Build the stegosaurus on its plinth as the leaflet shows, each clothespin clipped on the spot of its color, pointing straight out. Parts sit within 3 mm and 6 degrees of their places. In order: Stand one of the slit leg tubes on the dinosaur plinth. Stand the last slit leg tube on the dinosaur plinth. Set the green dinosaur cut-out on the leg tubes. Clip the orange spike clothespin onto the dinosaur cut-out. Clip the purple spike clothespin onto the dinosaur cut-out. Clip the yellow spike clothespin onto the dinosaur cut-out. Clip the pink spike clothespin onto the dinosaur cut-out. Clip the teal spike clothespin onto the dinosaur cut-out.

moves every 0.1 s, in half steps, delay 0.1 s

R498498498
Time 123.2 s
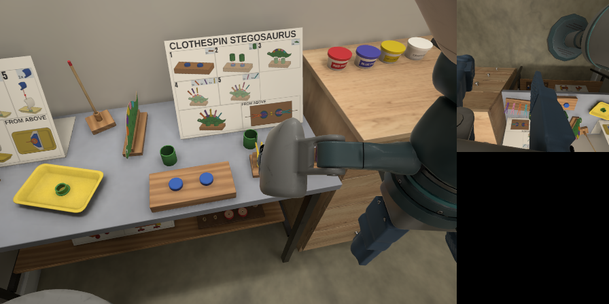C550 R538584282499600500400499507090e462470254

E508510
E527534
E550564
E566584
E566584
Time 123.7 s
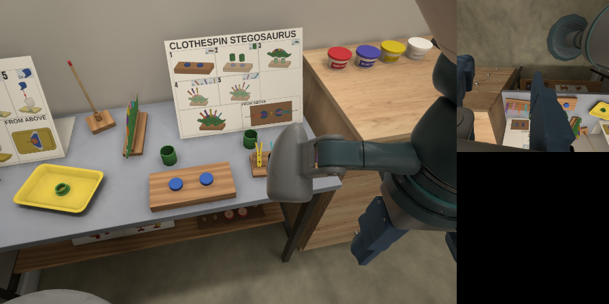C550 R538584282499600500400499507090e463470255

E548561
hold
hold
hold
hold
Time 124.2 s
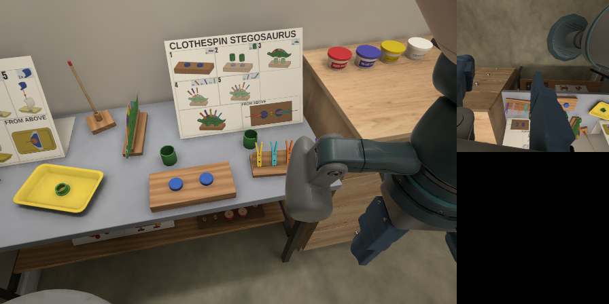C550 R538584282499600500400499507090e463470255

hold
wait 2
B502494500
B505481500
B509466501
B511458501
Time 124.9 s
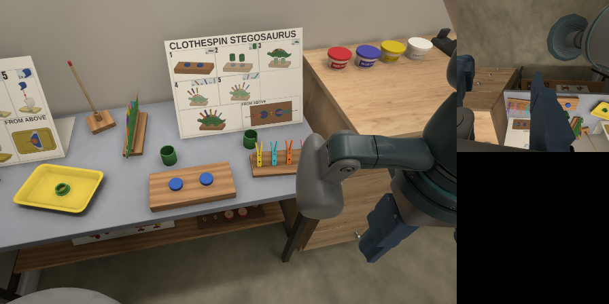C550 R545584283500600500400500507090e471470256

B511459500
B509468500
B505483500
hold
hold
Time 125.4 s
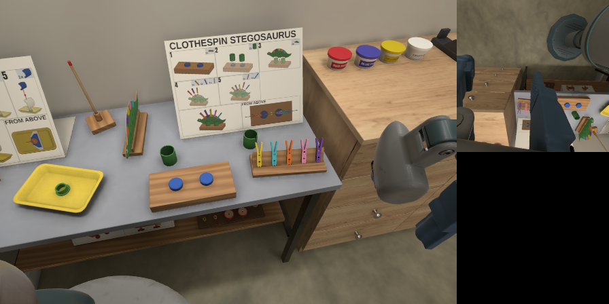C550 R560584286499600500400499507090e483469259

hold
hold
hold
hold
hold
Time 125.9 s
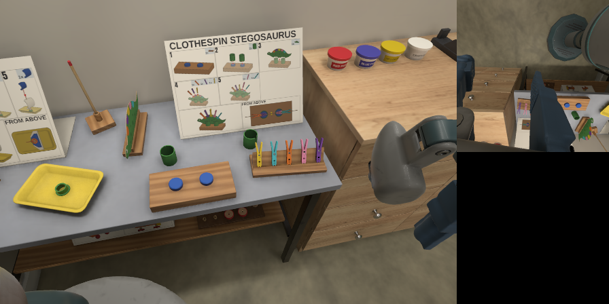C550 R560584286499600500400499507090e484470259

R489506515500500500464
R481518537500498500500
R468530560500496500500
R459538579500494500500
R453544591502490500500
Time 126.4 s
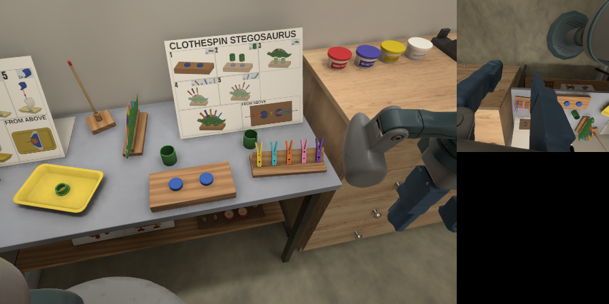C550 R554591299499600499400499504054e485471264

R450548598502488500500
R448550601502490500500
R448550602502488500500
R448550601502486500500
R450550600504486500500
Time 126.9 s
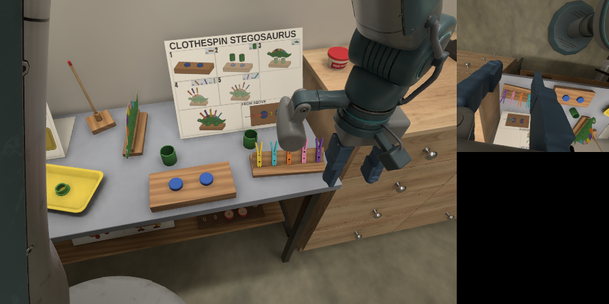C550 R541605326500600498400499493054e489476280

R449550601504488500500
R448550601502488500500
R450550603502486500500
R449552602504486501500
R449552599504486501500
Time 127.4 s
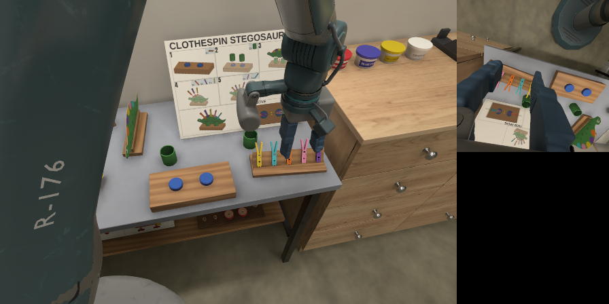C550 R527619354500600499402499481054e490486300

R450552600504486501500
R451554602502488498500
R450554601502490499500
R450556598504490501500
R453556595504490501500
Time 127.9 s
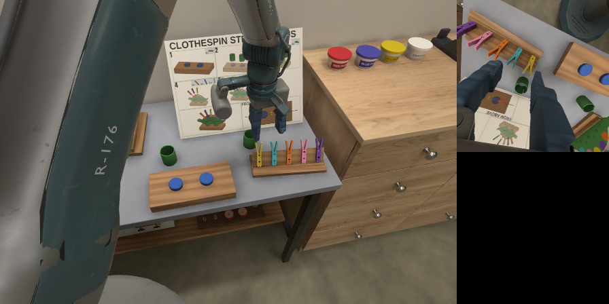C550 R514635381500600499405500470054e486502320

R460552580502492501500
R470544559503494499500
R483532532
R494520511
R500508500
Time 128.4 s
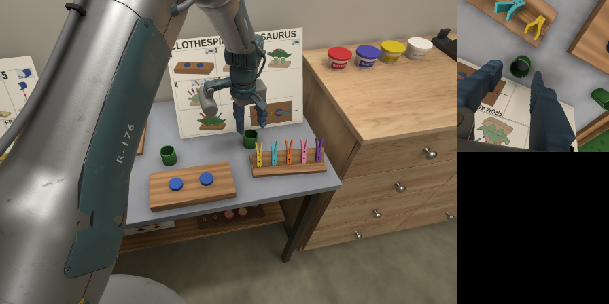C550 R507646395500600499406500466054e484515331

R500500500502500501500
hold
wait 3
R499496497
R497494497
R497494497
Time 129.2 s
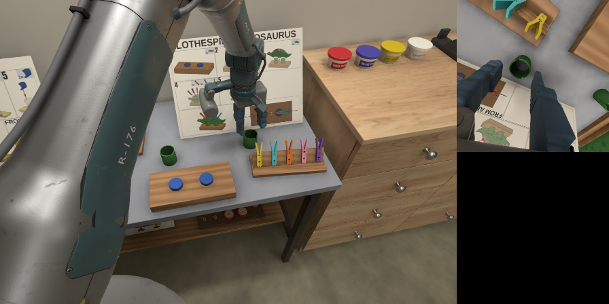C550 R507647395500600500406500466054e484515331

hold
hold
R503508497
R507518498
R504518499
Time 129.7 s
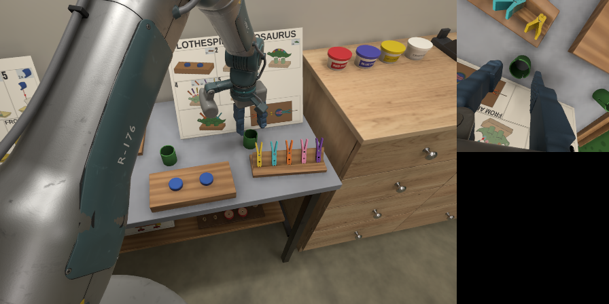C550 R508648395500600500406500466054e485516331

R501514498
R499516497
R499522497
R498524499
R496520499
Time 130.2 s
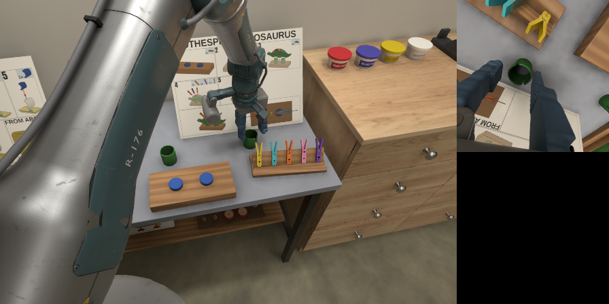C550 R509654395500600500406500466054e486520333

R496514499
R499508497
R499504497
hold
hold
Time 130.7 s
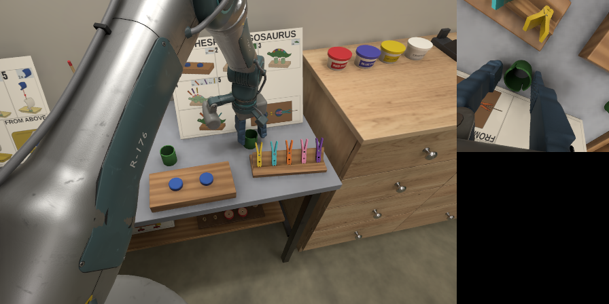C550 R508657395500600500406500466054e486522334

hold
R498496499500500500486
hold
hold
hold
R499494497
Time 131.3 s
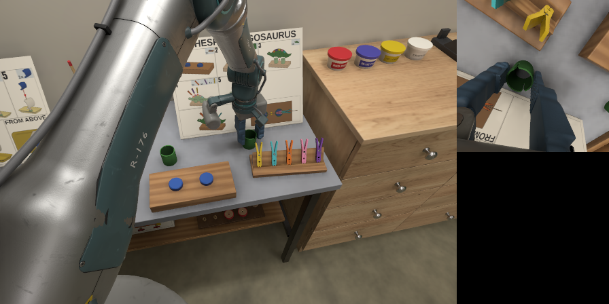C550 R508657395500600500406500466043e486522334

R499488497
R498478495500498500500
R493464491500494500500
R481452476500482500500
R465444452500468500500
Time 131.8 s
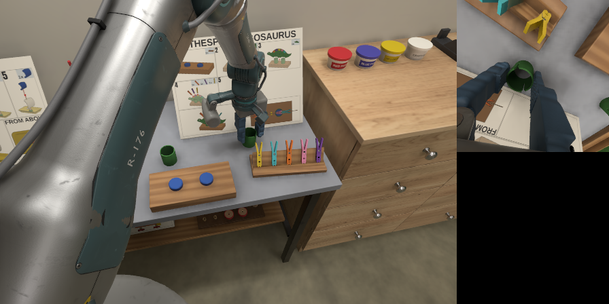C550 R508652394500600500407500462042e485516331

R452446431500456500500
R444456421500448500500
R444468418500444500500
R443476418499442502500
R438484415499442501500
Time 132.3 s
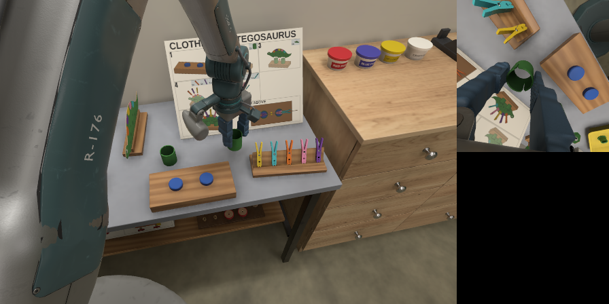C550 R494640374500600501434501425042e477497319

R437490410498444501500
R443500416498452501500
R453512431498466501500
R468520456498482501500
R486520482
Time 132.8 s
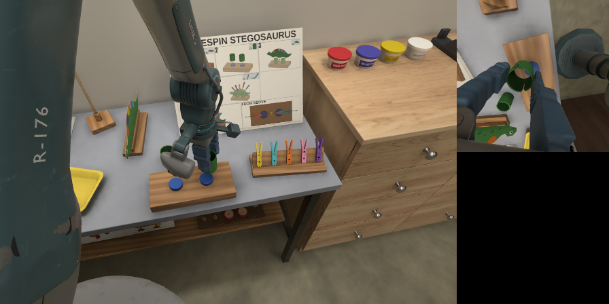C550 R480641354499600501471500404042e471490314

R496514495498498501500
hold
hold
hold
hold
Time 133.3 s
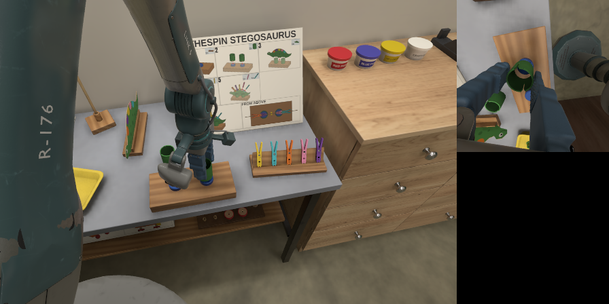C550 R479644353499600500472500404042e471492315

hold
R501500498
R505504494
R504506493501502498500
R503506495
R499508498
R500510500
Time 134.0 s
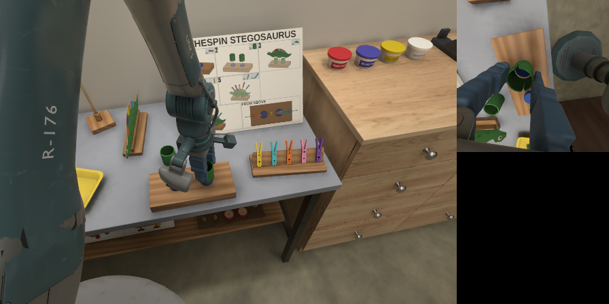C550 R480645352500600500472500404042e471493317

R499510498
R499508498
R499508498
R499508498
R499506498
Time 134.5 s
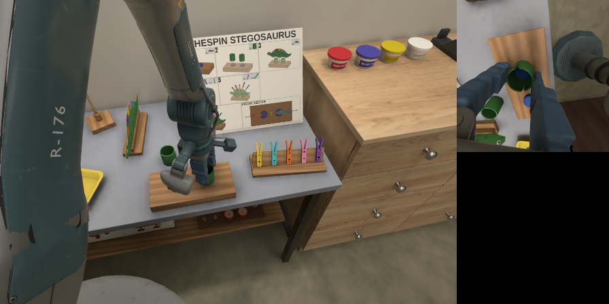C550 R480649352500600500472500404042e472495319

hold
R499498498
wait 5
R499498498500500500511
hold
hold
hold
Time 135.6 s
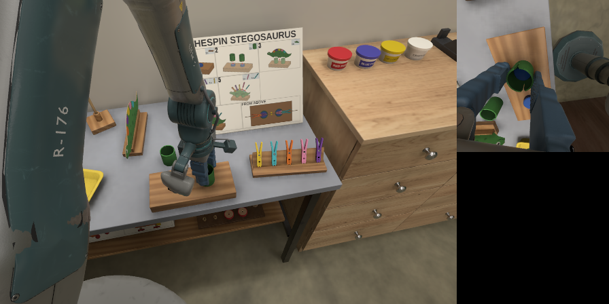C550 R480649352500600500472500404052e472495319

R498496499
R497490497
R498482494
R499474496
R493466504
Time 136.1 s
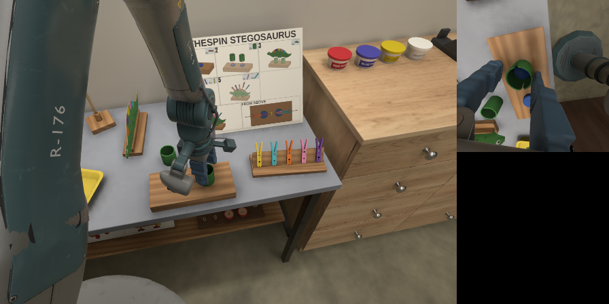C550 R480647351500600500472500404053e471493317

R474460518500498500500
R451460538500494500500
R426474555500492500500
R413492567500490500500
R407506571498490500500
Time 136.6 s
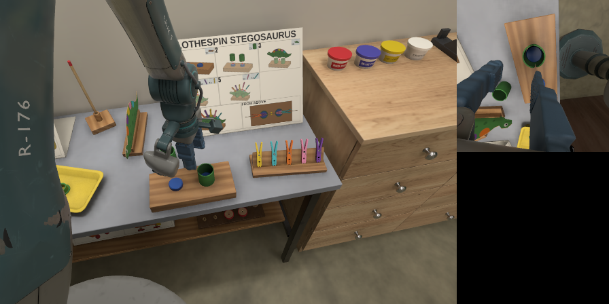C550 R468639361500600500476500403053e461491317

R413516566500490502500
R430524552500492502500
R452528536
R477526517502498502500
R492518503
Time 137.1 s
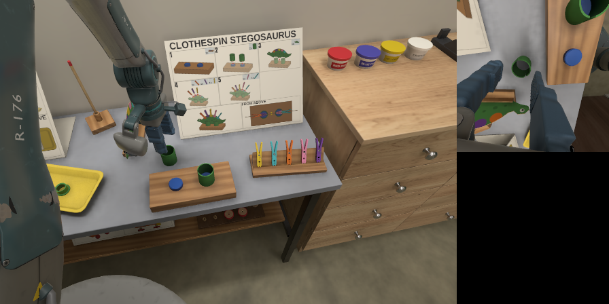C550 R449645376500600499482499402053e451500325

hold
R502500498
hold
hold
hold
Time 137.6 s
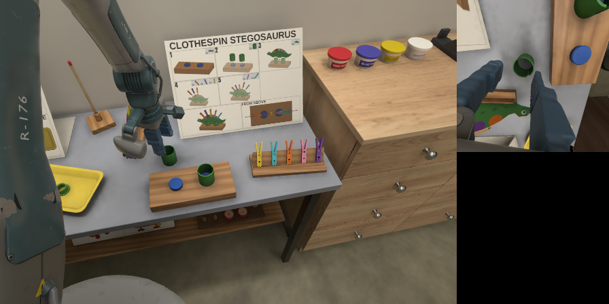C550 R449647376500600500483500402053e451501326

hold
hold
R502498498
hold
R502498498
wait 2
R507508495
R513516492
R509516494
R502514498
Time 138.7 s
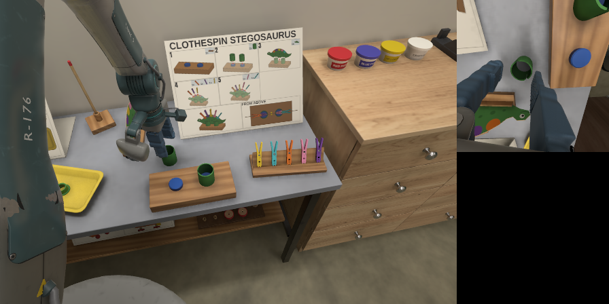C550 R451649375500600500483500402053e452502327

R500518498
R500522498
R500522500
R500520500
R502516498
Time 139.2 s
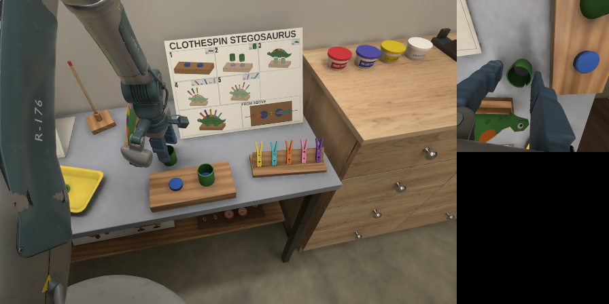C550 R451655375500600500483500402053e452507331

R502508498
R500502498
hold
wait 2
R502498498500500500487
hold
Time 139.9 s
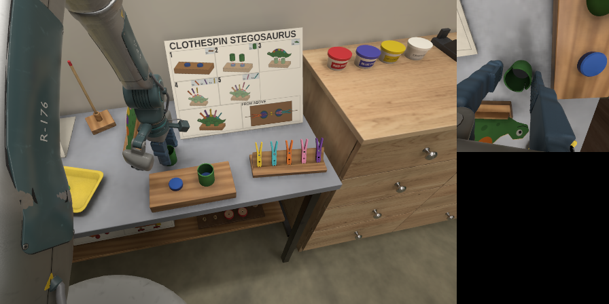C550 R451657375500600500483500402053e452508331

hold
hold
hold
hold
R500494498500500500497
R500488498
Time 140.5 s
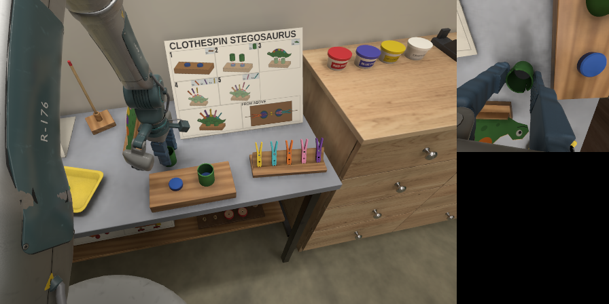C550 R451657375500600500483500402043e452508331

R500478498500502500500
R501464494500504500500
R506446477500512500500
R513432451500524500500
R520434426500532500500
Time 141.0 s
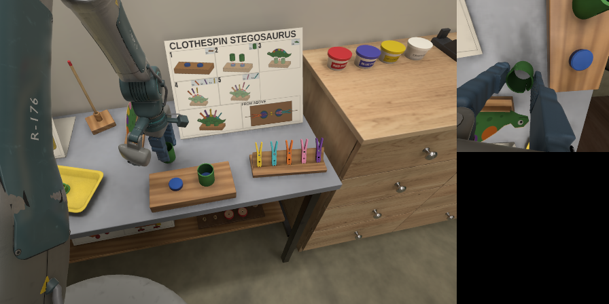C550 R452648372500600500476500403042e453498323

R527448405500536500500
R528472405500534500500
R521500423500524500500
R513518451498514501500
R506522478497506499500
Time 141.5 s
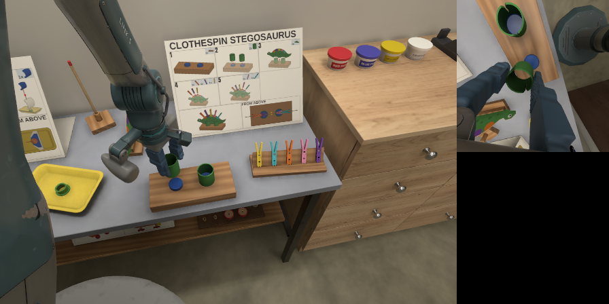C550 R458640350500600501450501413042e457488313

R500514493
hold
hold
R501498497
hold
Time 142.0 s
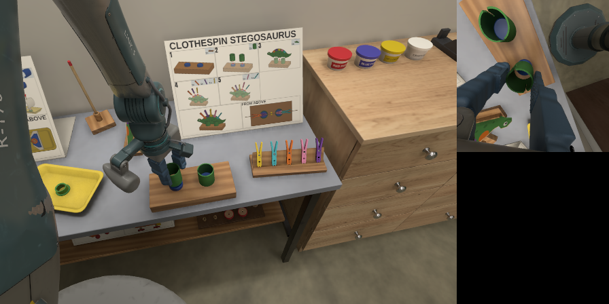C550 R458643349500600500449500414042e457489315

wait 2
R502500499
R502504499501498502500
R503508498501496502500
R503508498
R502508499500498500500
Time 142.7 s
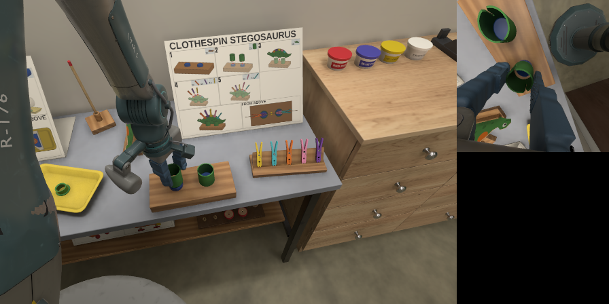C550 R459645349499600500451500413042e458491316

R501510497
R501510497
R499508498
R500508500
R500510500
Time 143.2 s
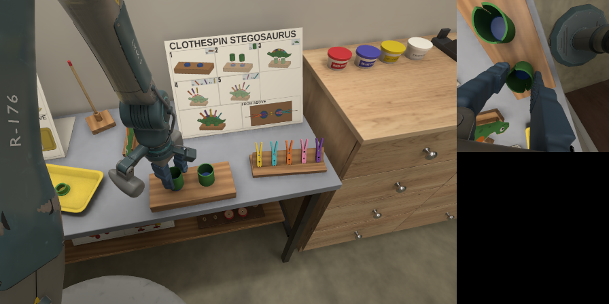C550 R459648349499600500451500413042e458493319

R502510499
R502506499
R501498497
hold
hold
R500498500
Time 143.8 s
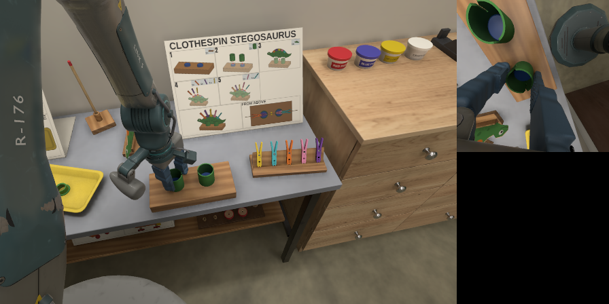C550 R459649349499600500451500413042e458494320

hold
hold
R500498500500500500512
hold
hold
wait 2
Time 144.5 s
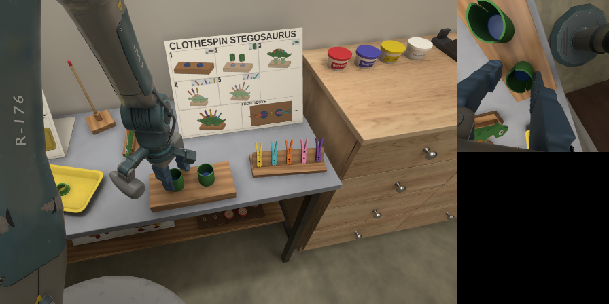C550 R459649349499600500451499413054e458494320

R501492497
R500484496
R500474496
R497462499
R485446518502510503500
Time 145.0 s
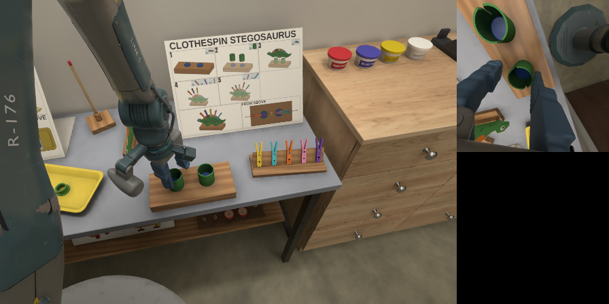C550 R459644349499600500451500413054e457490316

R468434541504522507500
R451438569505534509500
R436450591508544512500
R429464601511550514500
R428472604514554515500
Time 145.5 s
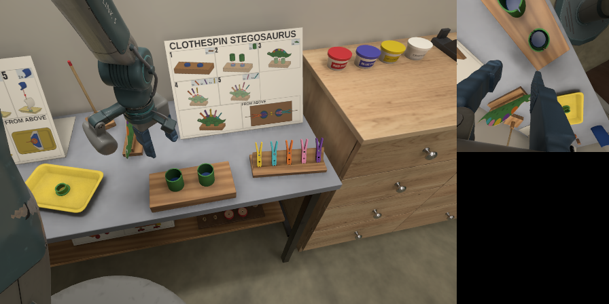C550 R445630369492599508425499434054e452486311

R428478604515558513500
R427482605516556511500
R430488605518552509500
R435494601517546507500
R445504586513536506500
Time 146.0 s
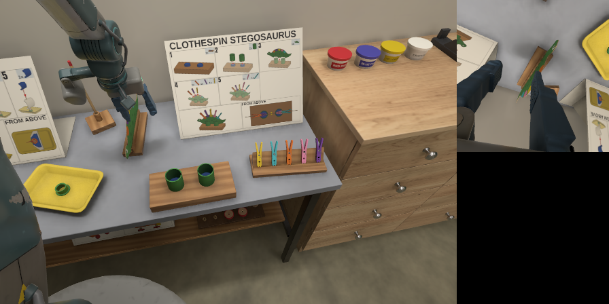C550 R426627397493597525402498479054e442493318

R455510568511526504500
R474516543508514501500
R490516519
R502510504
hold
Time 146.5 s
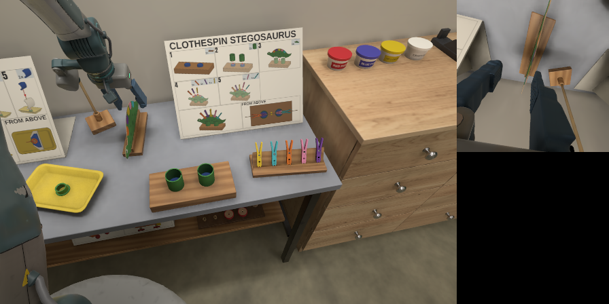C550 R419630408495595530400498491054e437500324

hold
hold
hold
R504508498500500502466
R508516501498500504500
R506518502498500504500
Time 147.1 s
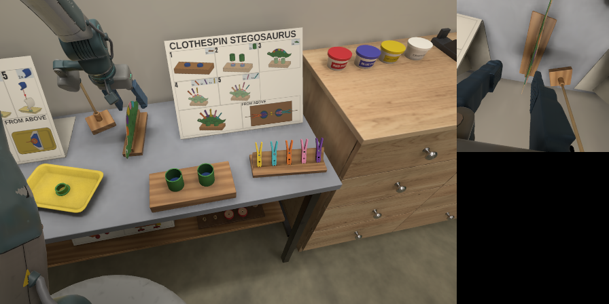C550 R420632408494595530400497491045e438501325

R502516504
R500520504
R500526506
R499526508
R500524506
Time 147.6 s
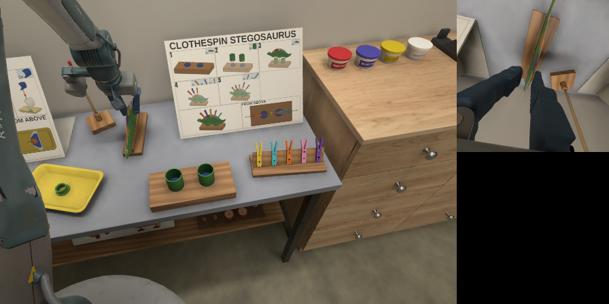C550 R420639410493595529401495491020e437506329

R500518504
R500510502
hold
hold
hold
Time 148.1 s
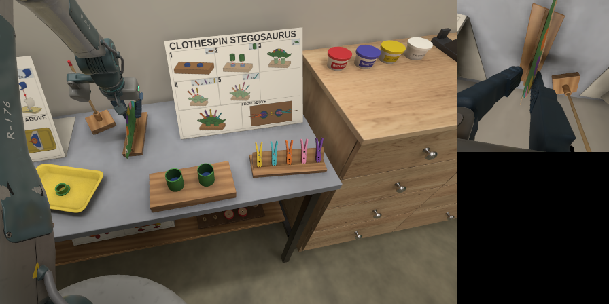C550 R419643411493595529401495491020e437509331

hold
R502498498500500500480
hold
hold
hold
R500496498
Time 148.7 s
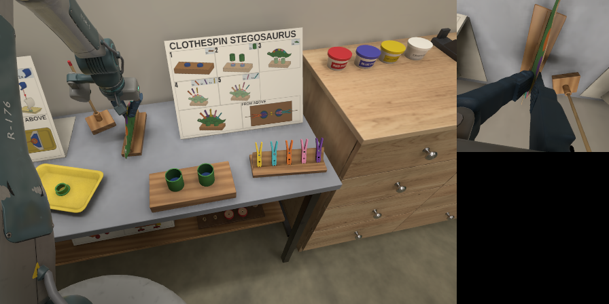C550 R420643411493595529401495491000e437509331

R500490498
R502484498
R502472498
R504462494500502500500
R513444481500512500500
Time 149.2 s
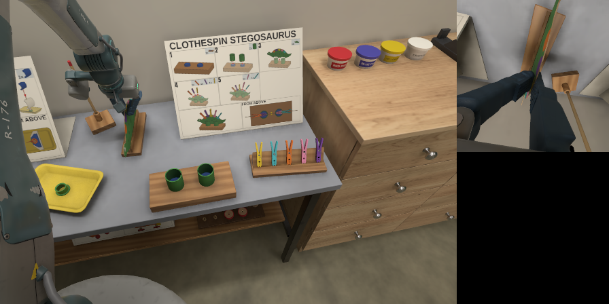C550 R420639411493595529401495491000e438506328

R524430463500524500500
R535426445500536500500
R542432433500546498500
R548440426498550496500
R552448426497554496500
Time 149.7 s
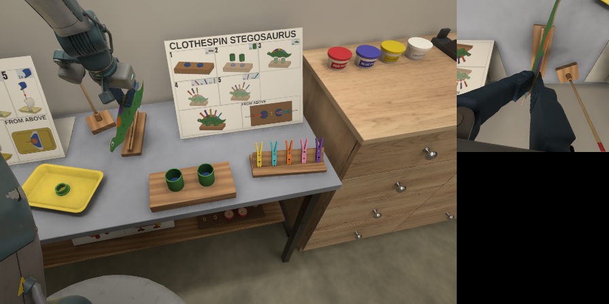C550 R428621398502595531402496521000e440489313

R559458424498558499500
R565466421499560498500
R570476420498560496500
R575486422496560498500
R581500426496562498500
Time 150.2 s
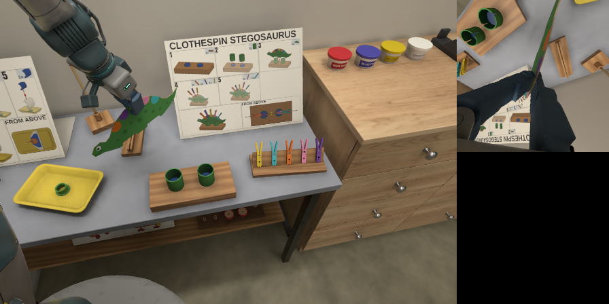C550 R444612378519595524427497569000e445479299

R588512426497562497500
R593526429497558498500
R593536433497552498500
R578542446496542498500
R557542462499528497500
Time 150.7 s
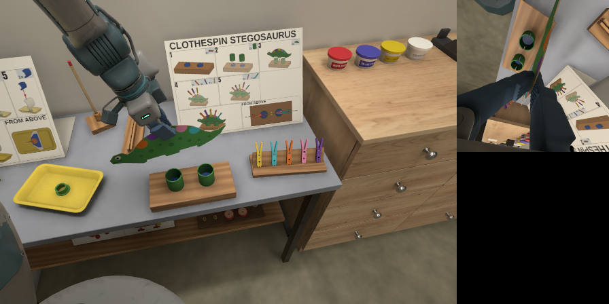C550 R468618360528596509472499596000e453479300

R530534479499514498500
R510522492
R500510498
hold
hold
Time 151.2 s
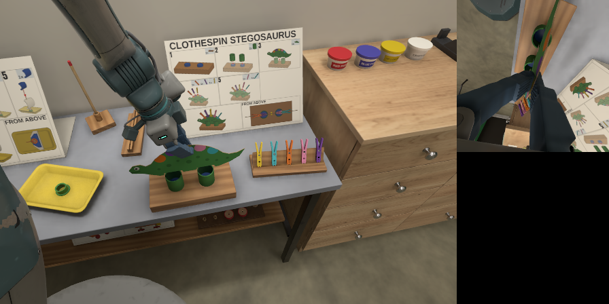C550 R473625356530595505481501598000e454481304

hold
hold
R500502498
R501506496502502500500
R499508496502504500500
R499508496
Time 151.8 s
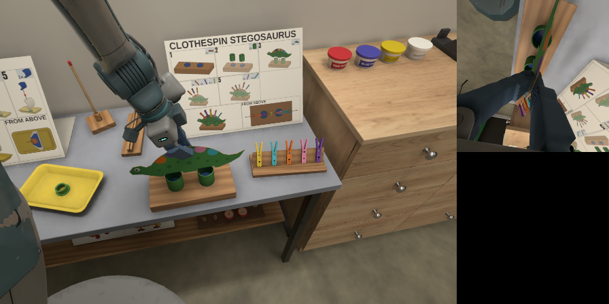C550 R473627356529595505482500598000e454482305

R498508498
R500510498
R500510498
R500510498
R500508498
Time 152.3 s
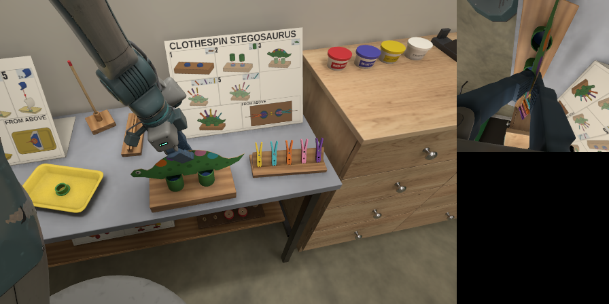C550 R473630356529595505482500598000e454484308

R500508498
R498510498
R498510498
R500510498
R500508498
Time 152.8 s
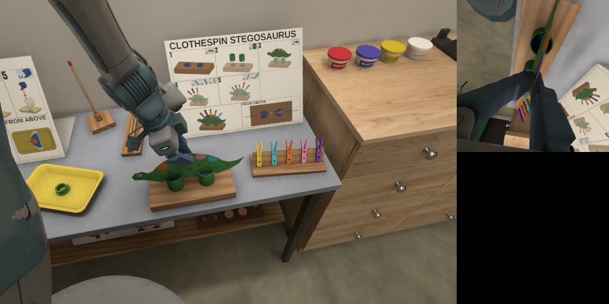C550 R473633356529595505482500598000e454486310

R500508498
R500508498
R500506498
R500504498
hold
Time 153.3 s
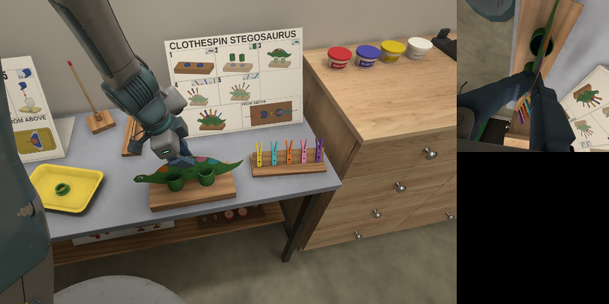C550 R473635356530595505482500598000e454487312

R500500498500500502500
hold
hold
R501500496500500500517
hold
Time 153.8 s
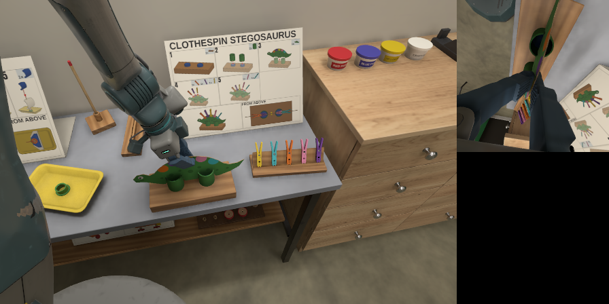C550 R473635356530595505483500598001e454487312

hold
hold
R498498498
R498494500
R496488501
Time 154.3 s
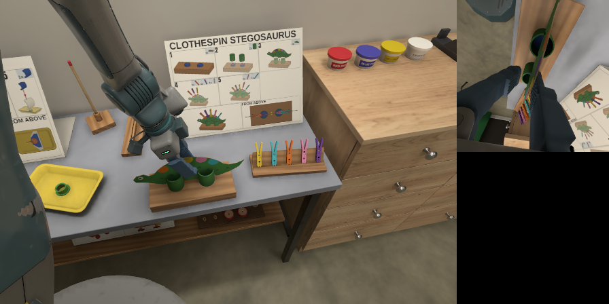C550 R473635356530595505483500598023e454487312

R492476501
R490466498
R500452502499494504500
R511446508499488508500
R529458518498482510500
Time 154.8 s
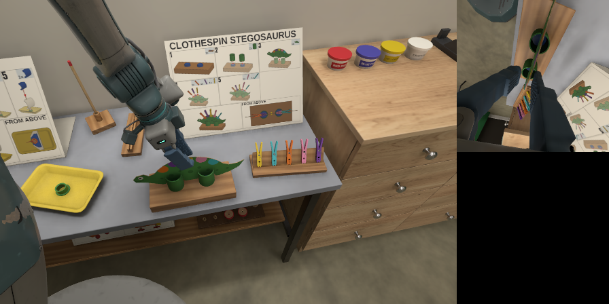C550 R473625357527596506478500598023e455481304

R544478526497476514500
R551494528494472515500
R549500526494472513500
R545502521493470512500
R545502522494468515500
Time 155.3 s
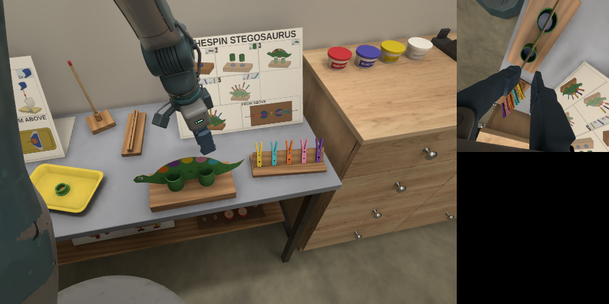C550 R485623364512599506455501589023e466483305

R549504523492464516500
R553508524487460518500
R560512526483454518500
R564514528479450519500
R568514527476446519500
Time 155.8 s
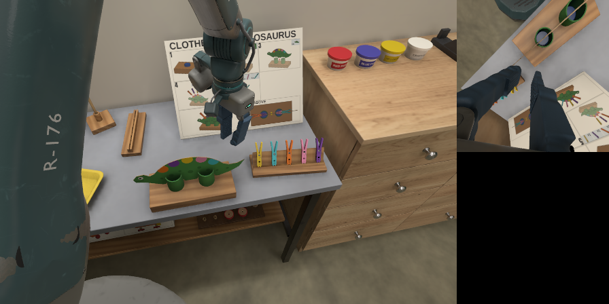C550 R500626372494600493424500565023e480493314

R570516527476446518500
R573518528475446513500
R576520527474446510500
R581524529472446505500
R589530532471446502500
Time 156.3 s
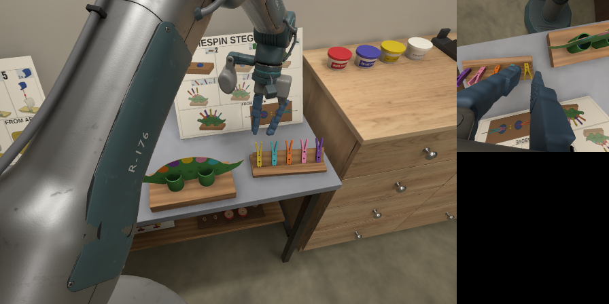C550 R521632380492593465402499519023e493520330

R583532527474454501500
R570532518480466498500
R542526504490480496500
R514520493
R501508492
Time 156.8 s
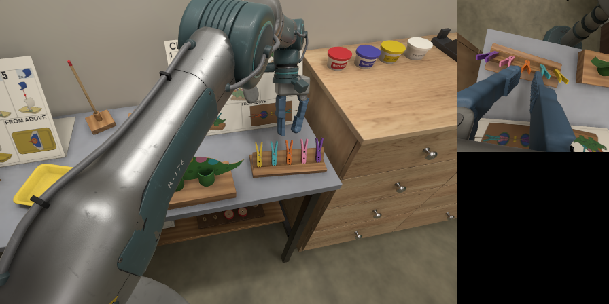C550 R537640384502587450400499493023e497544338

hold
R498498500
hold
hold
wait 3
R496496498
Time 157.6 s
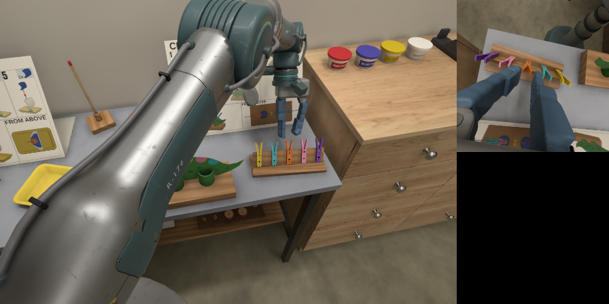C550 R537641384503587450400499493023e497544338

R494496498
hold
hold
hold
R500498494500498500500
R505500490
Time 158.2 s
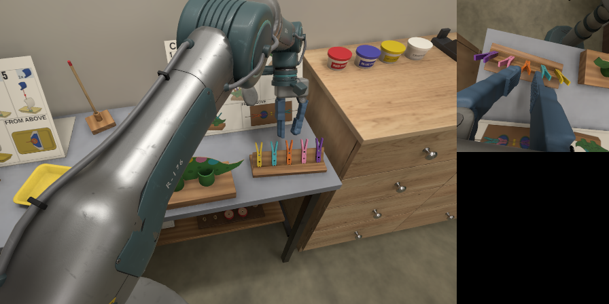C550 R536641384503587450400499492023e497544338

R503506486
R499512486
R499518486
R499522484
R499520486
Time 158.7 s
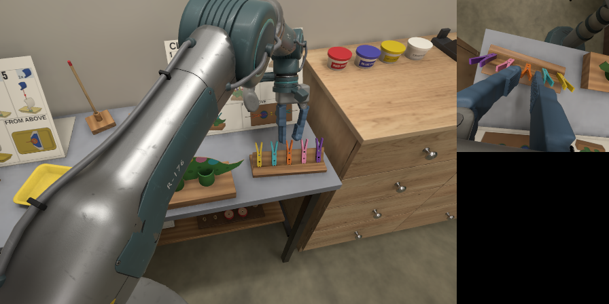C550 R537645380504587450400499492023e498544337

R499510488
R499504492500500500500
hold
hold
hold
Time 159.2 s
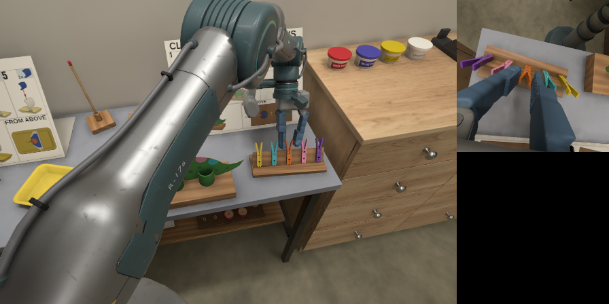C550 R537647379503587450400499492023e498544337

R498496498500500500483
hold
hold
hold
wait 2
R496494498
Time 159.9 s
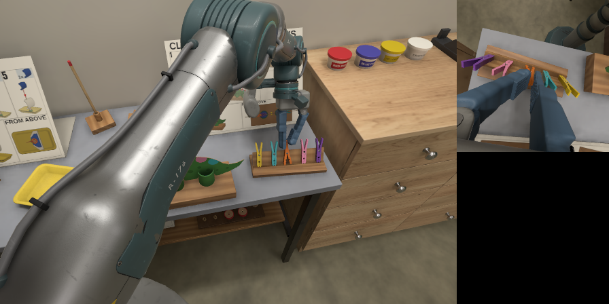C550 R537647379503587450400499492006e498544337

R496488498
R498480498
R498470498
R490454495500496500500
R479432490498486498500
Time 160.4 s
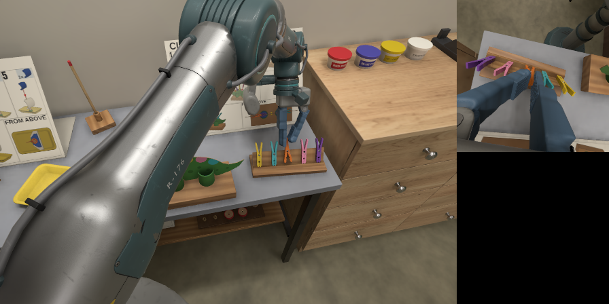C550 R537642379503587450400499491006e497539336

R457420484498476498500
R433420475496466498500
R418426469494458497500
R409434467495452497500
R404444465495448496500
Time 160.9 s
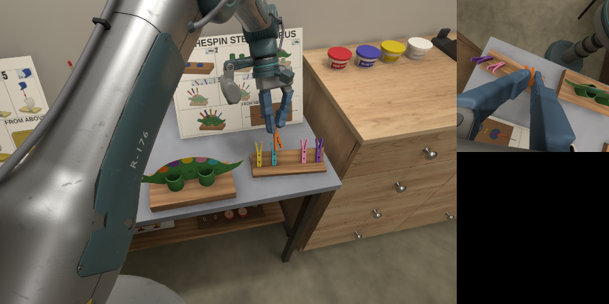C550 R522623373520585452407501462006e481511329

R400452463495446496500
R400458465496444495500
R399464465495444496500
R399472465496444496500
R397478465498444494500
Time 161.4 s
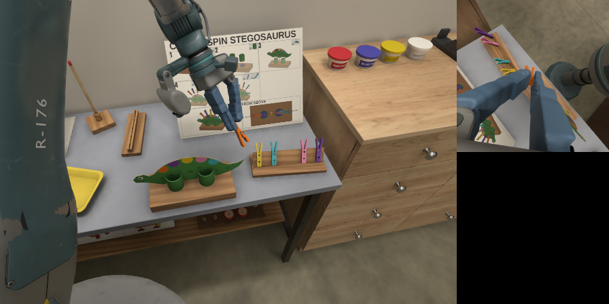C550 R495612364547582467439503421006e458490316

R396484466498444494500
R392490466499444494500
R392496465498446496500
R391504463499450498500
R394514465502454498500
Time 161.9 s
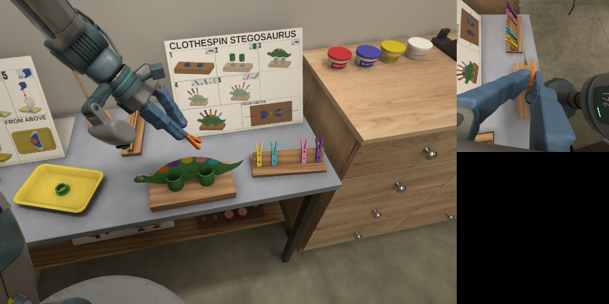C550 R466609355562578496489504401006e438481302

R395522465502458496500
R412532470500464498500
R441544480500474500500
R475542488500486500500
R498528498
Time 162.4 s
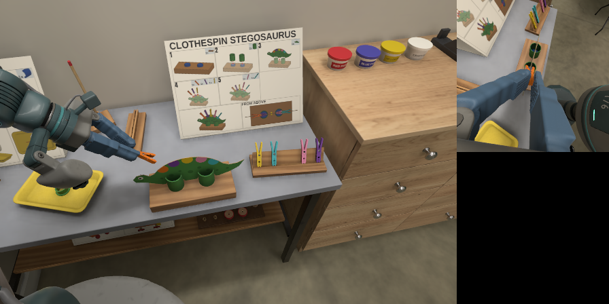C550 R444618348562576518523505403006e424484300

R508514500
hold
R505498497500500502500
hold
R502498498
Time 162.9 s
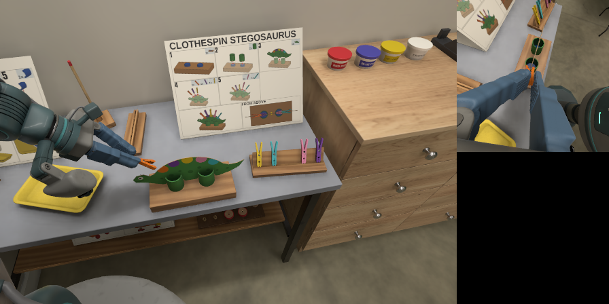C550 R445621348561577519523505403006e424485301

hold
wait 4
R504498499
R506498499
hold
hold
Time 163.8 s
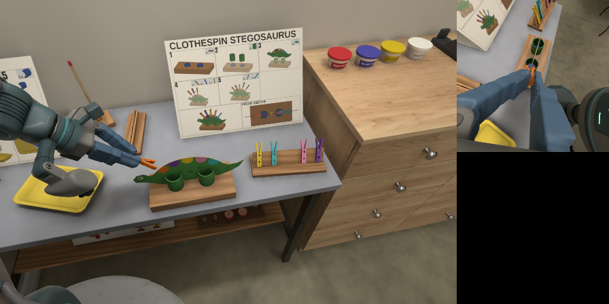C550 R445621348561577519523505403006e424485302

hold
R502498498
R507502497
R509506498500498502500
R509506498
R508506500
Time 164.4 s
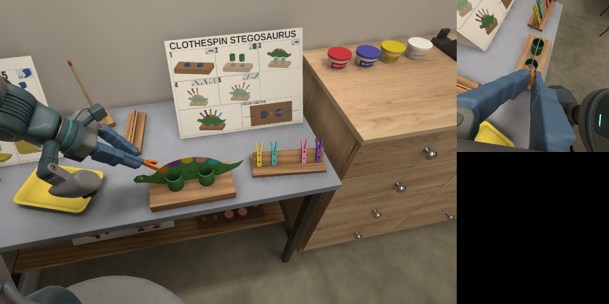C550 R447622348561577519524505403006e425485302

R508506500
R508506500
R509506498
R511506498
R510506500
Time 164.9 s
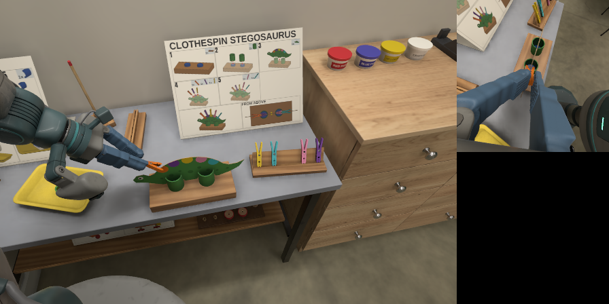C550 R449625348561577519524505403006e425486305

R508506502
R503504503
hold
R502498500
hold
hold
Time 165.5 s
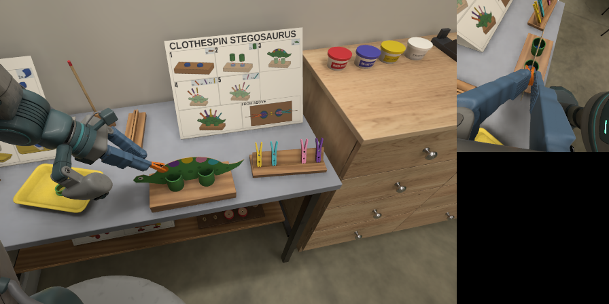C550 R450626349561577519524505403006e425487306

R500498498500500500517
hold
hold
hold
hold
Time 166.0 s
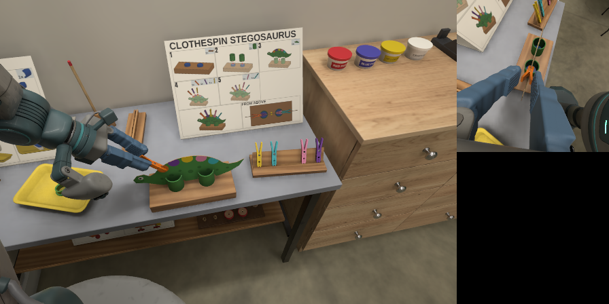C550 R449626349561577519524505403023e425488306

R501494496
R497490493
R488480491
R482472490
R502460498500508502500
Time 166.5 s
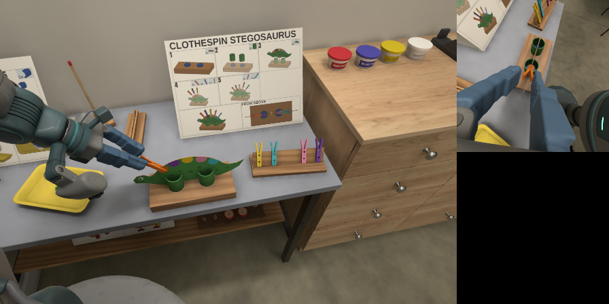C550 R447622348561577519524505403023e425485302

R537452510499518504500
R577462525498530508500
R606484533497538508500
R619500537497544508500
R619508536500548508500
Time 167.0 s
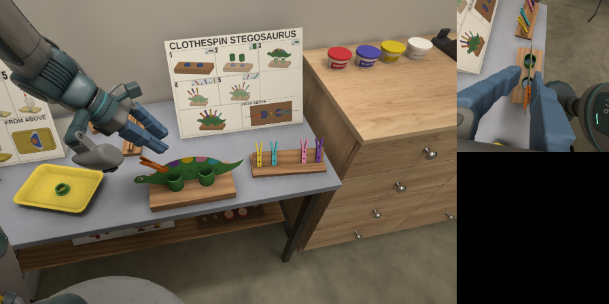C550 R467616355558581499495503400023e441483305

R617512534501552508500
R617514534501554508500
R617518535503556510500
R616518535506558510500
R615520535506558508500
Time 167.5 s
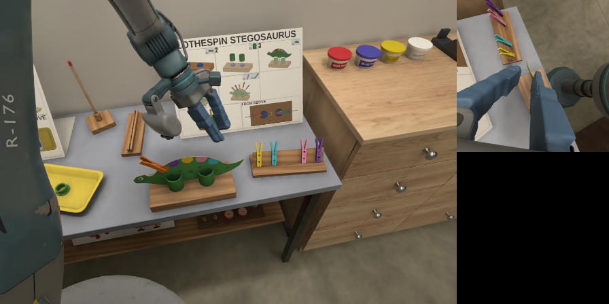C550 R499621365542587473445501417023e463494319

R613522535507558507500
R612524537508556506500
R613524535510554507500
R612526535510552507500
R611526537510550504500
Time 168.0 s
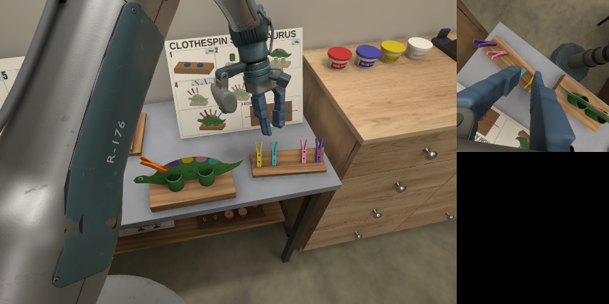C550 R530628376517591463410499457023e488513328

R611530538508546502500
R610532536508540501500
R595532530508532500500
R575530523506522499500
R543526510504512499500
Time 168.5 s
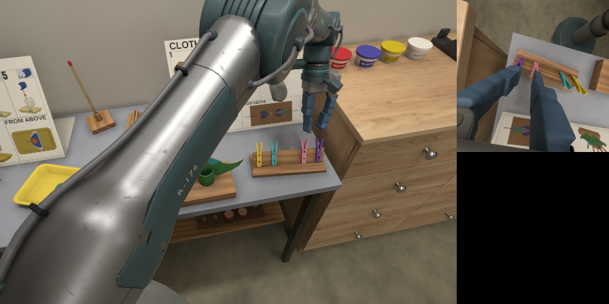C550 R557636385501594465400498490023e508543332

R516520500
R500510496
R496502496500500498500
hold
hold
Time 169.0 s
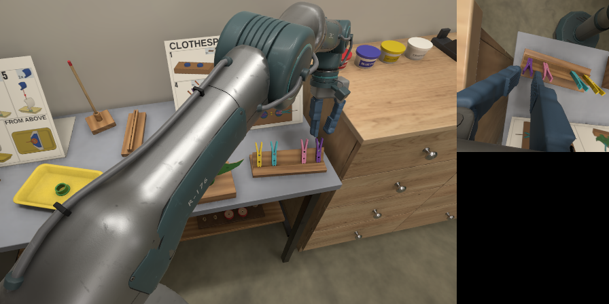C550 R559640385501594466400498493023e509548332

hold
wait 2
R494496498
R492496497
hold
hold
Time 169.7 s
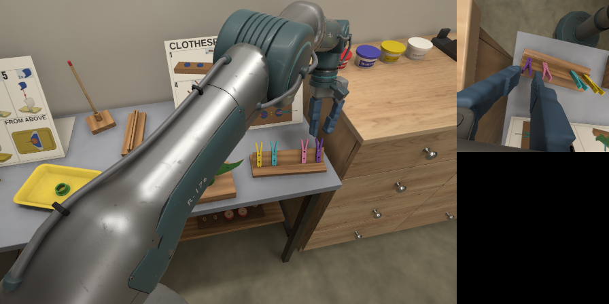C550 R559640385501594466400499492023e509547332

hold
R499508492502502498500
R499518488502504496500
R499524486
R499526486
R499520488
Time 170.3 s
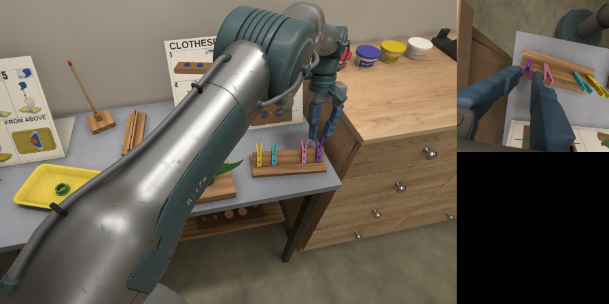C550 R559644383502594466400500494023e509546331

R498512492
R498504496
hold
hold
hold
R498496498500500498483
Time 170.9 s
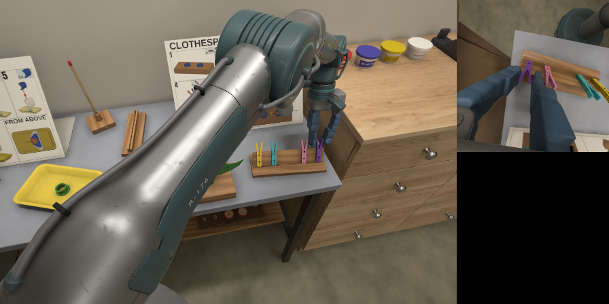C550 R559647382502594466400500494023e510547331

hold
hold
hold
R496494496
R496488496
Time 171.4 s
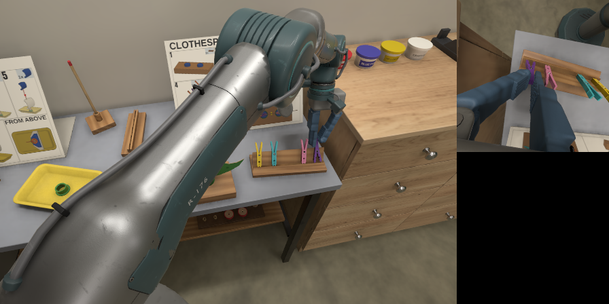C550 R559647382503594466400501494006e509546331

R498478496
R498468498
R482452495504504500500
R455438489510512501500
R427432483514524499500
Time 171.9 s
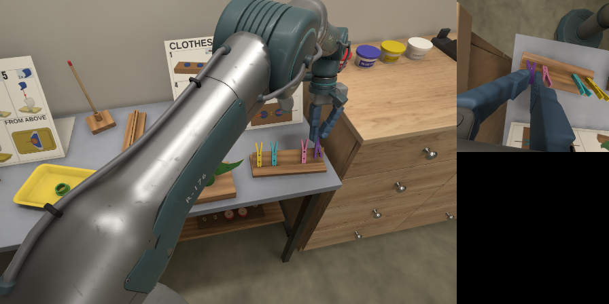C550 R557639381502595468400501497006e507533329

R404436479518532498500
R391444476522538495500
R389450475525544493500
R386454476527546491500
R387458474528548488500
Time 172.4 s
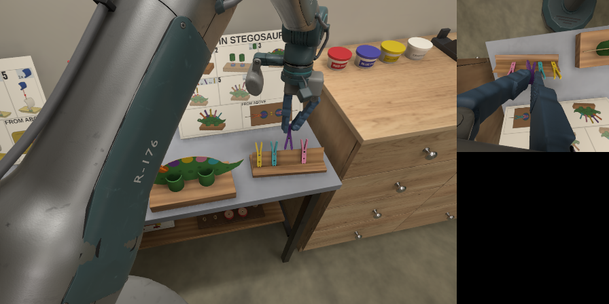C550 R530625376500599488405504531006e491499315

R390460474527548486500
R398464476523546487500
R411470479520542486500
R422476480515536487500
R429478481513532487500
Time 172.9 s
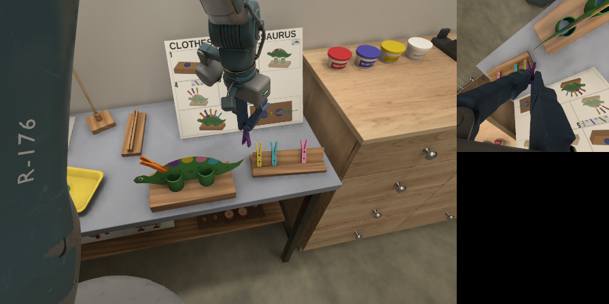C550 R503616369514599507427505568006e472482302

R434480483510530488500
R436482484510530487500
R435484481507530485500
R428482479508530483500
R420482475507532483500
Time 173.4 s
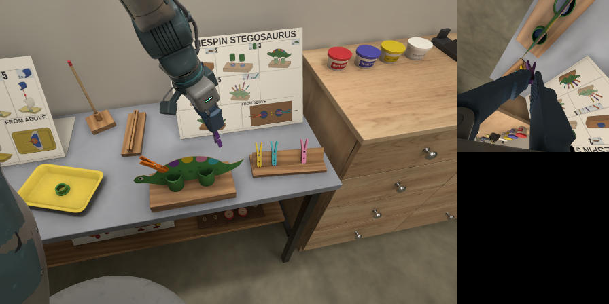C550 R485611365530595510450507586006e458477297

R408484470507534481500
R395488467506536480500
R401498466504532482500
R426516470502524488500
R458526480500516494500
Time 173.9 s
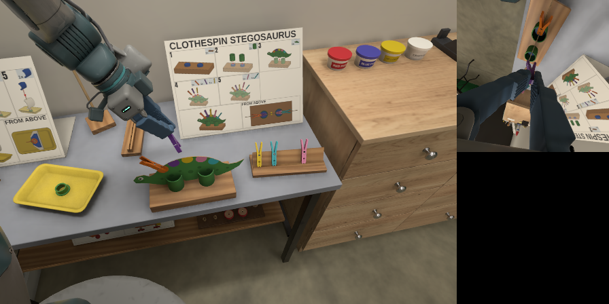C550 R460609357549587504478508597006e441478298

R488526490
R503516495
hold
R503498497
hold
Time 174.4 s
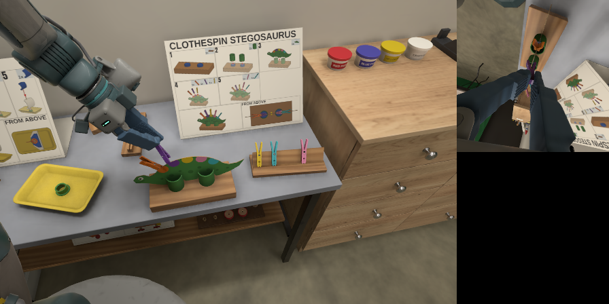C550 R457614355551586501483509598006e439480301

hold
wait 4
R504500499
hold
R504498499
hold
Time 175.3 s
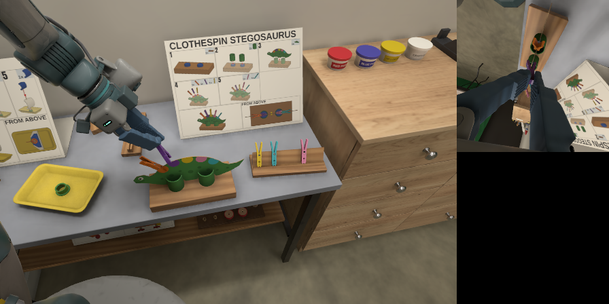C550 R458614355551586501483509598006e440481301

hold
hold
R503502497502502500500
R503506497504502499500
R504508499502502499500
R504508499
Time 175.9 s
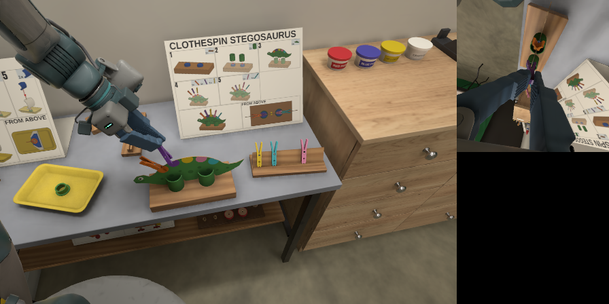C550 R459615355551586502484507599006e439481302

R506510499
R506510499
R505508497
R505506497
R505506497
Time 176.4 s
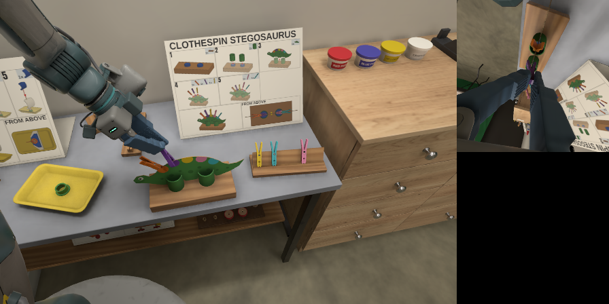C550 R460618355551586502485507599006e439483304

R503504497
hold
R501498496
hold
hold
R502500498500500498500
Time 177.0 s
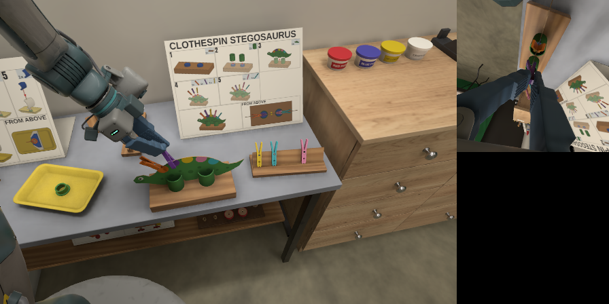C550 R460619355551586502485507599006e439483305

hold
R500500498500500498500
hold
hold
hold
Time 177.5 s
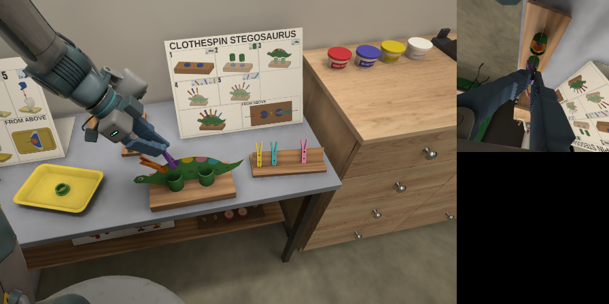C550 R460619355553585502485507599006e439483305

R502498498502500500517
hold
R503498497500500500500
hold
R500498498
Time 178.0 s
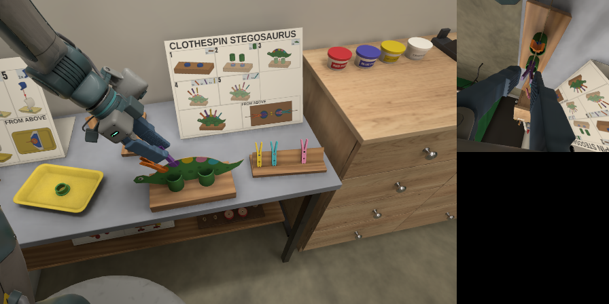C550 R460619355553585502485507599023e439483305

hold
R498494500
R496490501
R492482500
R486474499
R498470508499492506500
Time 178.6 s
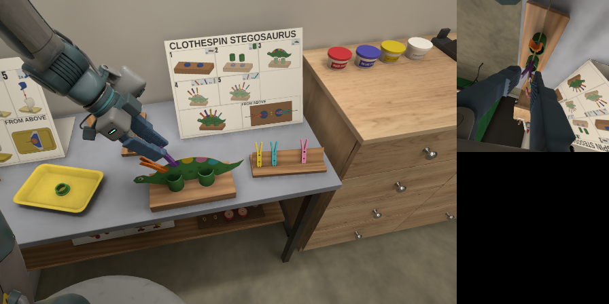C550 R459617355553585502485507599023e438482303

R525472528498478516500
R550484539496468524500
R559502539494462527500
R556512533493462525500
R548514526492466523500
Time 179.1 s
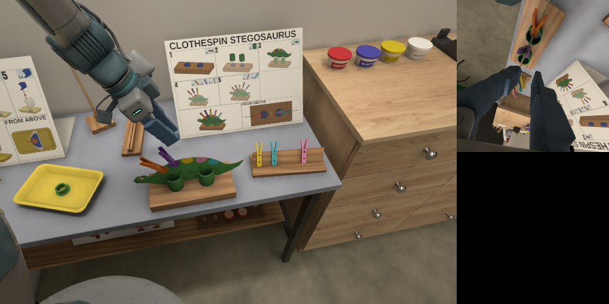C550 R468614364535593509460506591023e451479300

R541512522491470520500
R536512517491470518500
R535512516489470517500
R535512517487468518500
R538514517484466518500
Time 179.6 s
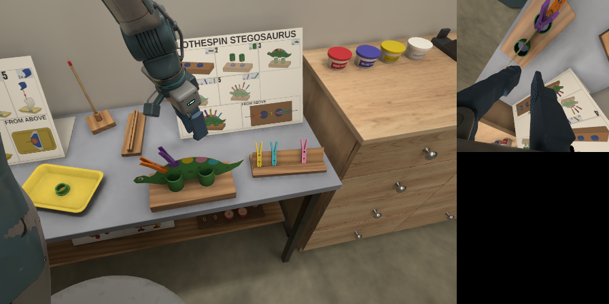C550 R478618370514599507434504575023e463482305

R543518516482462519500
R547522519478456520500
R555524520473452521500
R559526521469452518500
R563528520467450515500
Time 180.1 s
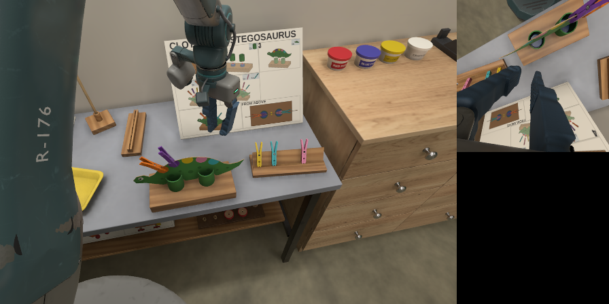C550 R492624376496599487410502543023e476497319

R566530522466450512500
R574534523465450509500
R572538521468454505500
R566540514474464501500
R546534505482476499500
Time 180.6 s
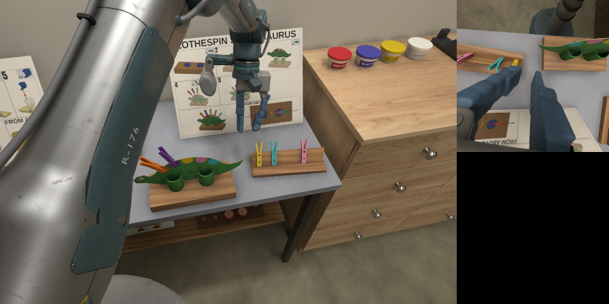C550 R511634382498590456400498500023e486527336

R522524497
R505512492500496496500
hold
hold
R498498500
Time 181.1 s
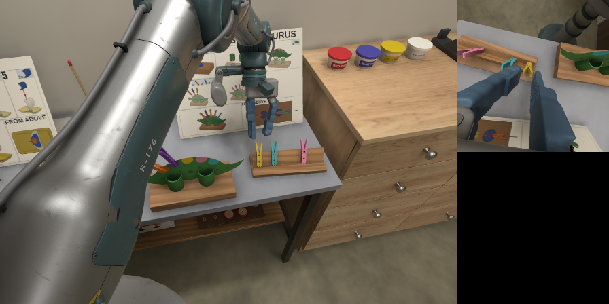C550 R515639382503587451400499492023e487531338

R498498500500500500500
R498498498
hold
hold
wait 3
R494496498
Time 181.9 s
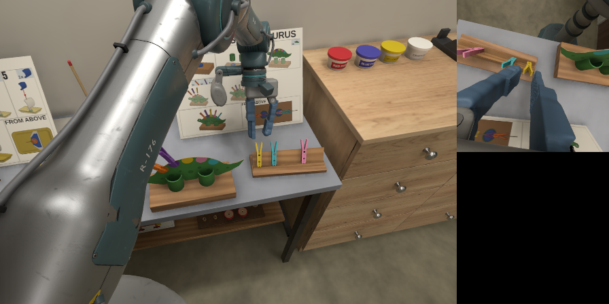C550 R516639382503587451400499492023e487531338

hold
hold
hold
R498506494500502498500
R499514490498504496500
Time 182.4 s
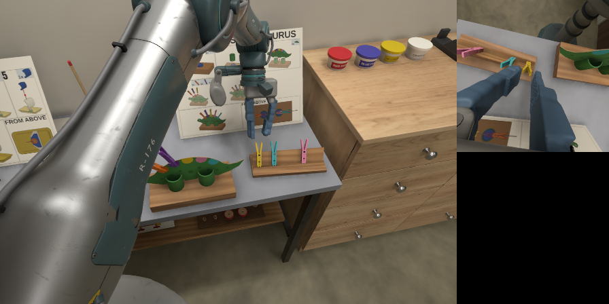C550 R515640382503587451400499493023e486531338

R499520488
R497522486500502498500
R499522484
R499518484
R498512490
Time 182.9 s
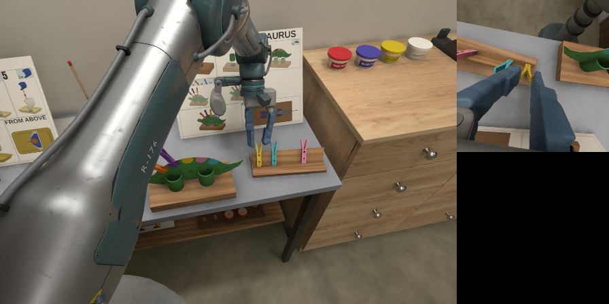C550 R515646378504587450400501495023e487533338

R498508492
hold
hold
hold
R498498498500500500484
hold
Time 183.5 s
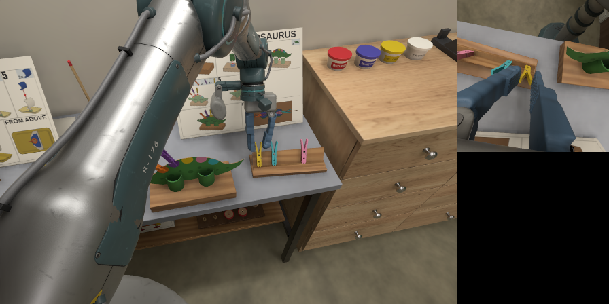C550 R515647378504587450400501495023e487533339

hold
hold
R496496498500500500497
hold
R498494500
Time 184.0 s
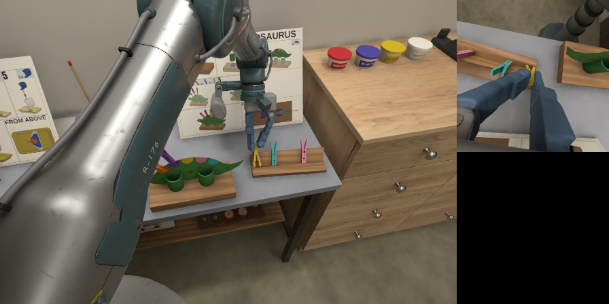C550 R515647378503586450400501495006e487533339

R500488498
R498480498
R498470498
R494454498504508498500
R488436493508520498500
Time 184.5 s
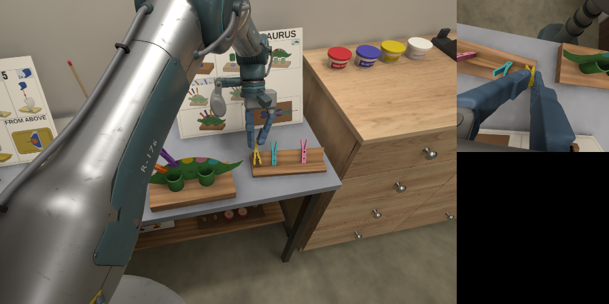C550 R515643378503587450400501495006e487528337

R476424489512532498500
R462424485516544496500
R452430482518552494500
R447440479517554493500
R448450478516554491500
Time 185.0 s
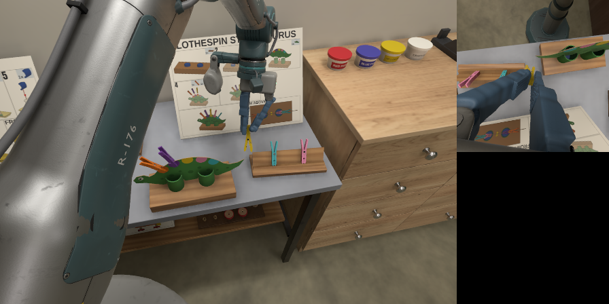C550 R506624374491593464406504533006e484506324

R446456479515554489500
R445460478516554487500
R444464475514554485500
R442466475511552485500
R441468474510552484500
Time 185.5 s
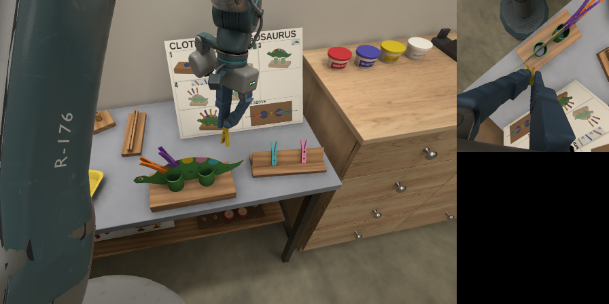C550 R492614368490598483435506576006e474487309

R435470469508552483500
R430474465506552483500
R432484466504546484500
R441498469502534488500
R459508477500522494500
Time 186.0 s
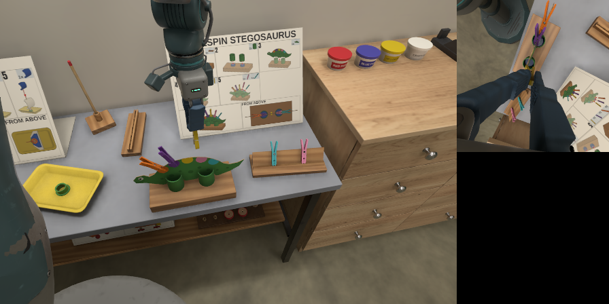C550 R475608360500600492476508597006e462477297

R482514488
R497512493
R501506496
hold
hold
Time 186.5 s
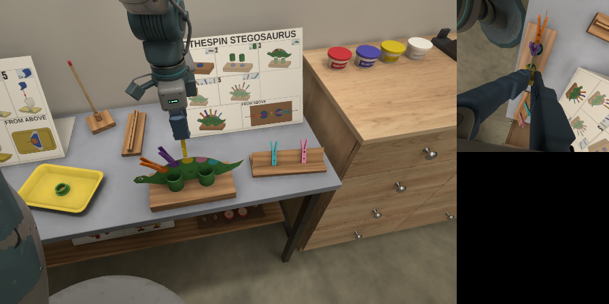C550 R471611358501600492483509598006e461478298

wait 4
R500498498
hold
hold
R500498498
R500502498500500498500
R503506496
R501508494500498498500
R501510496
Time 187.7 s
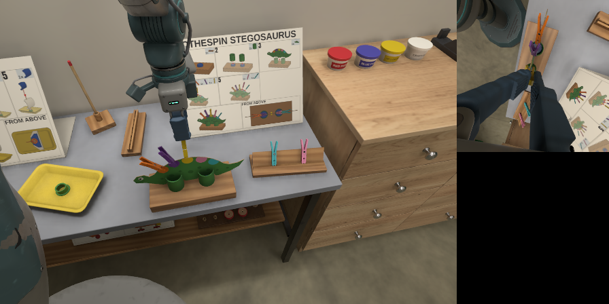C550 R471613358502600492483509598006e461478299

R500510498
R500508498
R498508498
R498508498
R500510498
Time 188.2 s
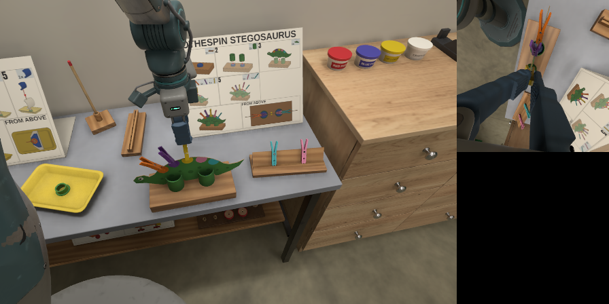C550 R472616358503600492482509598006e461480301

R500510498
R498506498
R498502498
hold
hold
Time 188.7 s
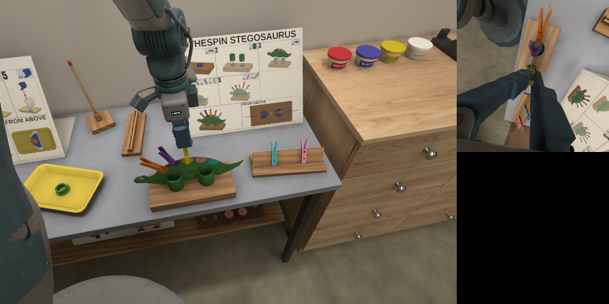C550 R471618358503600492482509598006e462480302

hold
R500498498500500500517
hold
hold
hold
R498496498
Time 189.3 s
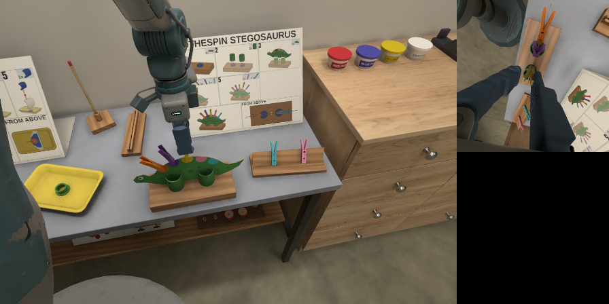C550 R472618358503600492482509598023e462480302

R498490500
R498484502
R500474502
R505464505502496500500
R531462517501486504500
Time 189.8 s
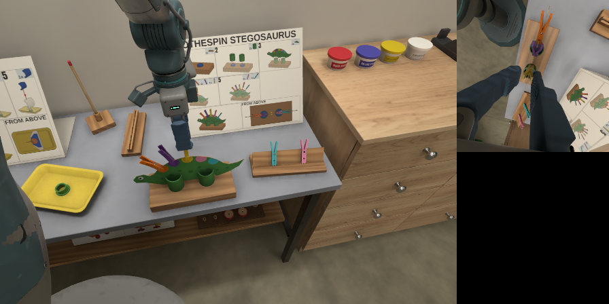C550 R472613359503600492481508598023e461479299

R562470528498476508500
R588494537497462514500
R598512541495452517500
R599524538493448519500
R595528534493444519500
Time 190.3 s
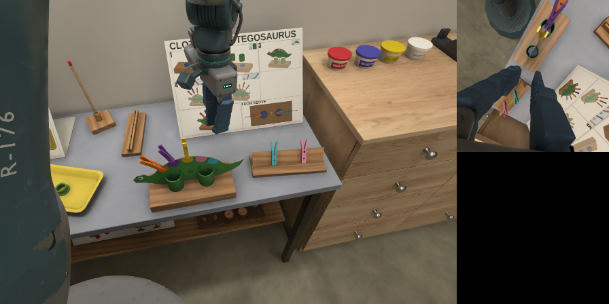C550 R494612369492599487446507584023e475487308

R590530530492442516500
R588530528489442514500
R586532528484442513500
R585534528484444512500
R588538528483444510500
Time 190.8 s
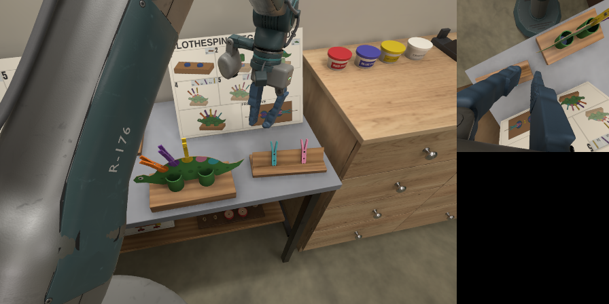C550 R519622377488595470410503543023e491510324

R591540527481444507500
R595546528482446504500
R595548527484452502500
R579544518486462500500
R556540509492474498500
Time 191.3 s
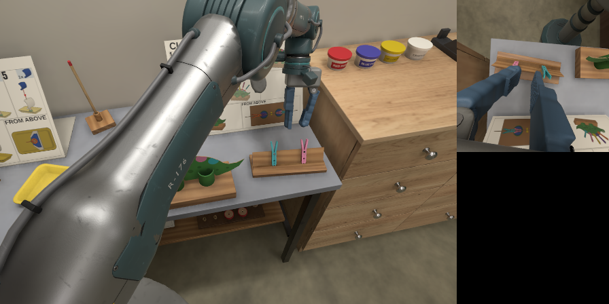C550 R544634385500588452400499498023e501546336

R530528498496486498500
R508518492
R498506494
hold
R498496498
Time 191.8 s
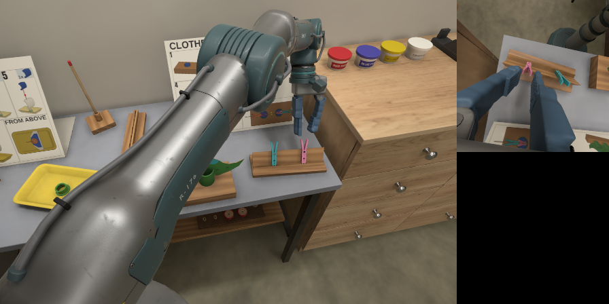C550 R548639385504587451400500492023e502554337

hold
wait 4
R494496496
hold
hold
hold
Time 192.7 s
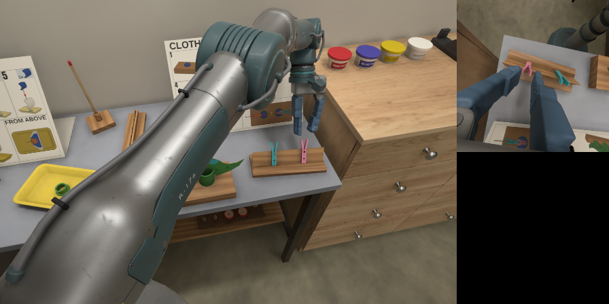C550 R548639385504587451400500492023e502553337

R497504492
R497512486
R499518484
R499522484
R499520484
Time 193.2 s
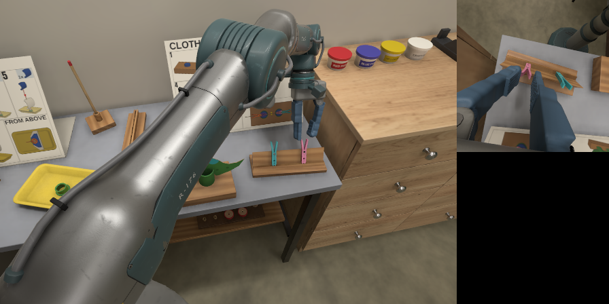C550 R548643382504587451400500492023e503552336

R497518486
R497512490
R499506492
R498502494
hold
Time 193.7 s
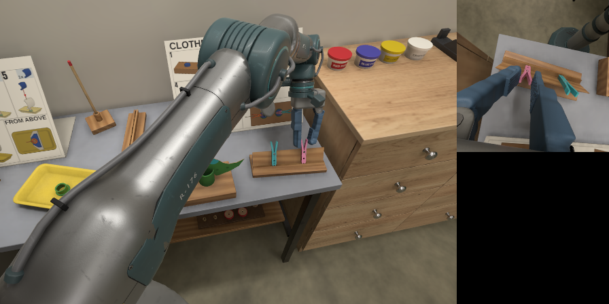C550 R548647380504587451400500492023e503551336

hold
hold
R498496498500500500483
hold
hold
hold
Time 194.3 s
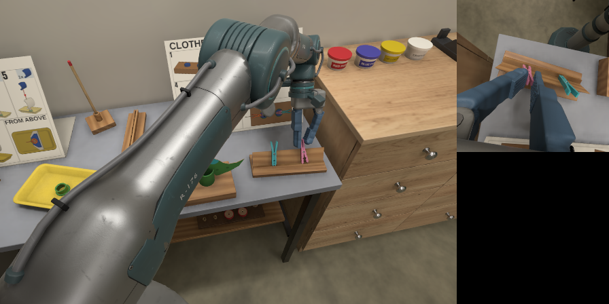C550 R548647380504587450400500492006e503551336

hold
hold
R496494498
R496488498
R498476498
R498466496
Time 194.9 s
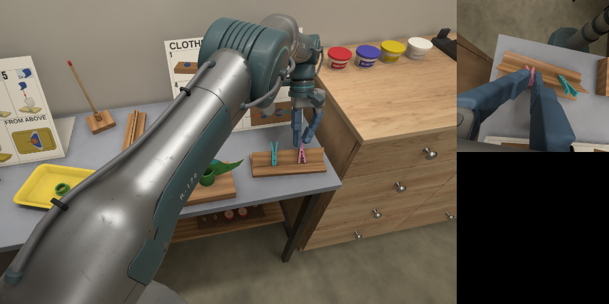C550 R548646380504587450400500492006e503550336

R487450493502510500500
R463432487504524500500
R439422479504540498500
R420428473504554496500
R411440472506560495500
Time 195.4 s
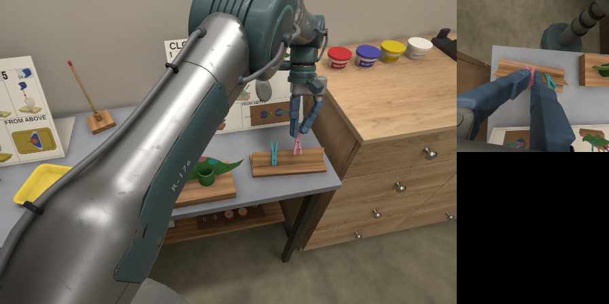C550 R539630377494588453401501514006e500529331

R411448474505562495500
R413454474505564496500
R416460475505564496500
R416462475504564495500
R412464473503564495500
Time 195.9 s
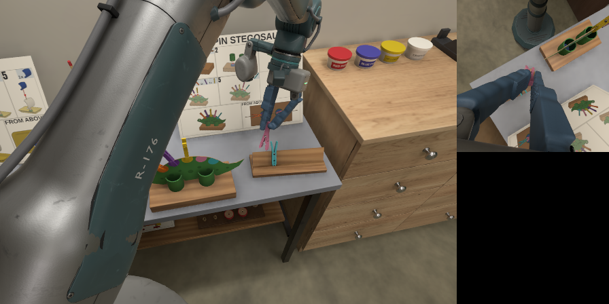C550 R516618370476591467425505567006e493505320

R408466471501564493500
R400468469500562493500
R402476470500554496500
R414488471499542497500
R439502480499526497500
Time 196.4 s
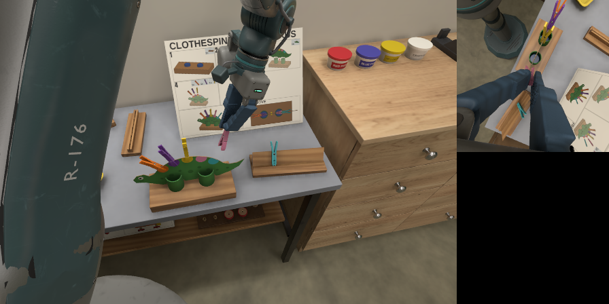C550 R491611363468593483472507596006e481488307

R468512490
R489512496
hold
R499500496
hold
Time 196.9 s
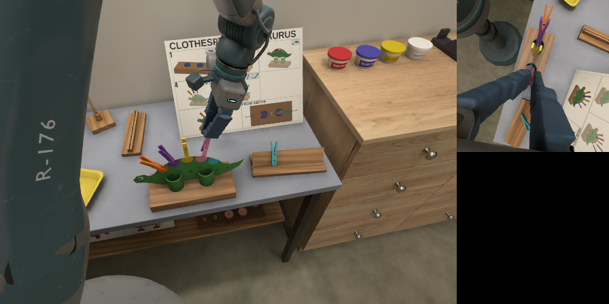C550 R485614361468594485479508597006e479487307

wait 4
R500498500
hold
hold
hold
R496500497
R494504499
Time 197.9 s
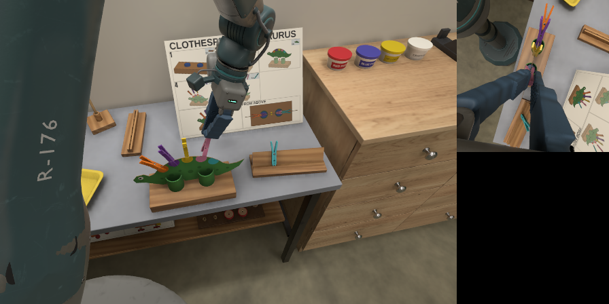C550 R485614361468594485479508597006e479487307

R494508499502498498500
R494508499
R495508497
R495508497
R494508499
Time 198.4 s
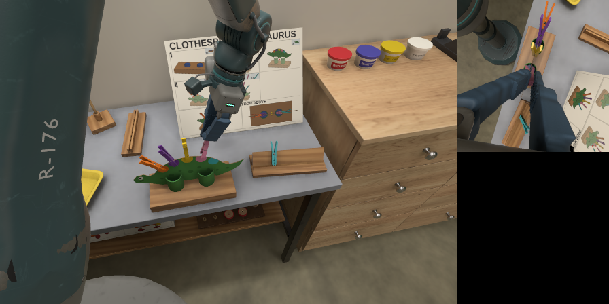C550 R484617361469594486478508597006e479488308

R494508499
R495508497
R495508497
R495506497
R497502495
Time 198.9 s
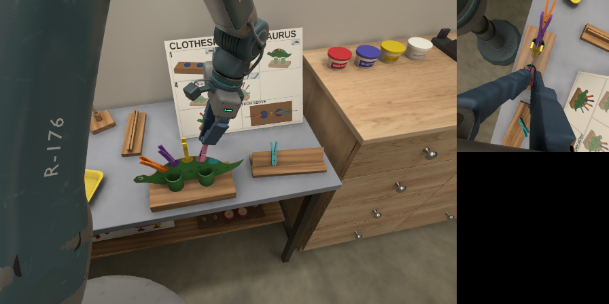C550 R483619361469594486478507597006e479489309

hold
R499498496
hold
hold
R498498498500500500517
hold
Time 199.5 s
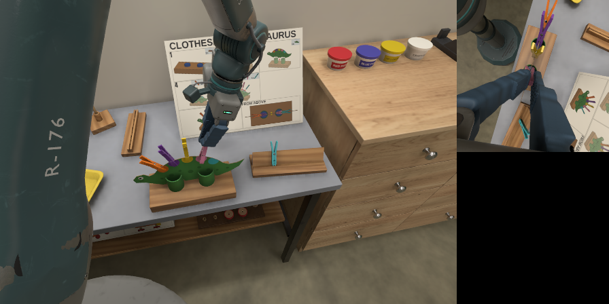C550 R483620360469594486478507597006e479489309

hold
hold
hold
hold
hold
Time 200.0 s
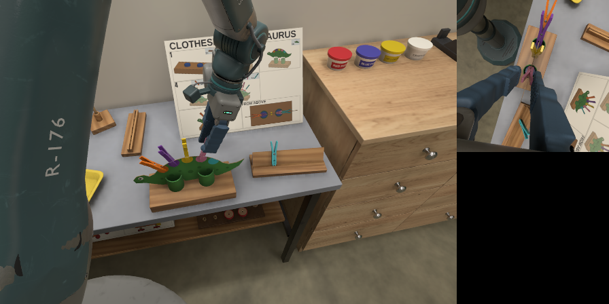C550 R483620360469594486478507597023e479489309

R500492500
R502486502
R505476503
R509468506500498500500
R527464516500484502500
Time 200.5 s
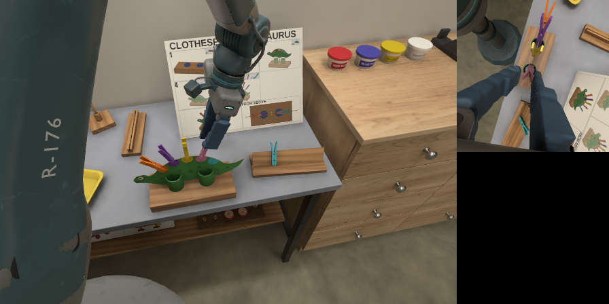C550 R484615361469594486478507597023e479488308

R549468527501468504500
R561488535500454506500
R562512536499446508500
R557526533498440508500
R554528530499440506500
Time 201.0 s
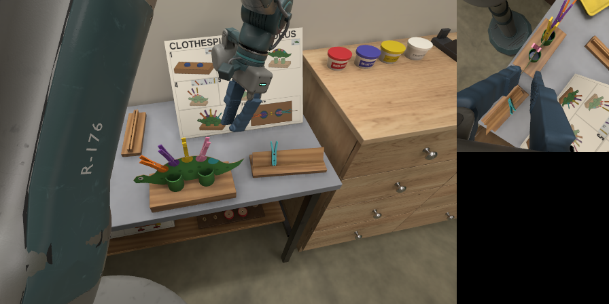C550 R500615370472592472438505578023e486499318

R549530528498440506500
R547532526497440506500
R547536526497440505500
R548538527495442503500
R551544527493442503500
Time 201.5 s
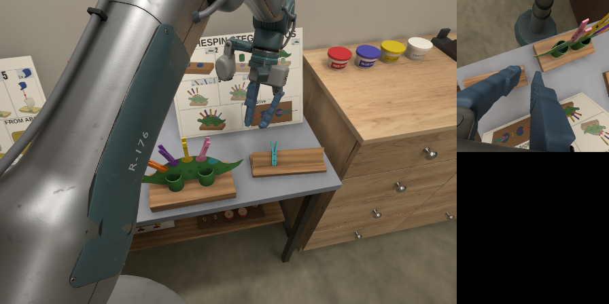C550 R514624379486589457406501533023e490519331

R552548526493442505500
R548552522495450503500
R540550513498460500500
R524538501500476498500
R506522492500492498500
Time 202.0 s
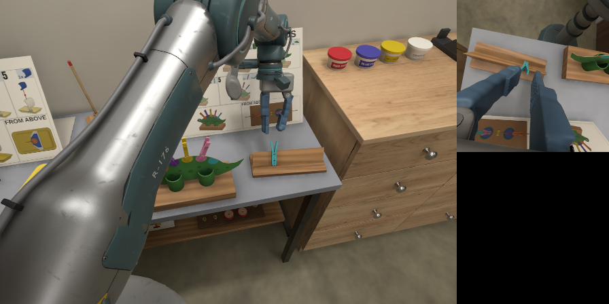C550 R526638384502587450400499493023e492536338

R499508492
hold
hold
R498498498
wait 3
R499508492500502498500
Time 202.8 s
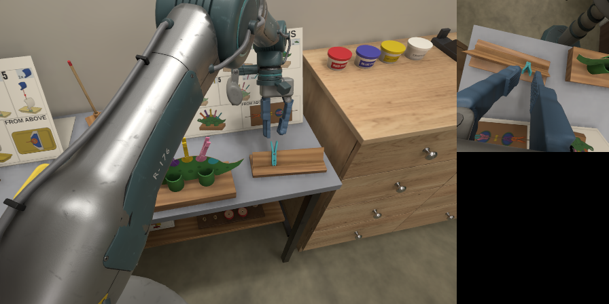C550 R526639383503587450400499492023e492537338

R501520486502504496500
R501526482
R499524482
R499520484
R499514488
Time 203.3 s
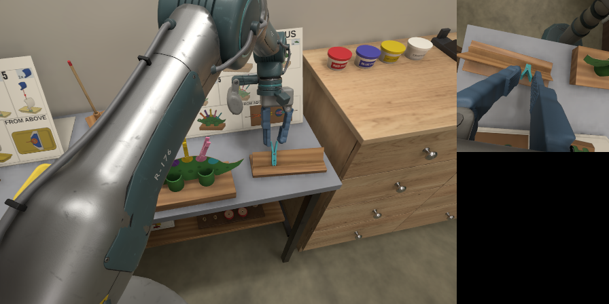C550 R526646379503587451400501494023e493537338

hold
hold
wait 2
R498498498500500500483
hold
hold
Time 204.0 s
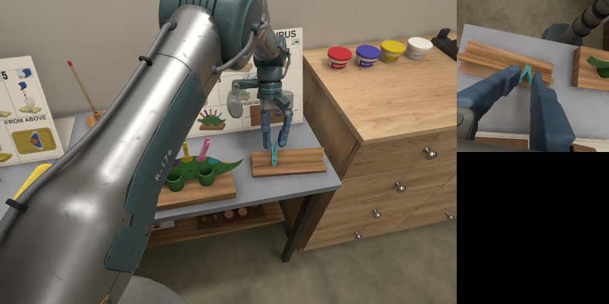C550 R527647379503587451400501494019e493537338

hold
R498496498
R498492498
R498484498
R498474498
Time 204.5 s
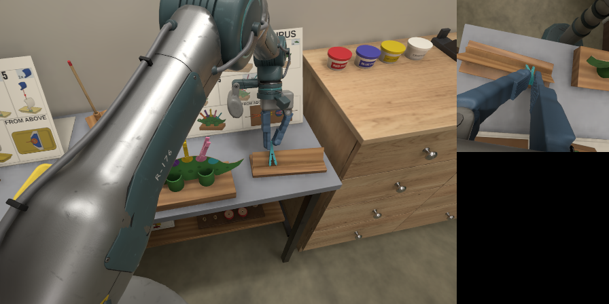C550 R527646379503587451400501494006e493536337

R496464498500502500500
R490450493498518500500
R485438489494536498500
R476440484492548500500
R470448480492556501500
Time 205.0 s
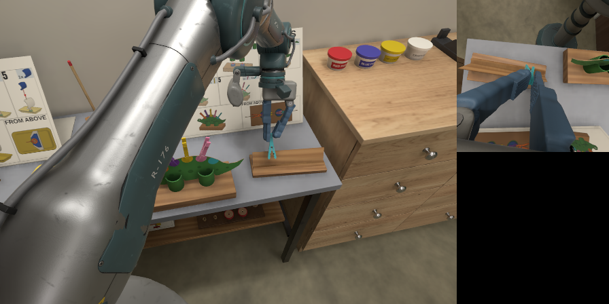C550 R524634377495586449401502512006e494530335

R467458475492558501500
R466462477492558502500
R462466477491558504500
R462470478490558503500
R459474478492558503500
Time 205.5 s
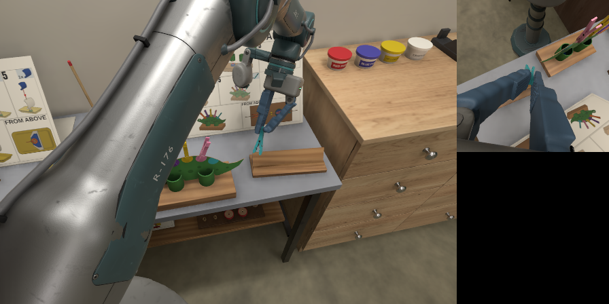C550 R516624372467582453421504562006e498522329

R457474477494558505500
R453476475495558506500
R452480474495558507500
R453492474496548507500
R458502476496536505500
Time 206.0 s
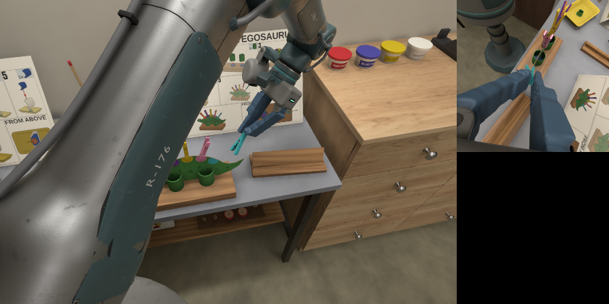C550 R504619366443577473464506593006e500509319

R467508484497520501500
R480510491500506500500
R491506496
hold
R498498498
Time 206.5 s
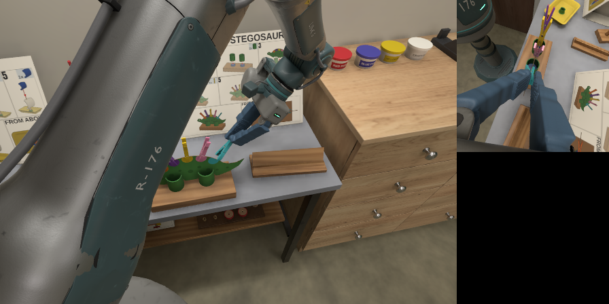C550 R498621363439576479476507597006e500507317

hold
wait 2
R496498499
R494502501500500498500
R492506500503500497500
R490506500503500497500
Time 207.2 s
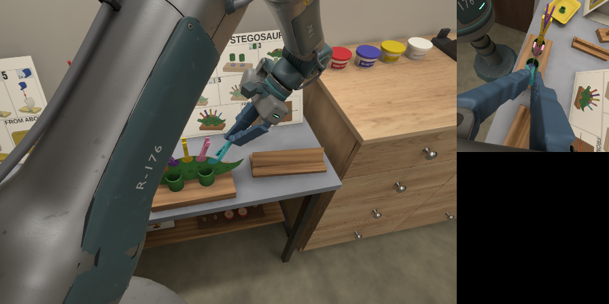C550 R497622363440577480476507597006e499507318

R490504498
R490506498
R491506496
R491506496
R491506496
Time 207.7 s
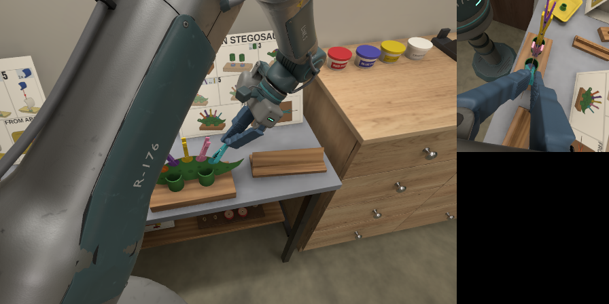C550 R495624363440578480476506597006e498507318

R493506496
R493504496
R495502495
R497500493
hold
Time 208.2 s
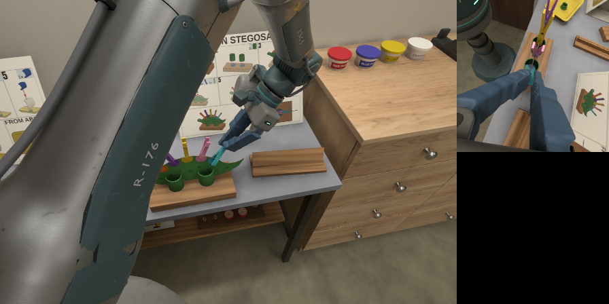C550 R494626362440578480476506597006e498507319

hold
hold
hold
hold
R497496497500500500517
hold
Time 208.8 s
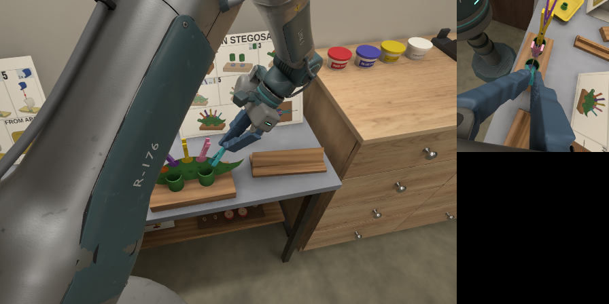C550 R494626362440578480476506597006e498507318

hold
hold
R500496500
R503492503
R507486504
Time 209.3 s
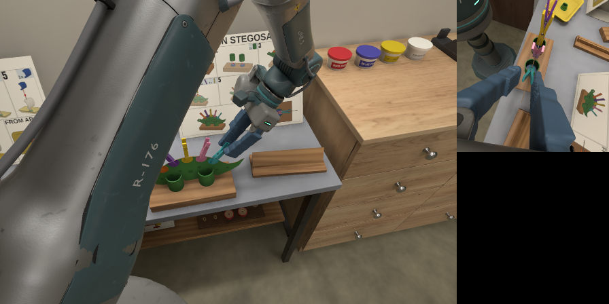C550 R494626362440578480476506597023e498507318

R513478505
R523466507502500492500
R535450510507498475500
R535442510514498462500
R523442505515498460500
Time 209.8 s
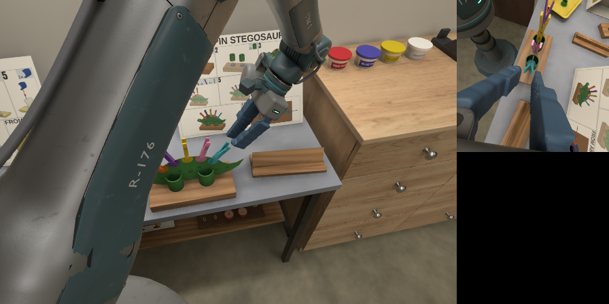C550 R501617365450585483476506597023e494498312

R512452501512500468500
R508466500507500481500
R506478499502500490500
hold
hold
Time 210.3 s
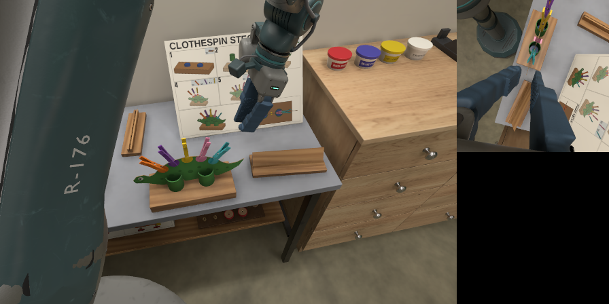C550 R505608366468594489477503597023e487489306

hold
hold
hold
hold
R498496500
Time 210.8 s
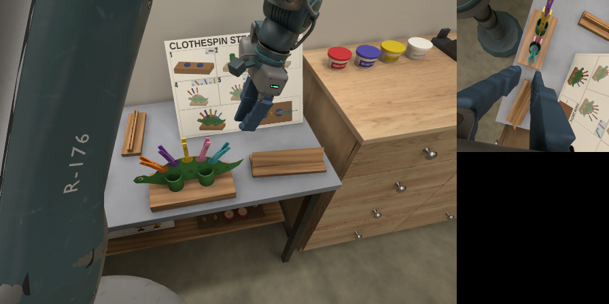C550 R504608366468594489477503597023e487489306

hold
hold
hold
hold
hold
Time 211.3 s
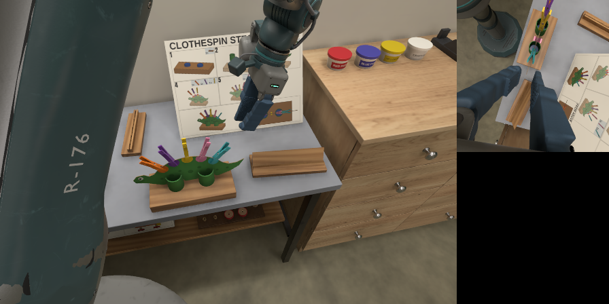C550 R504608366468594489477503597023e487489306

done
